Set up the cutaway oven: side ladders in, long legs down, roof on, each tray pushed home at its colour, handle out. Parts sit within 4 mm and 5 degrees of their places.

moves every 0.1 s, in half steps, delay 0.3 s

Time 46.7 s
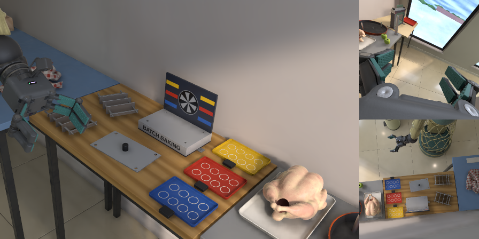C531 R451602403568541440438489422112e367467444

hold
B505500500
B518500500
B533500500
B544500500
B547500500
B541500500
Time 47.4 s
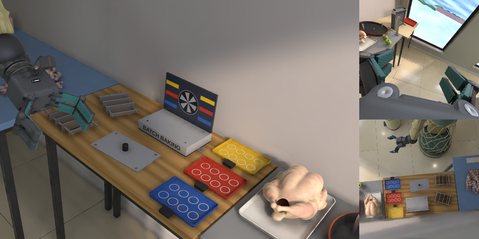C531 R456601407568541440438490422112e373467448

B528500500
B513500500
hold
hold
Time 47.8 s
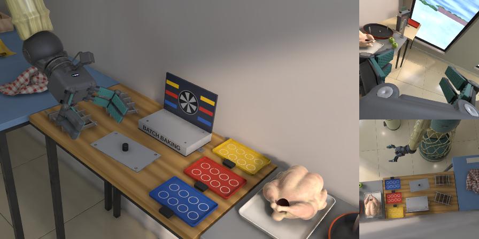C531 R471602418568541439438489423112e387467458

hold
hold
hold
hold
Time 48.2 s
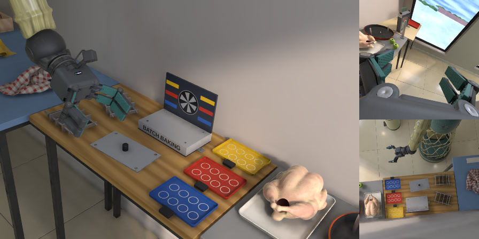C531 R471601418568541440438489422112e387467459

hold
hold
R500500503
R498504511501498501500
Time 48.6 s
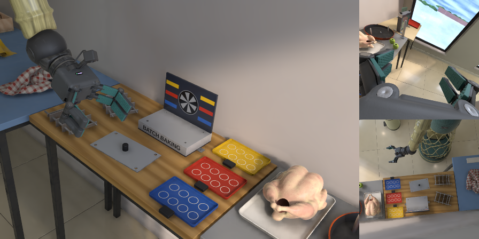C531 R471601418568541440438489422112e387467459

R497508527500494503497
R498516552500490506500
R496524575503486508494
R494528592503484511500e494508519
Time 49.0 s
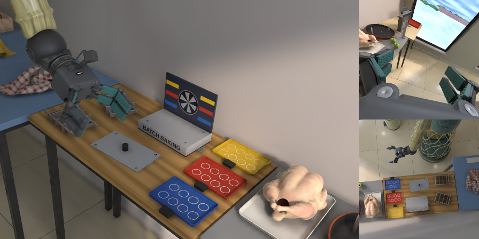C531 R471603421569542441439489421112e387467460

R492532601503482511500e497508519
R488534602503480511497e518504495
R485536603505480513494e534502474
R482536600506478514500e526504486
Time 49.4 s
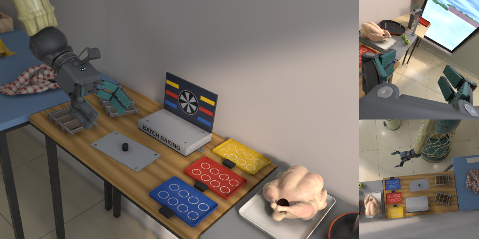C531 R470608440572548450450486415106e385469465

R479536600505478513497e512510508
R478534604505478513500e507512520
R478534604503478514497e507514520
R483534601503478514500e511516518
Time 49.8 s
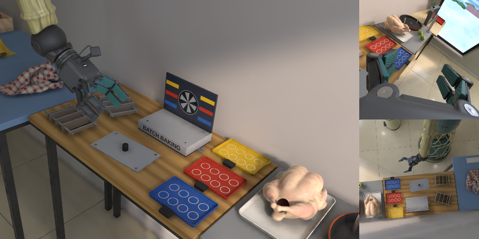C531 R466616461574556462465485408097e390470464

R485536600505480513500e514518518
R486534604505480513497e515520519
R485534605505478513494e517520520
R484534604505478513500e519522520
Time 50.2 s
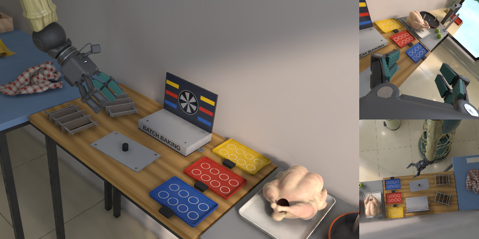C531 R462624484573564475480484403094e392474469

R485534603505480513500
R486536601505480513497
R486536604506478514494e526528519
R485534603503478514500e531530517
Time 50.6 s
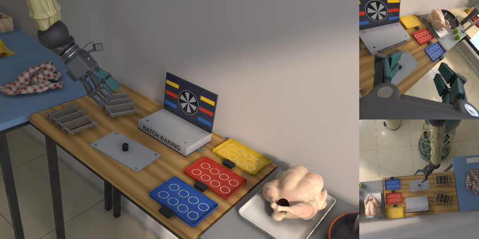C531 R459632506570571487496485401088e395480475

R485532603505478513497e528534520
R486534604505478513500e526536521
R485534603505480513500e529540521
R486534601505480513497e532542521
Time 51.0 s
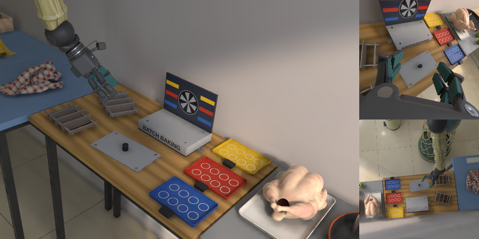C531 R455639529564577499513488402078e400487480

R486534601505478513494e532544521
R488534602505478513500e532548521
R486534601505480513500e535552521
R489540598505480513500e536558522
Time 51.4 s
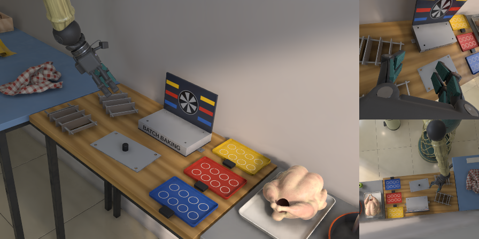C531 R452647551555583510529492405072e406496485

R493548588506482511497e537564525
R500556562505488507500e531564525
R506556538503492503500
R507546520501496501500
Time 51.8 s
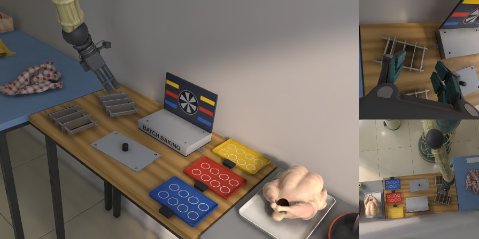C531 R449656572545587519542498409069e414509490

R506530505
R504512501
hold
hold
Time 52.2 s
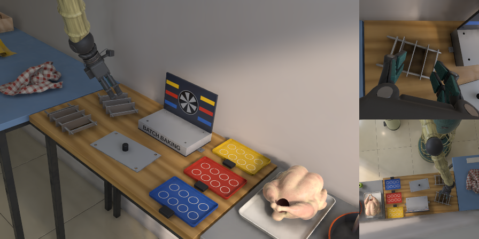C531 R450665577543588521545499411070e417518494

hold
hold
R500510500
R501520501
R509536505
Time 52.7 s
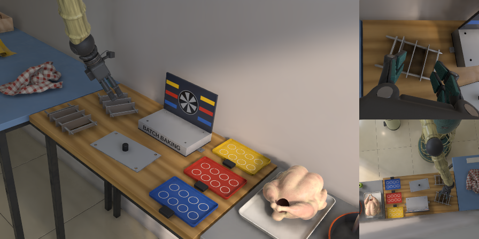C531 R450666577543587522545500411070e416518495

R513544509501500501500
R516548509e516546512
R519540509e516542509
R516528506e510530507
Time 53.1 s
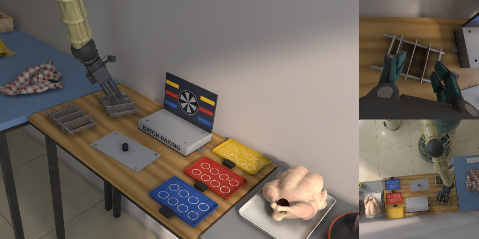C531 R452673578543588522545500411070e417524497

R510516504e503516506
R501510501e502510504
hold
hold
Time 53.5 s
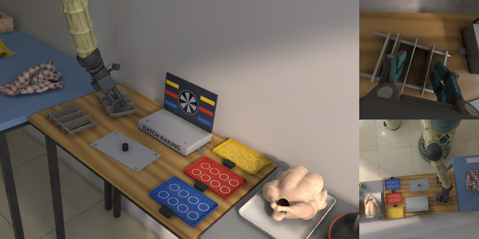C531 R455680580543588522545500411070e420531499

R500498500
R500498500
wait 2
R500500500500500500460
R500500500500500500460
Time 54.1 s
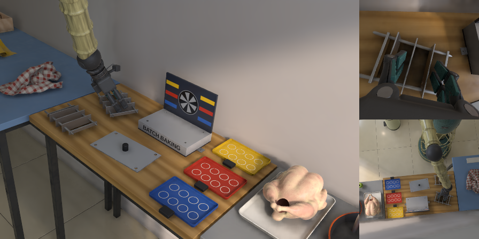C531 R455680580543588522545500411070e420531499

R500500500500500500460
R500498500500500500460
R500498500500500500490
R500498500500500500490
R500492500500500500490
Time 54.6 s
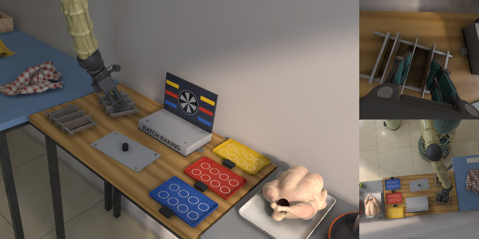C531 R455680580543588522545500411045e420531499

R500478500
R504456496497500497500
R509432487494498495500e495452479
R520424472485496489500e495446473
R538434456478494483500e489454482
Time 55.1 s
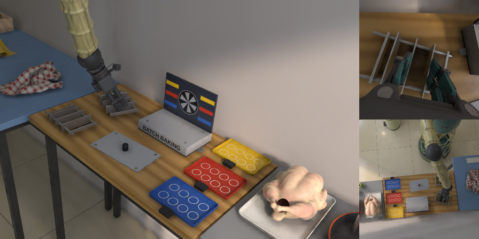C531 R456677580543588522545500411045e419528498

R547448445472494477500e483464492
R550456443471494476500
R550460443468494476500
R550460443468494476500e480484504
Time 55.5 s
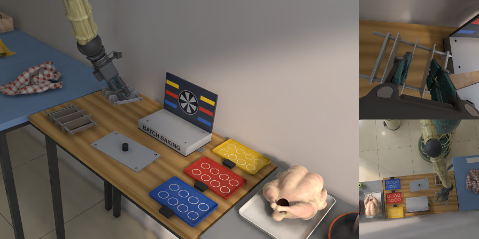C531 R460664574549586515548488413045e418519494

R550462443469494475500e505494491
R553464445469492475500e507496493
R558468448469492475500e493498505
R557470452469494475500e503506503
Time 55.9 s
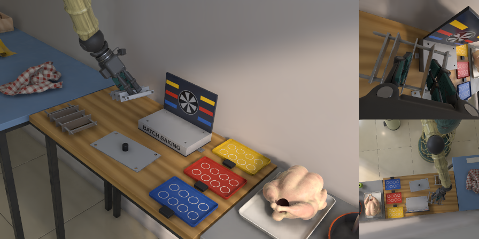C531 R472654560565576497547457423045e415514493

R557470455469494475500e513512498
R560474455468494476500e502514507
R563478455469492477500e491518519
R562478462471492476500e509522508
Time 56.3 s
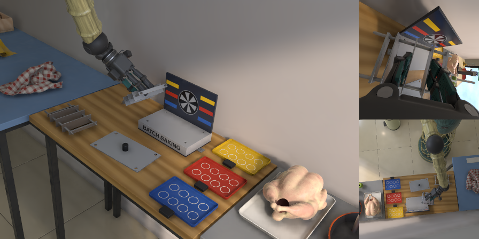C531 R484647549578561485540433438045e416514493

R565480464469492475500e523530502
R569486463469494475500e515536511
R569490466471492476500e502538521
R568486470471492476500e517540508
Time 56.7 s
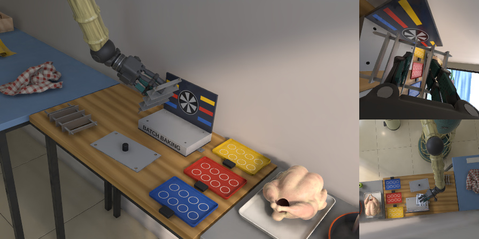C531 R496643541587545478532417455045e416517494

R567486469469492475500e532544497
R571490467471492476500e524546503
R564502472474492479500e511548515
R549514479478494483500e508554518
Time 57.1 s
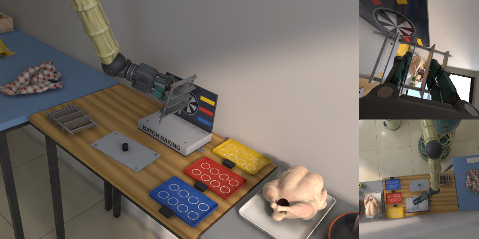C531 R513639533595520475515403480045e422527495

R529522489484496488500e508550515
R514526494
R503520497
hold
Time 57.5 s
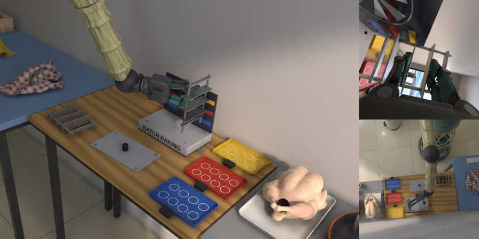C531 R526641528597502477502400498045e424538498

hold
hold
hold
hold
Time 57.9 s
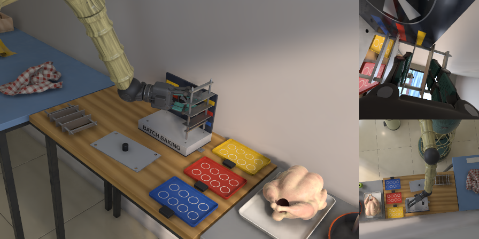C531 R527644527598501478500400500045e425540499

hold
hold
R500500500
R500504500
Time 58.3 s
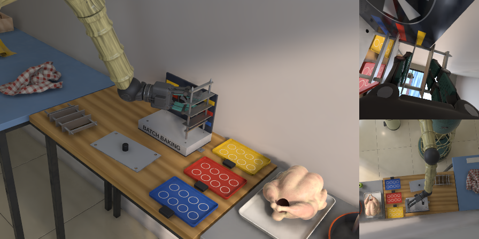C531 R527644527598501478501400500045e425540499

R499512499
R496518499499502499500
R497522500
R499526501e509526502
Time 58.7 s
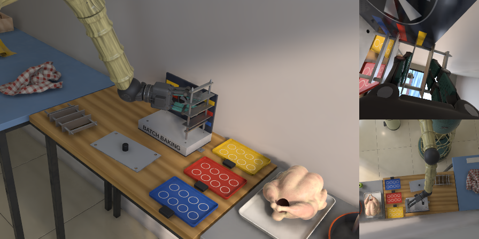C531 R527645527598501478501400500045e425541499

R500534500e511530499
R500536497
R499528499
R499516499
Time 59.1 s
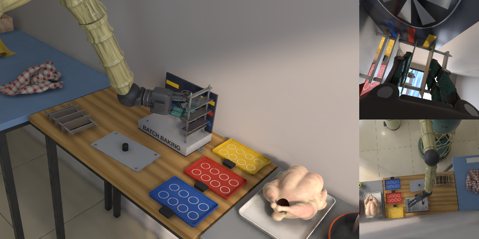C531 R527651527597500477500400500045e426547500

hold
R500502500
hold
hold
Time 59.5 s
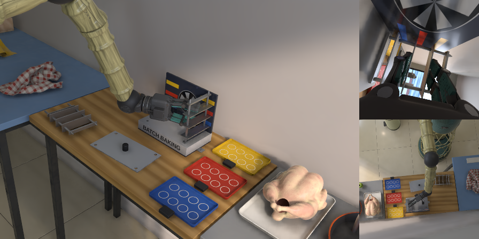C531 R526655527597500477500400500045e427551501

hold
R500504500500500500524
hold
hold
hold
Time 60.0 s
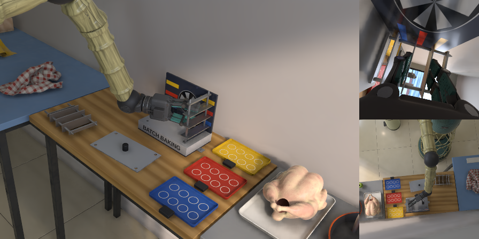C531 R527656527597500477500400500049e427551501

R492496500
R479496500
R459498500e498482496
R435498503e506476487
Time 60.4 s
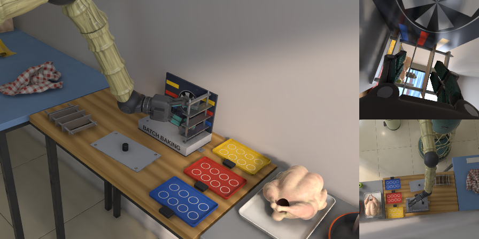C531 R526656527597500477500400500070e426551501

R419496502504500504500e500468492
R410498504509500511500e487454496
R408498508516502518500e487448494
R413502510522504523500e494442483
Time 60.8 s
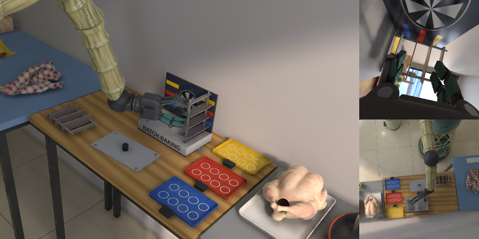C531 R516656527597501477501400500070e426548500

R420504511525504529500e503442473
R420504511527502530500e506442467
R420502511525502529500e508446464
R418502512525504529500e512450463
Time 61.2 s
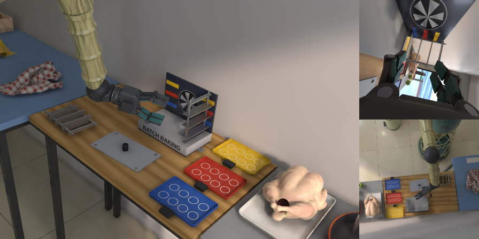C531 R495656529595521478517403484070e425534497

R420504511527504530500
R420504511527502530500e501452469
R418504509524502530500
R416502512524502530500
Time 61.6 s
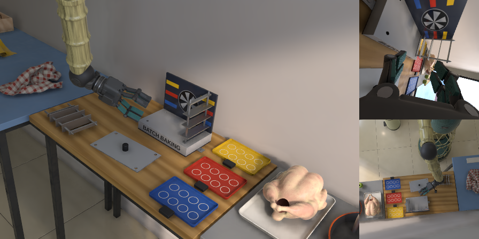C531 R478657531588544483536413466070e427523489

R418502512527502530500
R420504511527504530500e529478451
R417504511526504531500e533484449
R418504512526502531500e533490452
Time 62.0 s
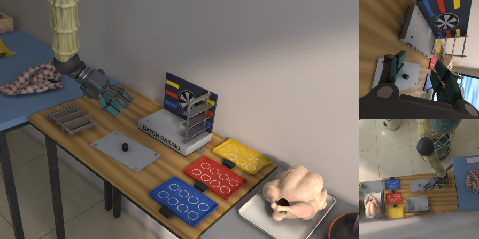C531 R460657534577564492552431451070e428515482

R418502512527502530500e535494453
R417502511527502530500e535500453
R417504511527502530500e536508454
R418504512527502530500e538514456
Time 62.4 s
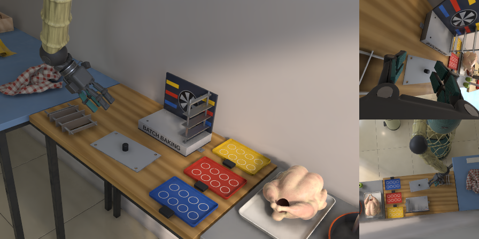C531 R443658536561579504564454438070e434513472

R420504514526502531500e541522459
R420508514524502530500e544532461
R431524513522502526500
R458548513516500518500
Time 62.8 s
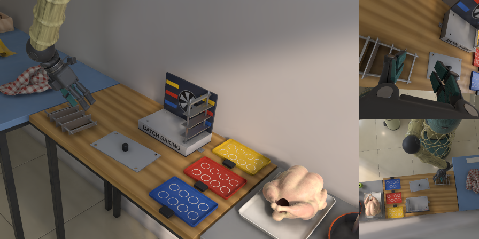C531 R425659539544588520570481431070e442515464

R481554512509500511500
R493542507
R497522503
Re508514497
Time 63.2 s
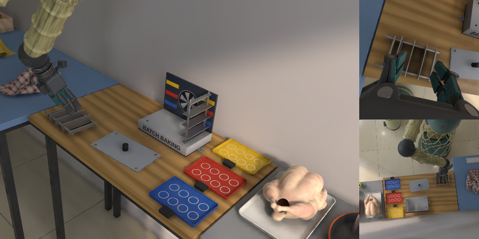C531 R415667541532590530570499429070e449526462

hold
R501500501
hold
hold
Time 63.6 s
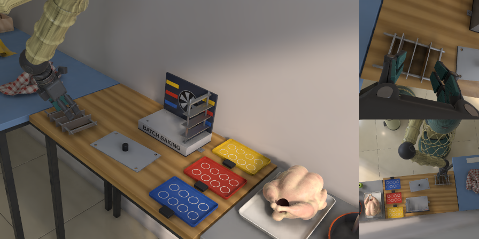C531 R415670542531590530570499429070e450529462

hold
hold
R503510503
R506524508
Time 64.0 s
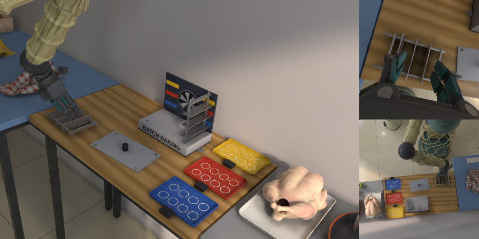C531 R415670542531590530570499429070e450529462

R510538512
R515544513
R513538512501500501500
R507526507e509526502
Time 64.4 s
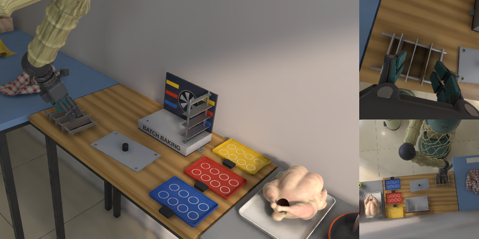C531 R416675543531590530571499429070e450533465

R503512503e506516500
Re503508500
hold
hold
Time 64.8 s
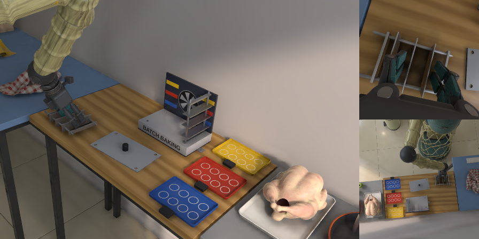C531 R419681545531590531571500429070e451538466

hold
R500498500500500500460
R500498500500500500460
R500500500500500500460
R500500500500500500460
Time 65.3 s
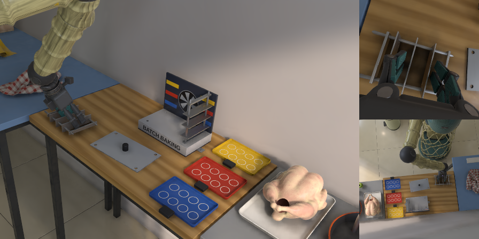C531 R419681545531590531571500429068e452538466

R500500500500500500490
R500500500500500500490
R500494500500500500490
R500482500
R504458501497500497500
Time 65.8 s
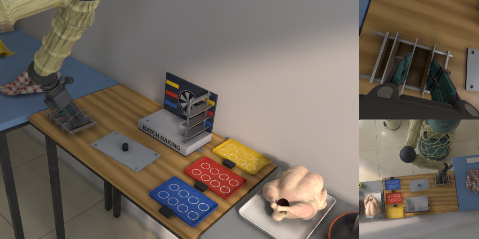C531 R419681545531590531571500429045e452538466

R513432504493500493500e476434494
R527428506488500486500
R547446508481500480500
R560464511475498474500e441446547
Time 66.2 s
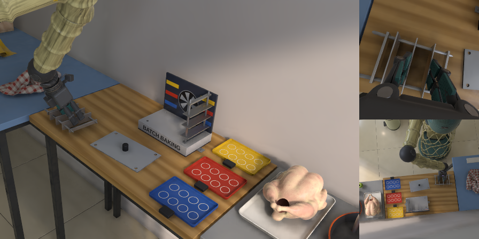C531 R420675545532590529571498429047e449530465

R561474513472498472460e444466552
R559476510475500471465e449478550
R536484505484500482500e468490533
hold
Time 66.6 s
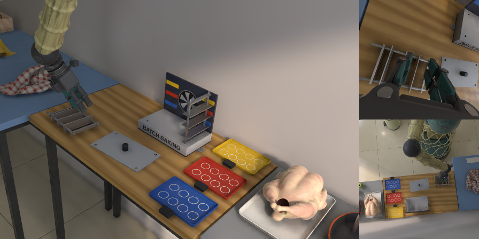C531 R430664547545588517570477432032e438518472

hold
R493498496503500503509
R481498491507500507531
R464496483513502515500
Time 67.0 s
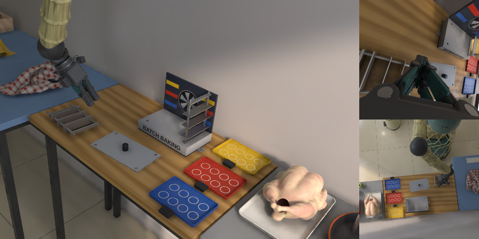C531 R436661548554584508567464435000e434517476

R451496474521502522540e540500444
R442498469525502526526e552508431
R439506469525502526526e555520431
R454528479521502522500e552544452
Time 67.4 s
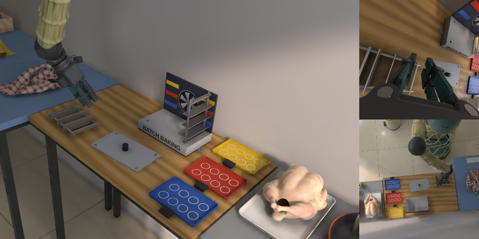C531 R431660546547587514569474432036e439516469

R474548493513500515500e544562478
R492548500506500508500e528552496
R499534501e513532504
R500514500501500501500e503512503
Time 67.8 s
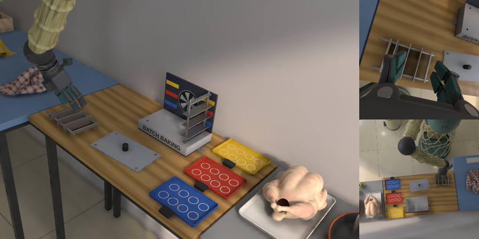C531 R420664540533590529570497429070e449524459

Re501506501
R500500500
hold
hold
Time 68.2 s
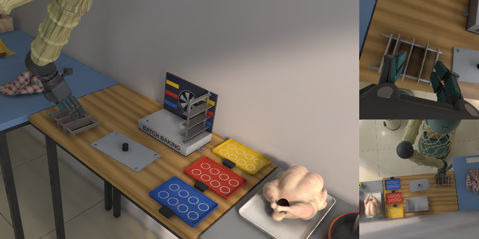C531 R419670540531590530570500429070e451528460

hold
hold
hold
R495510506
R491522510
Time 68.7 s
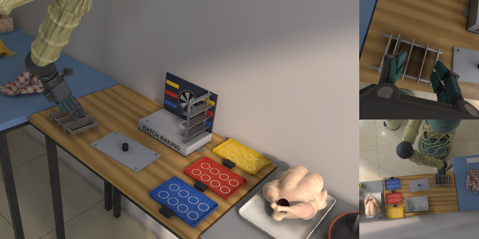C531 R420670540531590530570500429070e451528460

R496536516
R506544517
R509538514e505536515
R506524508e505526507
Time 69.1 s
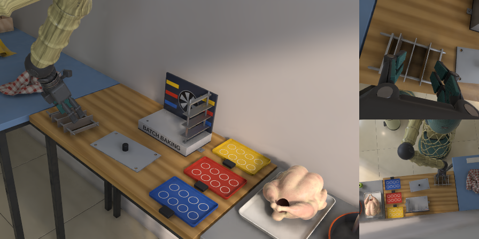C531 R419675542531590530570500429070e451532463

R503510503e503514503
hold
hold
hold
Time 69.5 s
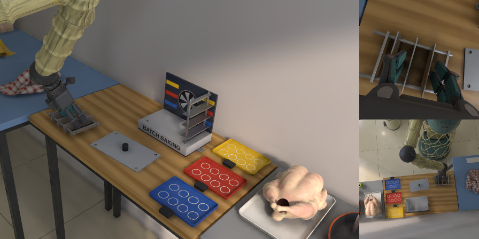C531 R420681544531590530570500429070e451538465

R500500500
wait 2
R499500501500500500460
R500500500500500500460
R500500500500500500460
R500500500500500500460
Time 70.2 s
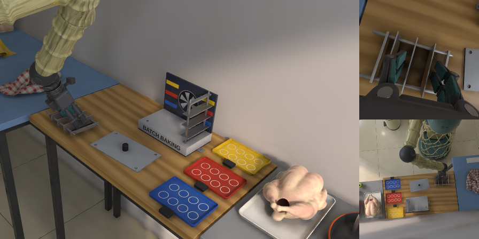C531 R420681544531590530570500429070e451538465

R499500501500500500490
R499500501500500500490
R500492500500500500490
R500480500
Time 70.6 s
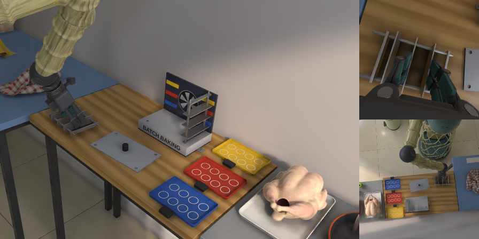C531 R420681544531590530570500429045e451538466

R504458501497500497500
R514432502494500492500e476436494
R527428506488500486500e463428505
R544446508481500480500e449434529
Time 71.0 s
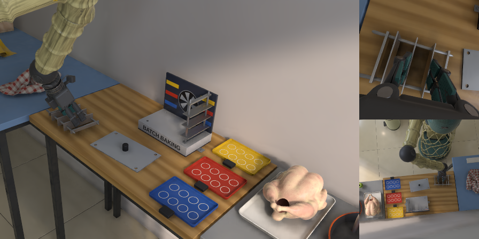C531 R421676545531590530570499429045e450533465

R557462512475500474500e440448548
R561472513472500472500e443466554
R561474513473498470500e446476553
R561474510473498470500e447484552
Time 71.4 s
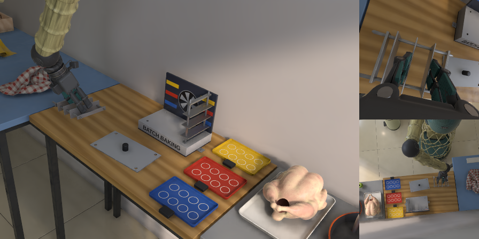C531 R430664546544588518569480430045e440519470

R561474510473500470500e451492550
R561474513473500470500
R561474513473498470500
R560474511475498471500e457508547
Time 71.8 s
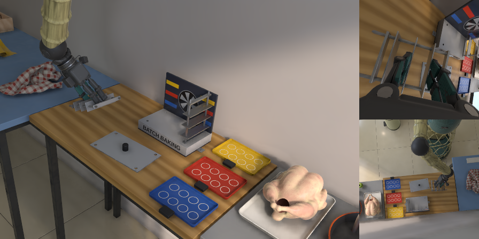C531 R443659548561579502563453438045e430516480

R560472511475500471500e462514544
R561474510473500470500e463518547
R561474513473498470500e463522547
R561474513473498470500e472528540
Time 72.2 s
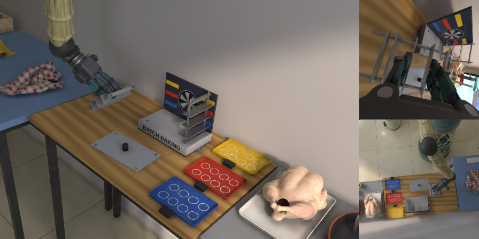C531 R456653551576564488551430450045e421517490

R560472511473498470500e498542526
R561472513473498470500e509548519
R563474511473498470500e518552513
R560474511473498470500e508548518
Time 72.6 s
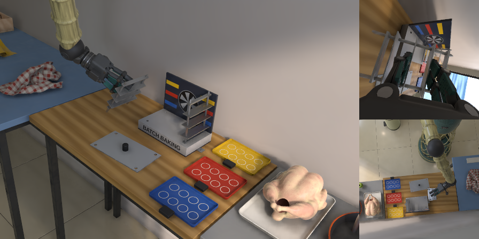C531 R469647553587543478535413466045e416523498

R557474512475498471500e505548518
R557474512475498471500e512552514
R553484510478498474500e506552517
R544502508479498478500e495552523
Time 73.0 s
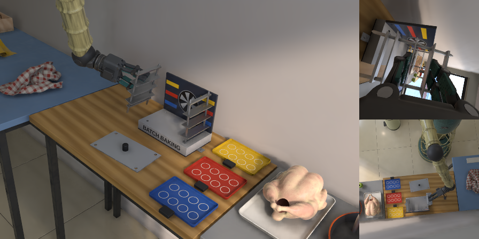C531 R482641556594519472516402485045e419534501

R526518507487498485500
R510524504
R501518501499498499500
hold
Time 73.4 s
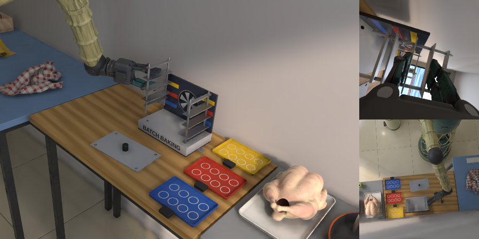C531 R491641558596501472500400499045e419544505

hold
hold
hold
hold
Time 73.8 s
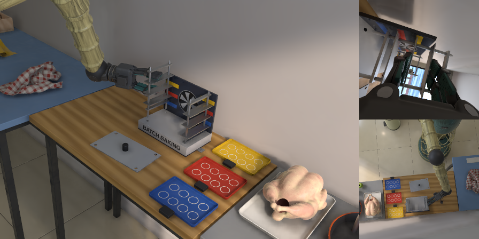C531 R492644558596500472500400500045e419546505

R500508497
R500518497
R500524500
R501524501e506524503
R500532500e509532502
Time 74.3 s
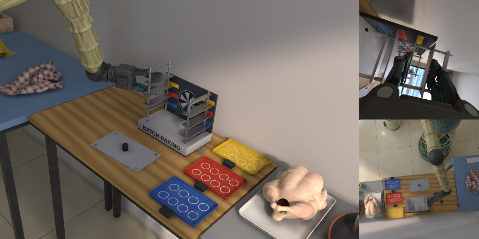C531 R492646558596500472500400500045e419548506

R499538499500500500500e507536504
R500534500
R500524500
R499512499
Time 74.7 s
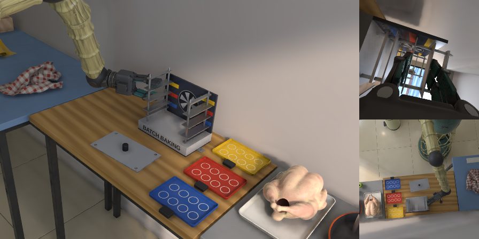C531 R492653558596500472500400500045e420554507

hold
hold
hold
hold
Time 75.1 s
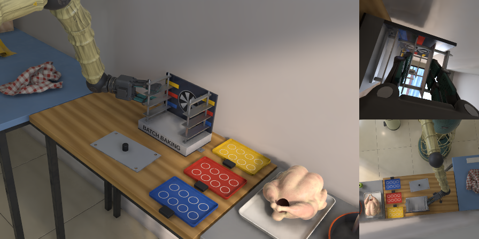C531 R492656558596500472500400500045e420557507

R500504500500500500524
hold
hold
hold
R492498500
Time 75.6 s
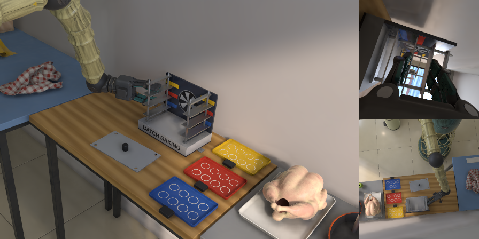C531 R492656558596500472500400500064e420558507

R479498500
R459498500
R435496500e479484511
R423498489504502504500e486474503
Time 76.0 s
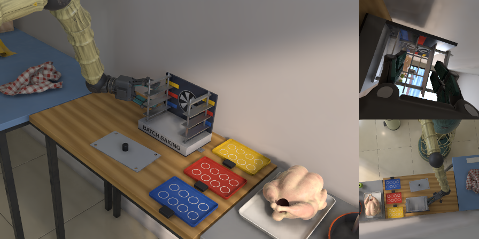C531 R490656558596500472500400500070e419557508

R428500472513504512500e502458489
R445502453521506519500e523444469
R465502441525508523500e539442454
R477504439529508524500e551444441
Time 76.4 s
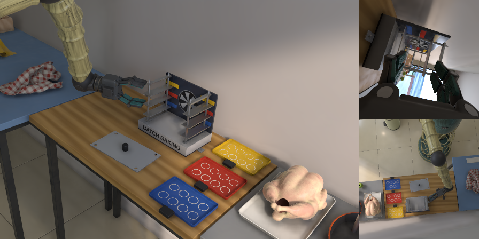C531 R475656555596505472504400496070e417551508

R483504441531508525500e558450434
R486504447531508525497
R489504450530508527500
R494504454528508526497e556464424
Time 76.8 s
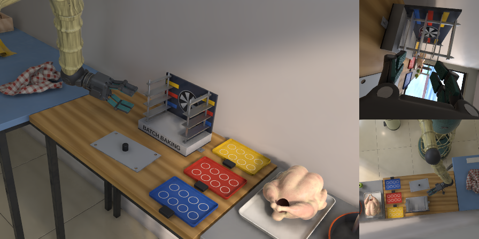C531 R469657543592527471520405475070e426539497

R495504458528508526500e560472417
R498506460530508527497
R501506463530508527500
R501504466529506524497e552480407
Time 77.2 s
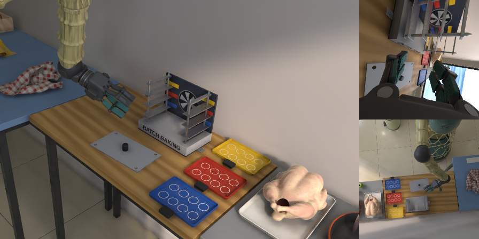C531 R467658533583550475535418455065e438531481

R503502467529506524500e552488401
R503504467528506526500e551492397
R501504466528506526500e548496394
R501504466531508525495e546500390
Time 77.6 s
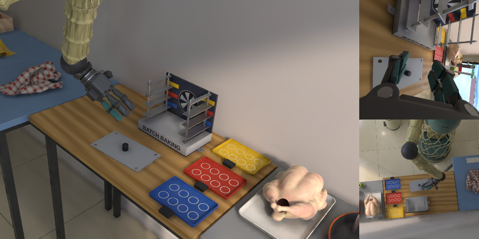C531 R467659525571569484546438437059e449527461

R501504469529508524500e543504388
R503504467528506526497e539512384
R503504467528506526500e536518381
R503506467531506525500e531524380
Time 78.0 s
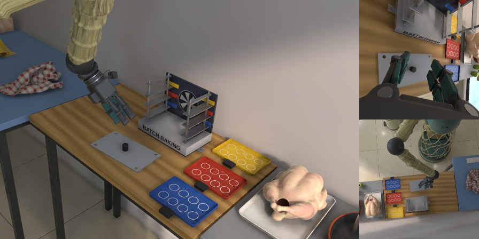C531 R468660518556583498551463423054e459527439

R501510469529506524500e527530381
R506530476524504522497e523544410
R512562490515502513500e521556459
R517576502507502507500e518558498
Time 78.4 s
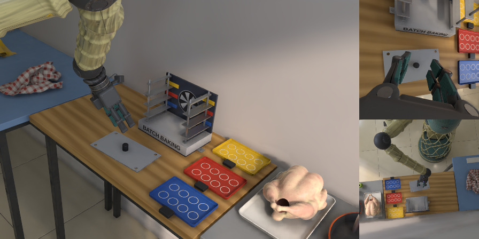C531 R468662511540590514552490415050e466532413

R516566509e513548515
R513548509e508534518
R510532507
R506518505
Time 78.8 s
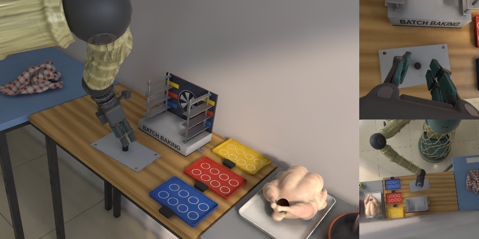C531 R472675511534592520551500414047e469543410

hold
hold
R499498499
hold
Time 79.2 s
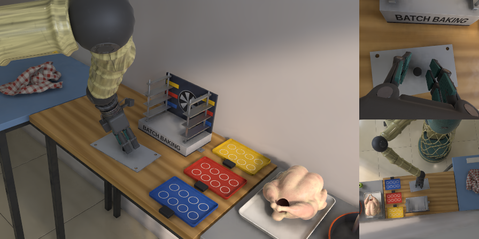C531 R473680512534592520551500414047e470547412

hold
hold
R500500500500500500460
R500500500500500500460
R500500500500500500460
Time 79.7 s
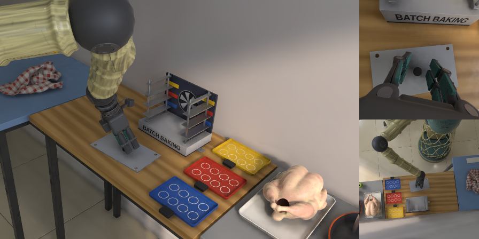C531 R473680512534592520551500414047e470547412

R499498501500500500467
hold
hold
R500492500
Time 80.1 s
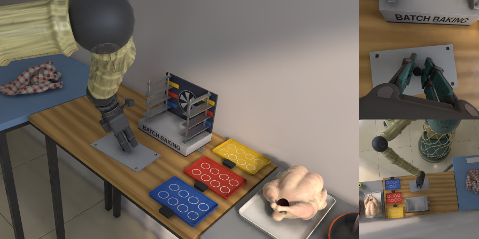C531 R473680512534592521551500414020e470547412

R500480500
R500458500e495474485
R500436500e490460478
R504414501e486446474
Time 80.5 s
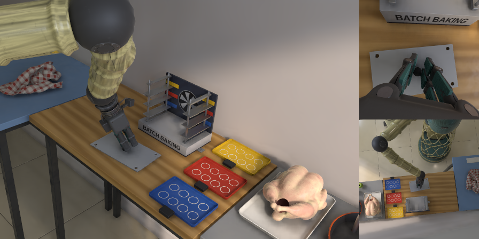C531 R473679512534592521551500414020e470545412

R504402501500502500500e482440473
R509396502e479438470
R513396501500502500500e477440466
R519394503500502500500e477444468
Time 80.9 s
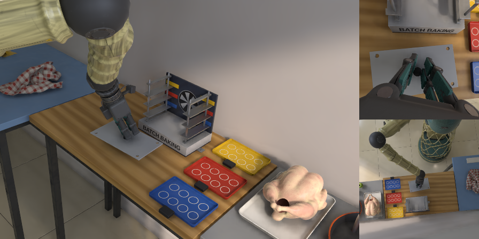C531 R474662512534592521551500414020e467535406

R524394509500504500500e478450474
R535400518e480458487
R547406529499504499500e484466496
R556420540499504499500e491478513
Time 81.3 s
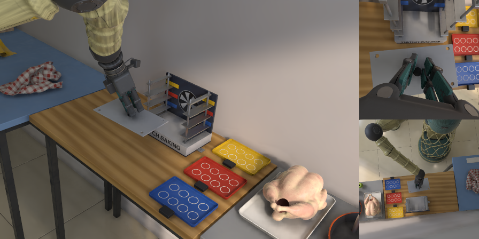C531 R478640512535592520549500413020e462523399

R564436548500504500500e494488530
R572452558501504499500e499500543
R578468563501504499500e504510555
R578484566501504499500e507520563
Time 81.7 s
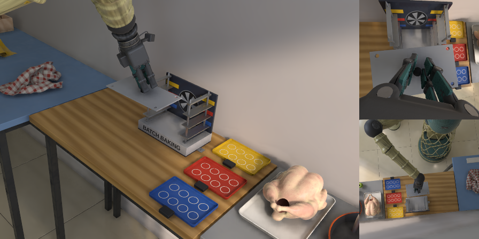C531 R488624519535592519547500412020e460518400

R577496567e509528568
R569508561501502499500e509532565
R553520546e507528555
R531526528500502497500e506526538
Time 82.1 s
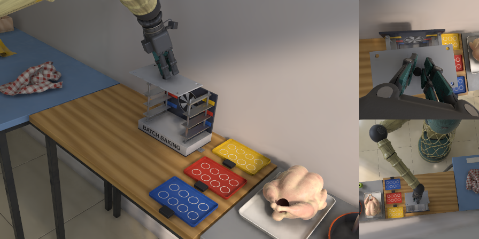C531 R507619534535592518545500411020e461522415

R513522512
R503516503
hold
hold
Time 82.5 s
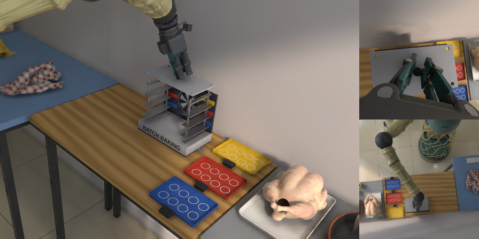C531 R515624541536592517543500410020e463528423

hold
R497498500
hold
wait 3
R497496500
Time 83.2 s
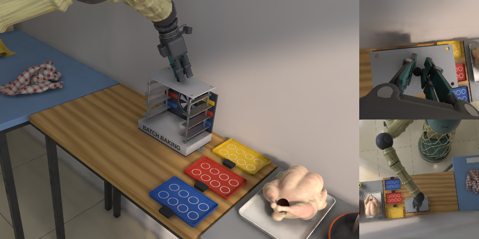C531 R515625541536592517543500410020e463528424

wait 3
R497506500
R496516499
R496522499
R497524500
R499520501
R500512500
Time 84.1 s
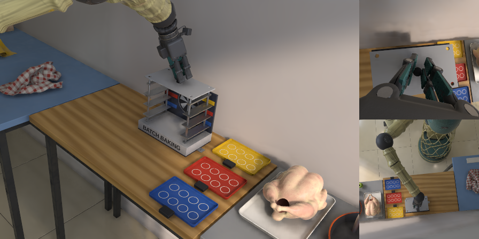C531 R514627541536592517543500410020e463529424

hold
R499502499
hold
hold
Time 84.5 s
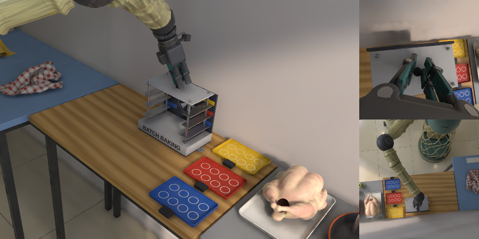C531 R514631541536592517543500410020e463530425

hold
R500502500500500500527
hold
R499502501
hold
R496494499
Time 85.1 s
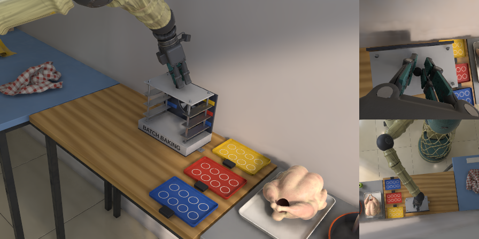C531 R514631541536592517543500410030e463530425

R490484493
R482470481500498500500e500484467
R471456463
R473464438500496500500
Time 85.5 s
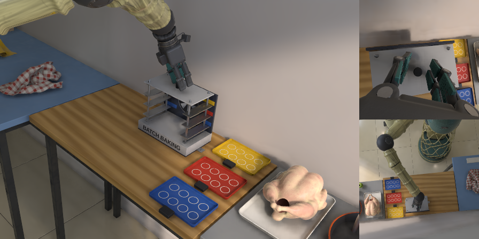C531 R514631541536592517543500410047e463529424

R483484414501492499500
R491506400503488500500e503500389
R495520393501488499500e503514384
R498528395501488499500e501518390
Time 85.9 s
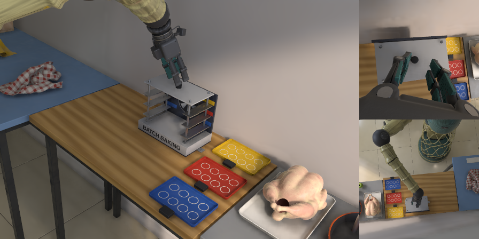C531 R509624531536591519546500411047e462523410

R495532398500488500500e497520397
R493536404500490500503e495524401
R493542404501490499500e493532404
R497546405501490499505e490536404
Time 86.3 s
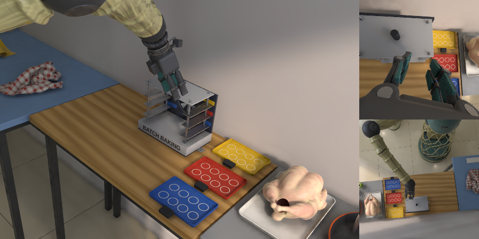C531 R508628508536590524554501416047e463527385

R496550404501490499500e486540406
R494550405500490497500e483542406
R493548407500490497500e479544408
R496548407500490500503e474550406
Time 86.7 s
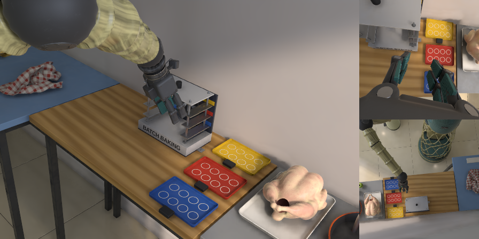C531 R507638487535590527560501420053e460534364

R496548407500490500500e469552404
R494550405501490499500e463556404
R496548407501490499500e457558404
R494550408501490499503e453564409
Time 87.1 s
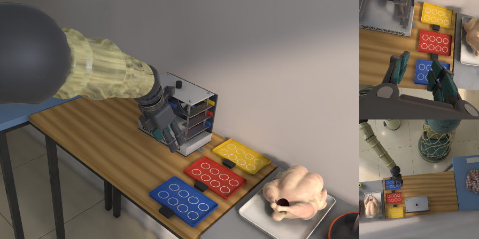C531 R506648467534589531566501425056e455545343

R496552410500490497500e451570414
R498562428500492497500e463556439
R504576457500494500500e492528485
R509580487e519504523
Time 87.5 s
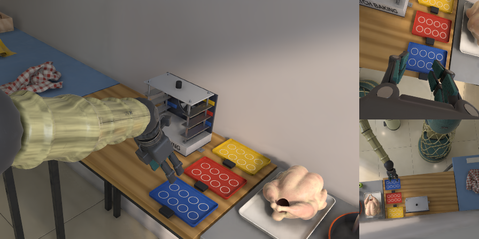C531 R505660446532588534572501431059e445559323

R515566508
R511546518
R508528515
R502514510
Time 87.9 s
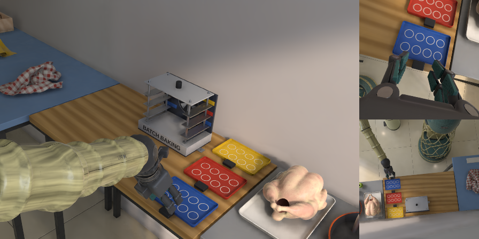C531 R507676438531588536575501434059e447562326

hold
hold
hold
hold
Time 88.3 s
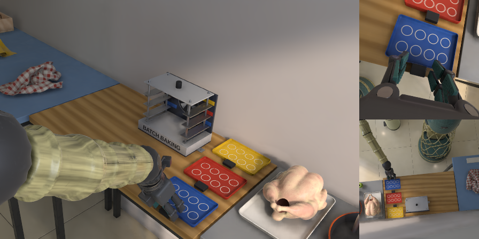C531 R509681441531588536575500433059e450561331

R499498501
hold
hold
hold
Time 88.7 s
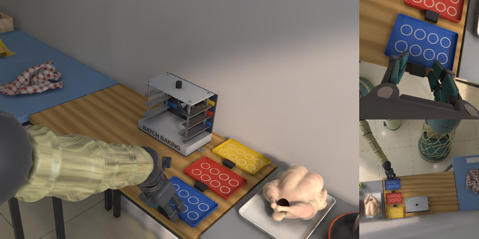C531 R509682441531588536575501433059e450561331

R500500500500500500460
R500500500500500500460
R499498501500500500460
R499498501500500500460
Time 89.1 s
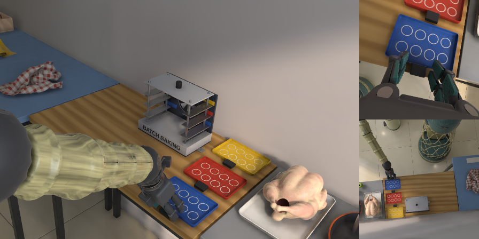C531 R509681441531588536575501433059e450561331

hold
hold
R499492501
R499480501
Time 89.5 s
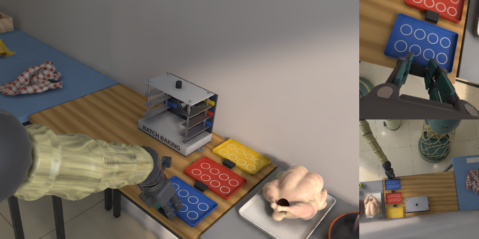C531 R509681441531588536575501433037e450561331

R493462510
R484442523
R474440547e502484507
R459458571e520480534
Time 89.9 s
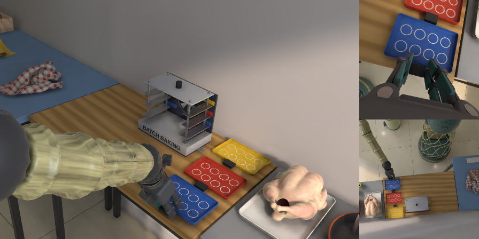C531 R509678441531588536574501433037e449560330

R450476587e534474561
R448484593e537474569
R445486593501498499500e538478578
R445484593e536480582
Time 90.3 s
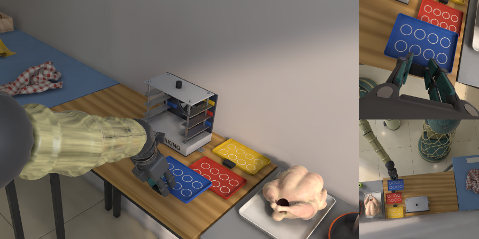C531 R501668455531588535574500433037e453555336

R445486593e533482579
R445486593e532484586
R446486592e529486586
R449484592e525486591
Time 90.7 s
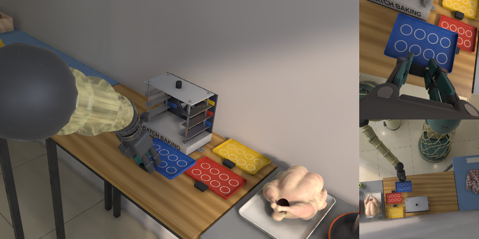C531 R489666475532588535575500433037e461550354

R459488584e521490584
R478492575e516492574
R495496555e511496556
R509498535
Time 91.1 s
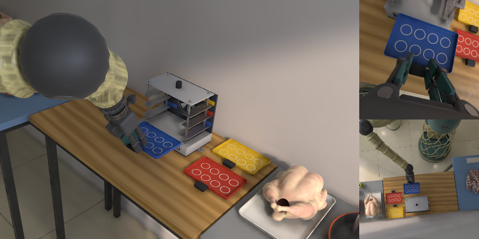C531 R479663495532588535575500434037e467547373

R509498517
hold
hold
hold
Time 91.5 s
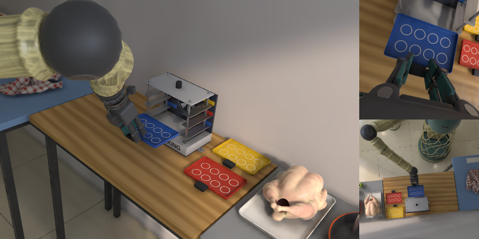C531 R479663503531588536575500434037e468546382

R500500500
hold
hold
hold
R506500508
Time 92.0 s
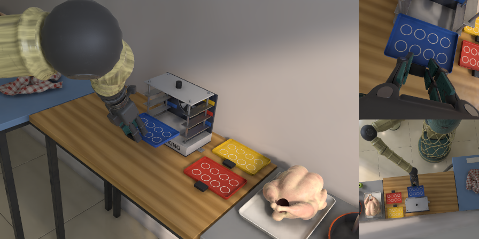C531 R479663503532588536575500434037e468546383

R516502518
R524502527
R528502531500498500500e503498532
R536500541e505502539
R545500552500500500500e505502551
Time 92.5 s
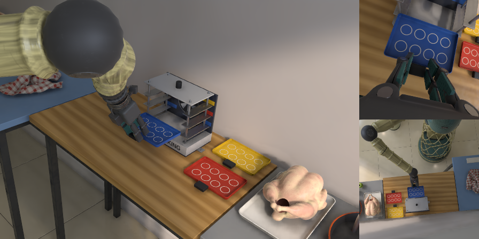C531 R482663506531588536575500434037e469545386

R552500561e506504559
R554502563e504506561
R551502557e504510555
R545500549
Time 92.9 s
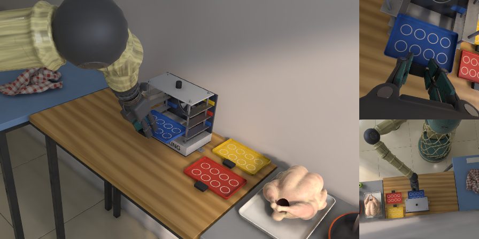C531 R491664515530588535575500434037e470545397

R530500535
R518500522
R508500510
hold
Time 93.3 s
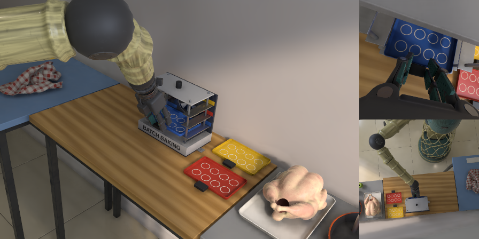C531 R501665527530588535575500434037e470547408

hold
hold
hold
R501500501500500500522
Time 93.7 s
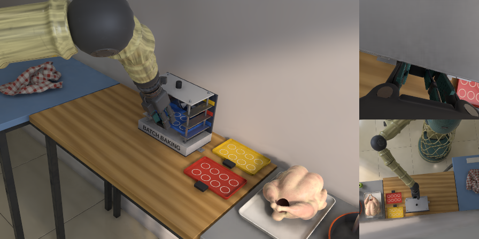C531 R502665529531588535575500434037e470547409

hold
hold
hold
hold
hold
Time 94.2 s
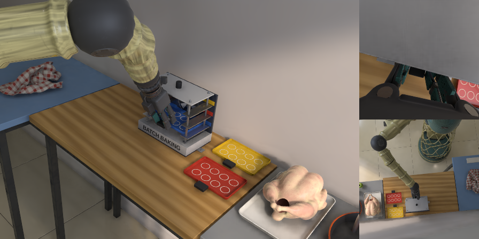C531 R503665529531588535575501434060e470547410

R496496496
R487494488
R474488469e498490463
R465482446501500499500e497488438
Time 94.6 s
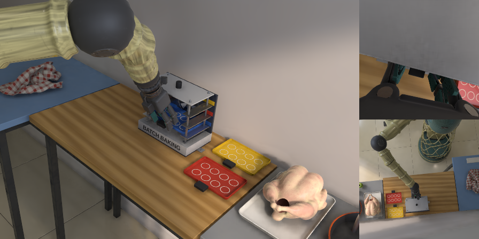C531 R502665529531588535575501434060e470547409

R481482426e496492418
R513490412501500499500e494498408
R542502406501500499500e492502408
R555506407501500499500e490510413
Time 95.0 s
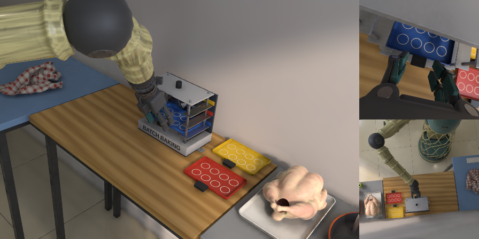C531 R497662520531588536575500434060e470545397

R560506408503500497500e488512413
R560504408e485512416
R560504408503500497500e484514423
R561504409e481514423
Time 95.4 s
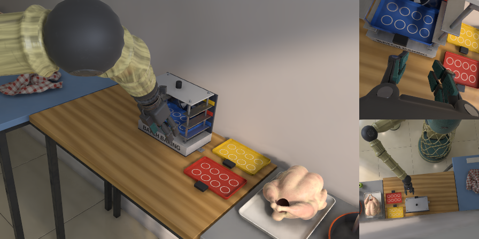C531 R506662500533587537575500434060e468546378

R560508408503502497500
R561506409503502497500
R555522425e488520457
R546552453501500499500
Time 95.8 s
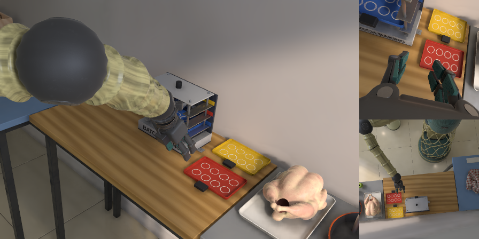C531 R520663481534585539575500434060e464550361

R535568483
R524564506
R516546518
R509530517
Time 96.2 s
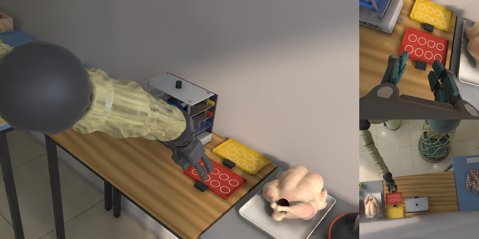C531 R531671467535584541575501434060e463555357

R505514510
R502504504e503512503
Re500508494
R499500499
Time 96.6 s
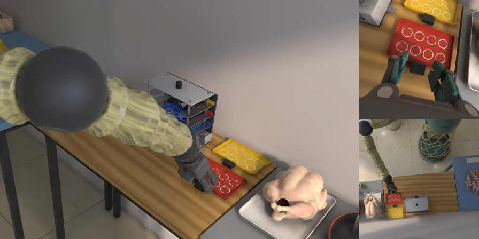C531 R534680469535584541575501434060e466557365

hold
hold
hold
hold
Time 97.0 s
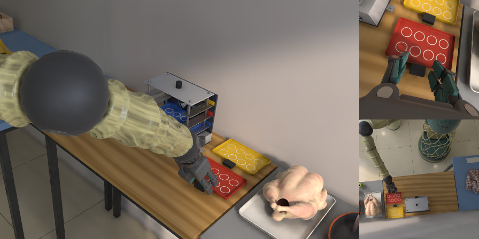C531 R535681470535584541575501434060e466558364

R499498501499500499460
R499498501499500499460
R499498501500500500460
R499500501500500500462
hold
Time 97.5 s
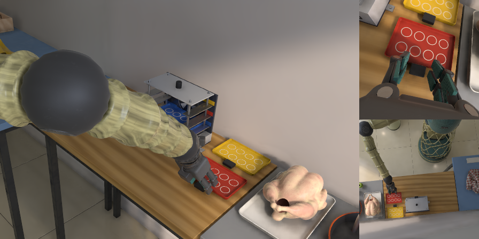C531 R535681470536584540575500434038e466558364

hold
R499492499
R499482499
R490462499
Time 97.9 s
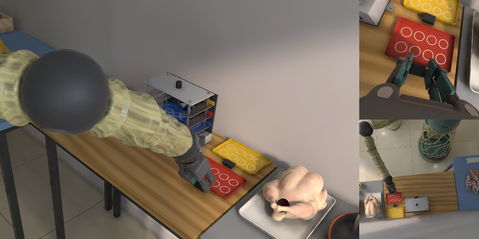C531 R535681470536584540575500434037e466558364

R477444495
R456438489e476482446
R427452485e471494431
R407466486
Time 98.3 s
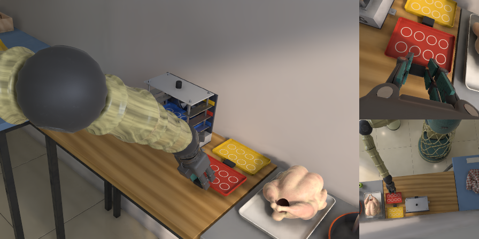C531 R533676469536584540575500434037e465556363

R399474495
R400476512
R405474530e492506482
R412472549
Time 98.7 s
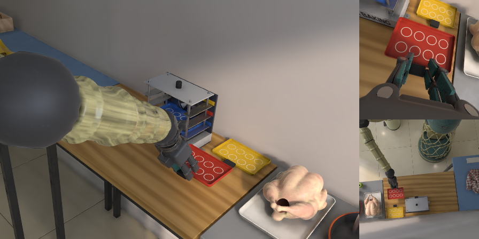C531 R515666466536584540575500433037e459554347

R421472563
R428470573
R431470578e522484558
R433470577
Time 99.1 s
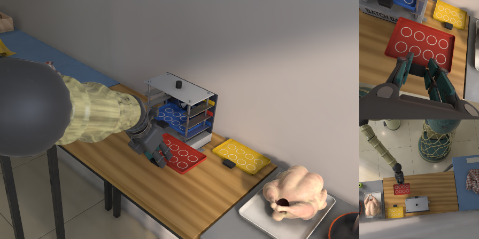C531 R496660475536584540575500433037e459552348

R437470575503500500500
R451474572
R470482565e516488563
R490490553
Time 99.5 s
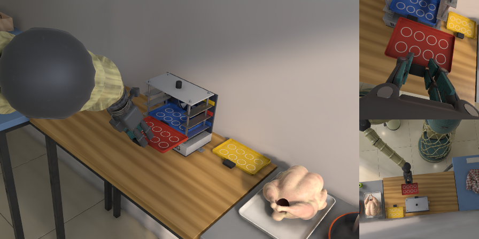C531 R482654491536584540574500433037e464548362

R503496532
R509498517
hold
R500498500
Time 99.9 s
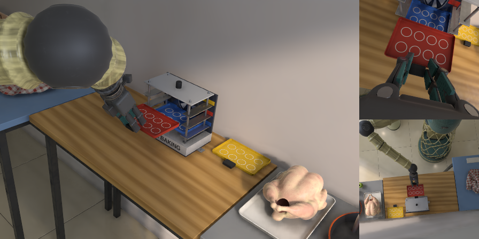C531 R478652502536584540574500433037e466545374

hold
hold
hold
R508500510
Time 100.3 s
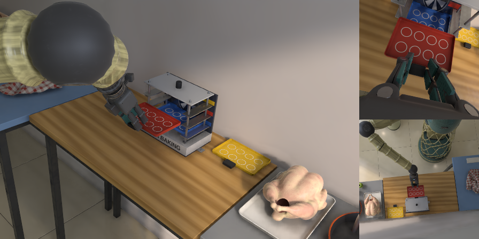C531 R479652503536584540575500433037e467545374

R516502518499498499500
R522502526
R526500531e506500532
R536500541e507502539
R543502550e508502551
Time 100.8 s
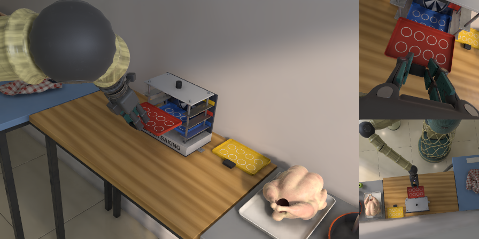C531 R482652505536584540575500434037e467544379

R549502559e508500559
R552500561e507500561
R551500557e505502556
R542500549e504506549
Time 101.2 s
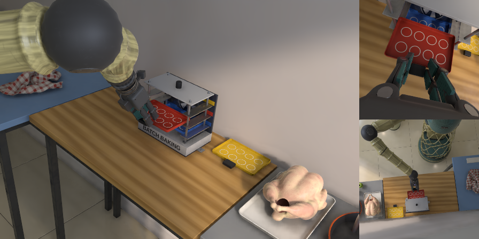C531 R490653515535585540575500434037e469544389

R530500535
R518500519
R507500507
hold
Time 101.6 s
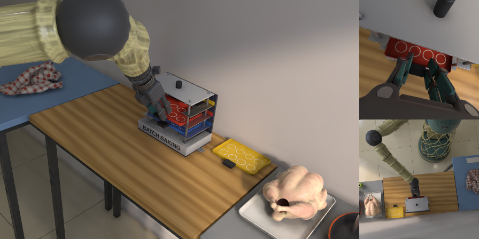C531 R500653527535585540575500434037e470544400

hold
hold
hold
R500498503
R502498504
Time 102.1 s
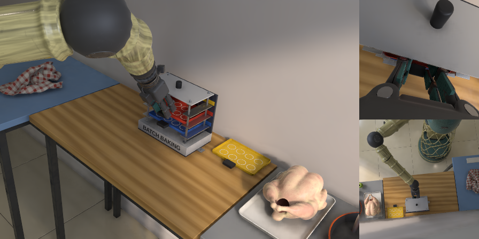C531 R502653528536584540575500434037e470544401

hold
hold
R500500503500500500522
hold
hold
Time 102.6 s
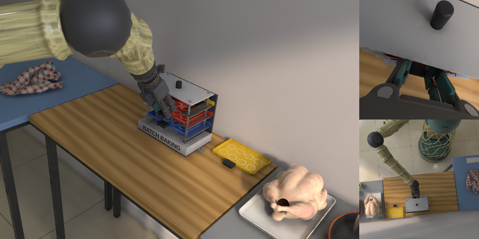C531 R502653529536584540575500434037e470544402

hold
R494496495
R488494486
R477488471e498496466
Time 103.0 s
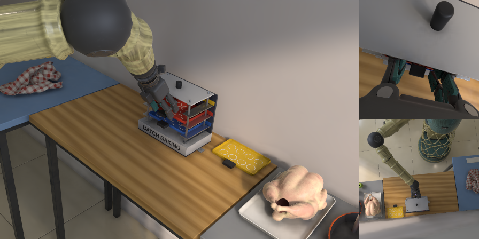C531 R502653529536584540575500434060e470544402

R468482452e496494445
R487484434e493492431
R525496425e492500428
R556506427e493508431
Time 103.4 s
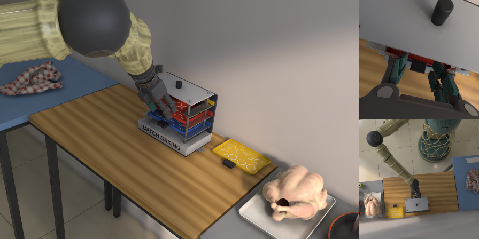C531 R499652524536584540575500434060e469543395

R573512429e493510439
R576512431e493512448
R577510430497502500500e494512454
R576510429e492512455
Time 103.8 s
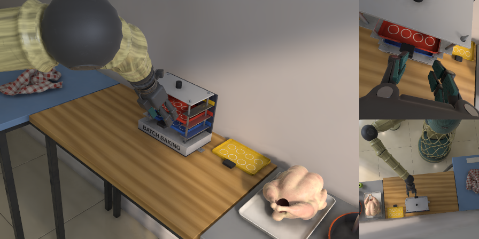C531 R505651509536584540575500434060e468544380

R576512431e492514458
R579514437e496518469
R585516445499502501500e501524482
R588520469
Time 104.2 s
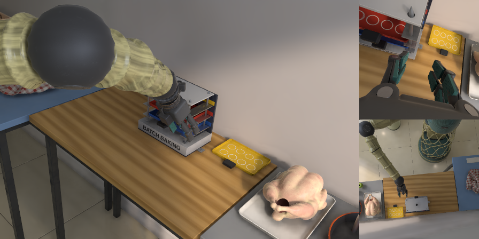C531 R522654493535585539575500433060e466547371

R589524503499502501500
R584530536
R572536560499502499500e525540591
R557548563499502499500e522550588
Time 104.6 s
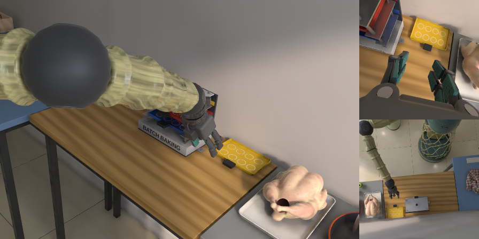C531 R541658484534586539574500433060e468552373

R540564548e518554576
R527568533e513550560
R518562525e508542548
R512544519e506534535
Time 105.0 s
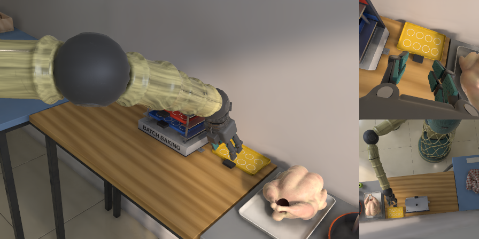C531 R556667495534586538574501432060e472563390

R508528515e503522524
R503514508500502500500e502514515
hold
hold
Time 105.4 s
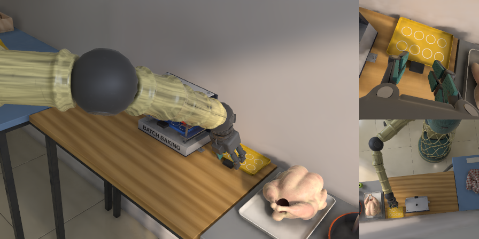C531 R560679500534586538574500432060e473570398

hold
R499500501
hold
hold
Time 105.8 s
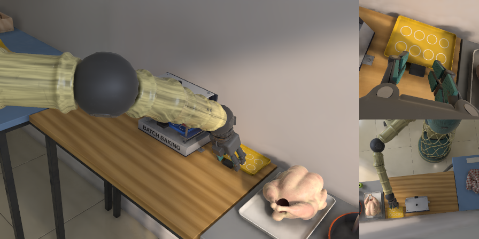C531 R560681501534586537573501432060e474571398

hold
R500496500500500500460
R500498500500500500460
R499498501499500499460
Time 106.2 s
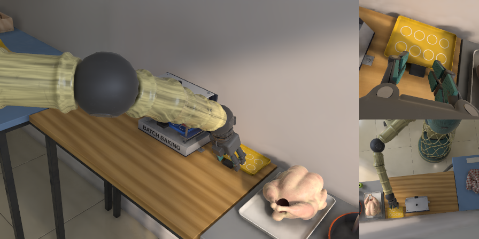C531 R560681501534586537573500432060e474571399

R497500500499500499460
R499498501
R499486499
R497470497
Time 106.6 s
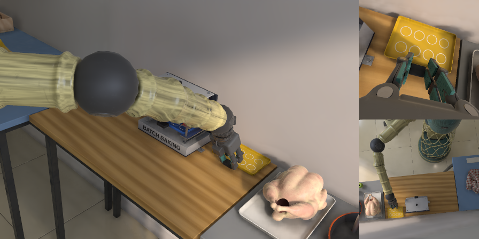C531 R560681501535586537573500432037e474571399

R487448488
R470434473
R454438450e486446420
R437456432501498501500e483458403
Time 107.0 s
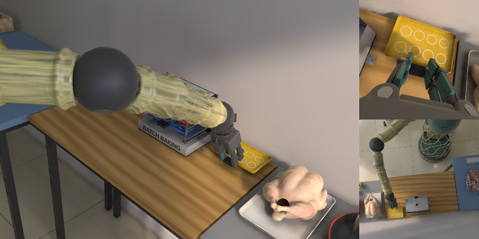C531 R560677500535586537573500432037e473569398

R428470421e477464395
R427476420e471466395
R424474420e468476395
R421474423e464486394
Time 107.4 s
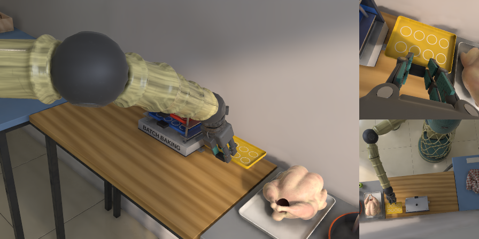C531 R548665486535586537573500432037e469556377

R416472432e460492396
R411470443e459498403
R403468463e461502415
R399466486500498500500
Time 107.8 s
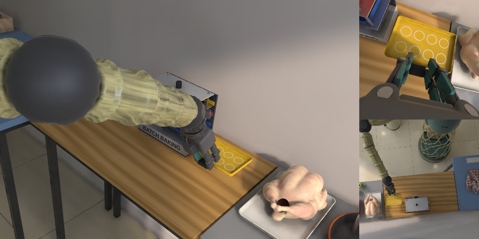C531 R531659470535586538573500432037e462552355

R397466512
R401466534
R409468558e508480524
R418470572499498501500e518474543
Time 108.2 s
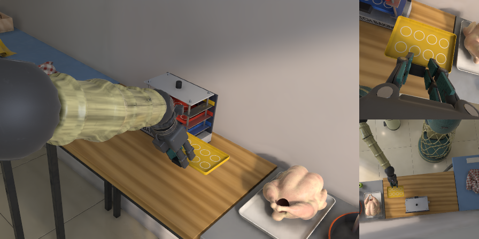C531 R510653465535586538574500433037e455552341

R424472580e524470563
R427474583e526470570
R429474581
R433476580
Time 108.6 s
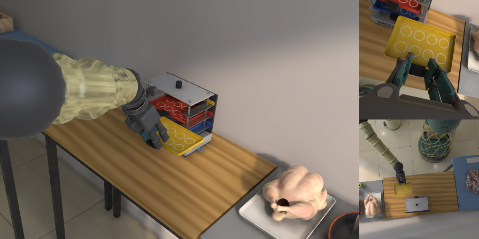C531 R492646479534586537574499433037e458546349

R453480576e519474574
R475488566
R496494545
R508496527503498500500
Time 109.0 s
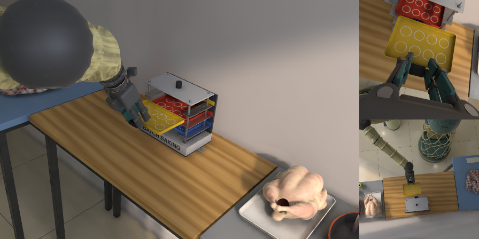C531 R480642494534586537574499433037e462540362

R506498511
hold
hold
hold
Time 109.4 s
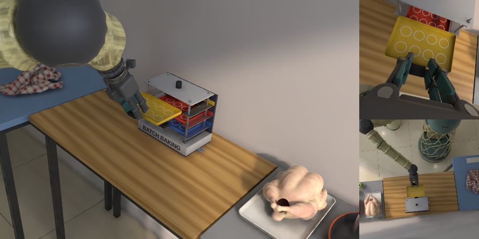C531 R479641503533586538575500434037e464538373

hold
R507500507
R513500515
R518502522
R523502529e507502528
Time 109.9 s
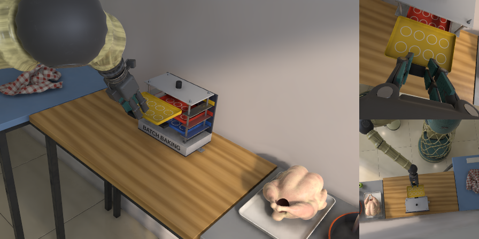C531 R480641504534586538575500434037e464538374

R528502534e507502534
R533502538e507502539
R540502545e508502548
R545502552e508502553
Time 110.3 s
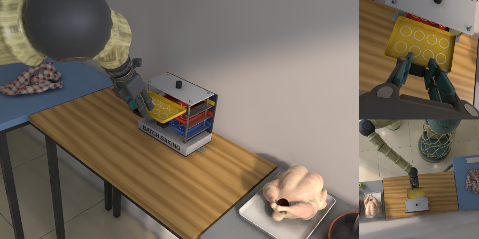C531 R485642509533586538575500434037e466537380

R542502549e507502552
R534502539e506506541
R522500526e504506525
R513500515e502504518
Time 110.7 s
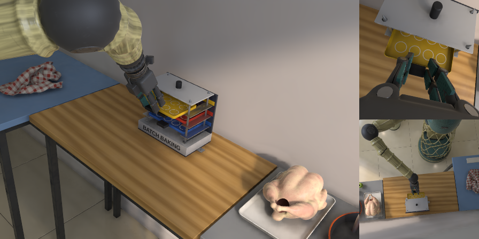C531 R494643520533586538575500434037e467538391

R506500508e500502508
Re500502503
hold
hold
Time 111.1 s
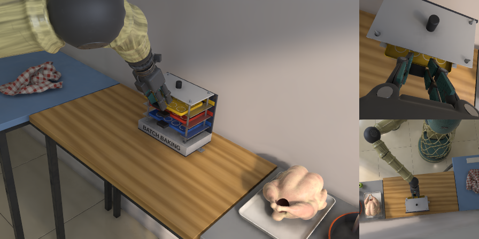C531 R498643524534586538575500434037e468538395

hold
R500500500499500501517
hold
hold
hold
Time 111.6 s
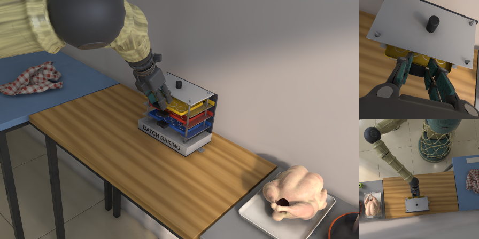C531 R498643524534586538575500434037e468538395

R493498496
R487500488
R482506481
R478514477e500506479
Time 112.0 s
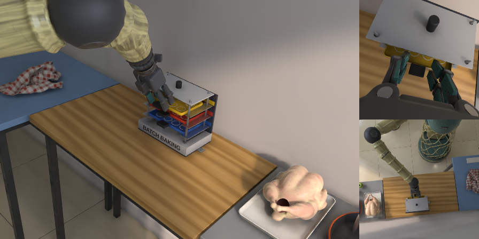C531 R498643524533586538575500434054e468538395

R481520482e504514484
R491524492
R502520504
R511510515
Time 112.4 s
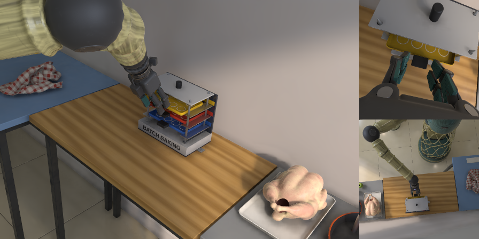C531 R493646519533586538575500434054e468539391

R518500522
R519498523
R517500520
R515498516e502506515
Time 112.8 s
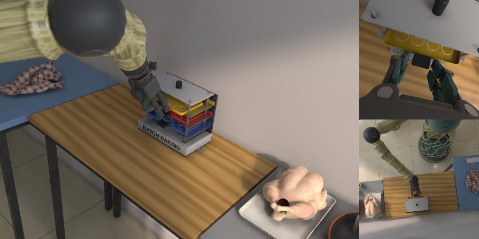C531 R496648521533586538575500434054e468540394

R510498512e502506510
Re502506504
hold
hold
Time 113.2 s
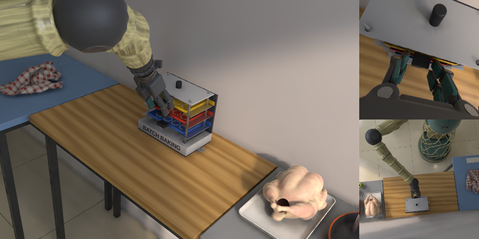C531 R499648525533587538575500434054e469541398

R494498495
R484494482
R467490465
R455480451499500499525e492488447
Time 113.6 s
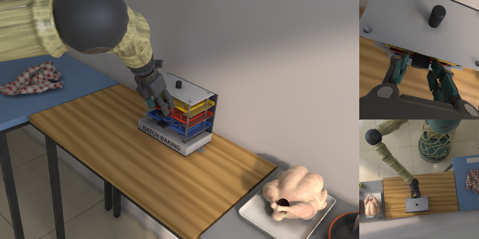C531 R498648524533587538575500434054e469541397

R451464447
R452450448500500500540
R461442459500500500525
R470446470500500500516e484478453
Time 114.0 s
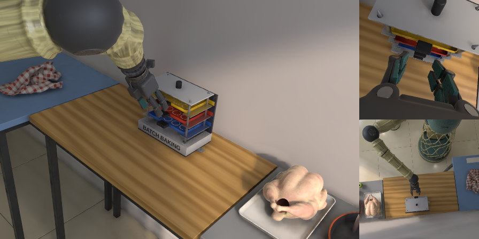C531 R490644515534586537575500434079e467538387

R482460481e489488468
R490476491e494492483
R496490496e497496494
hold
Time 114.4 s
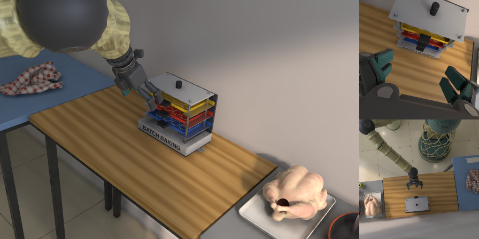C531 R484634508534586538575500434112e464534378

R499498501
hold
hold
hold
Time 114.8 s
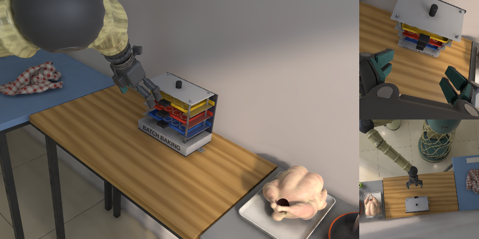C531 R483632507534586538575500434112e463533376

hold
hold
hold
hold
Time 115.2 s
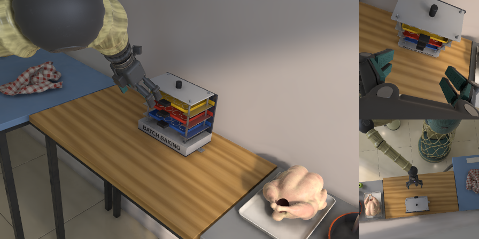C531 R483632507534586538575500434112e463533376

hold
hold
hold
hold
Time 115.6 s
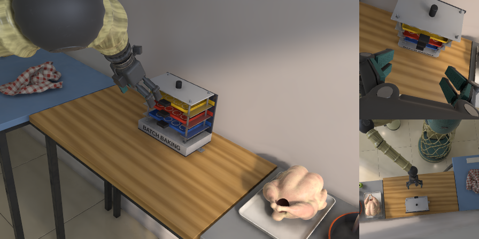C531 R483632507534586538575500434112e463533376

done
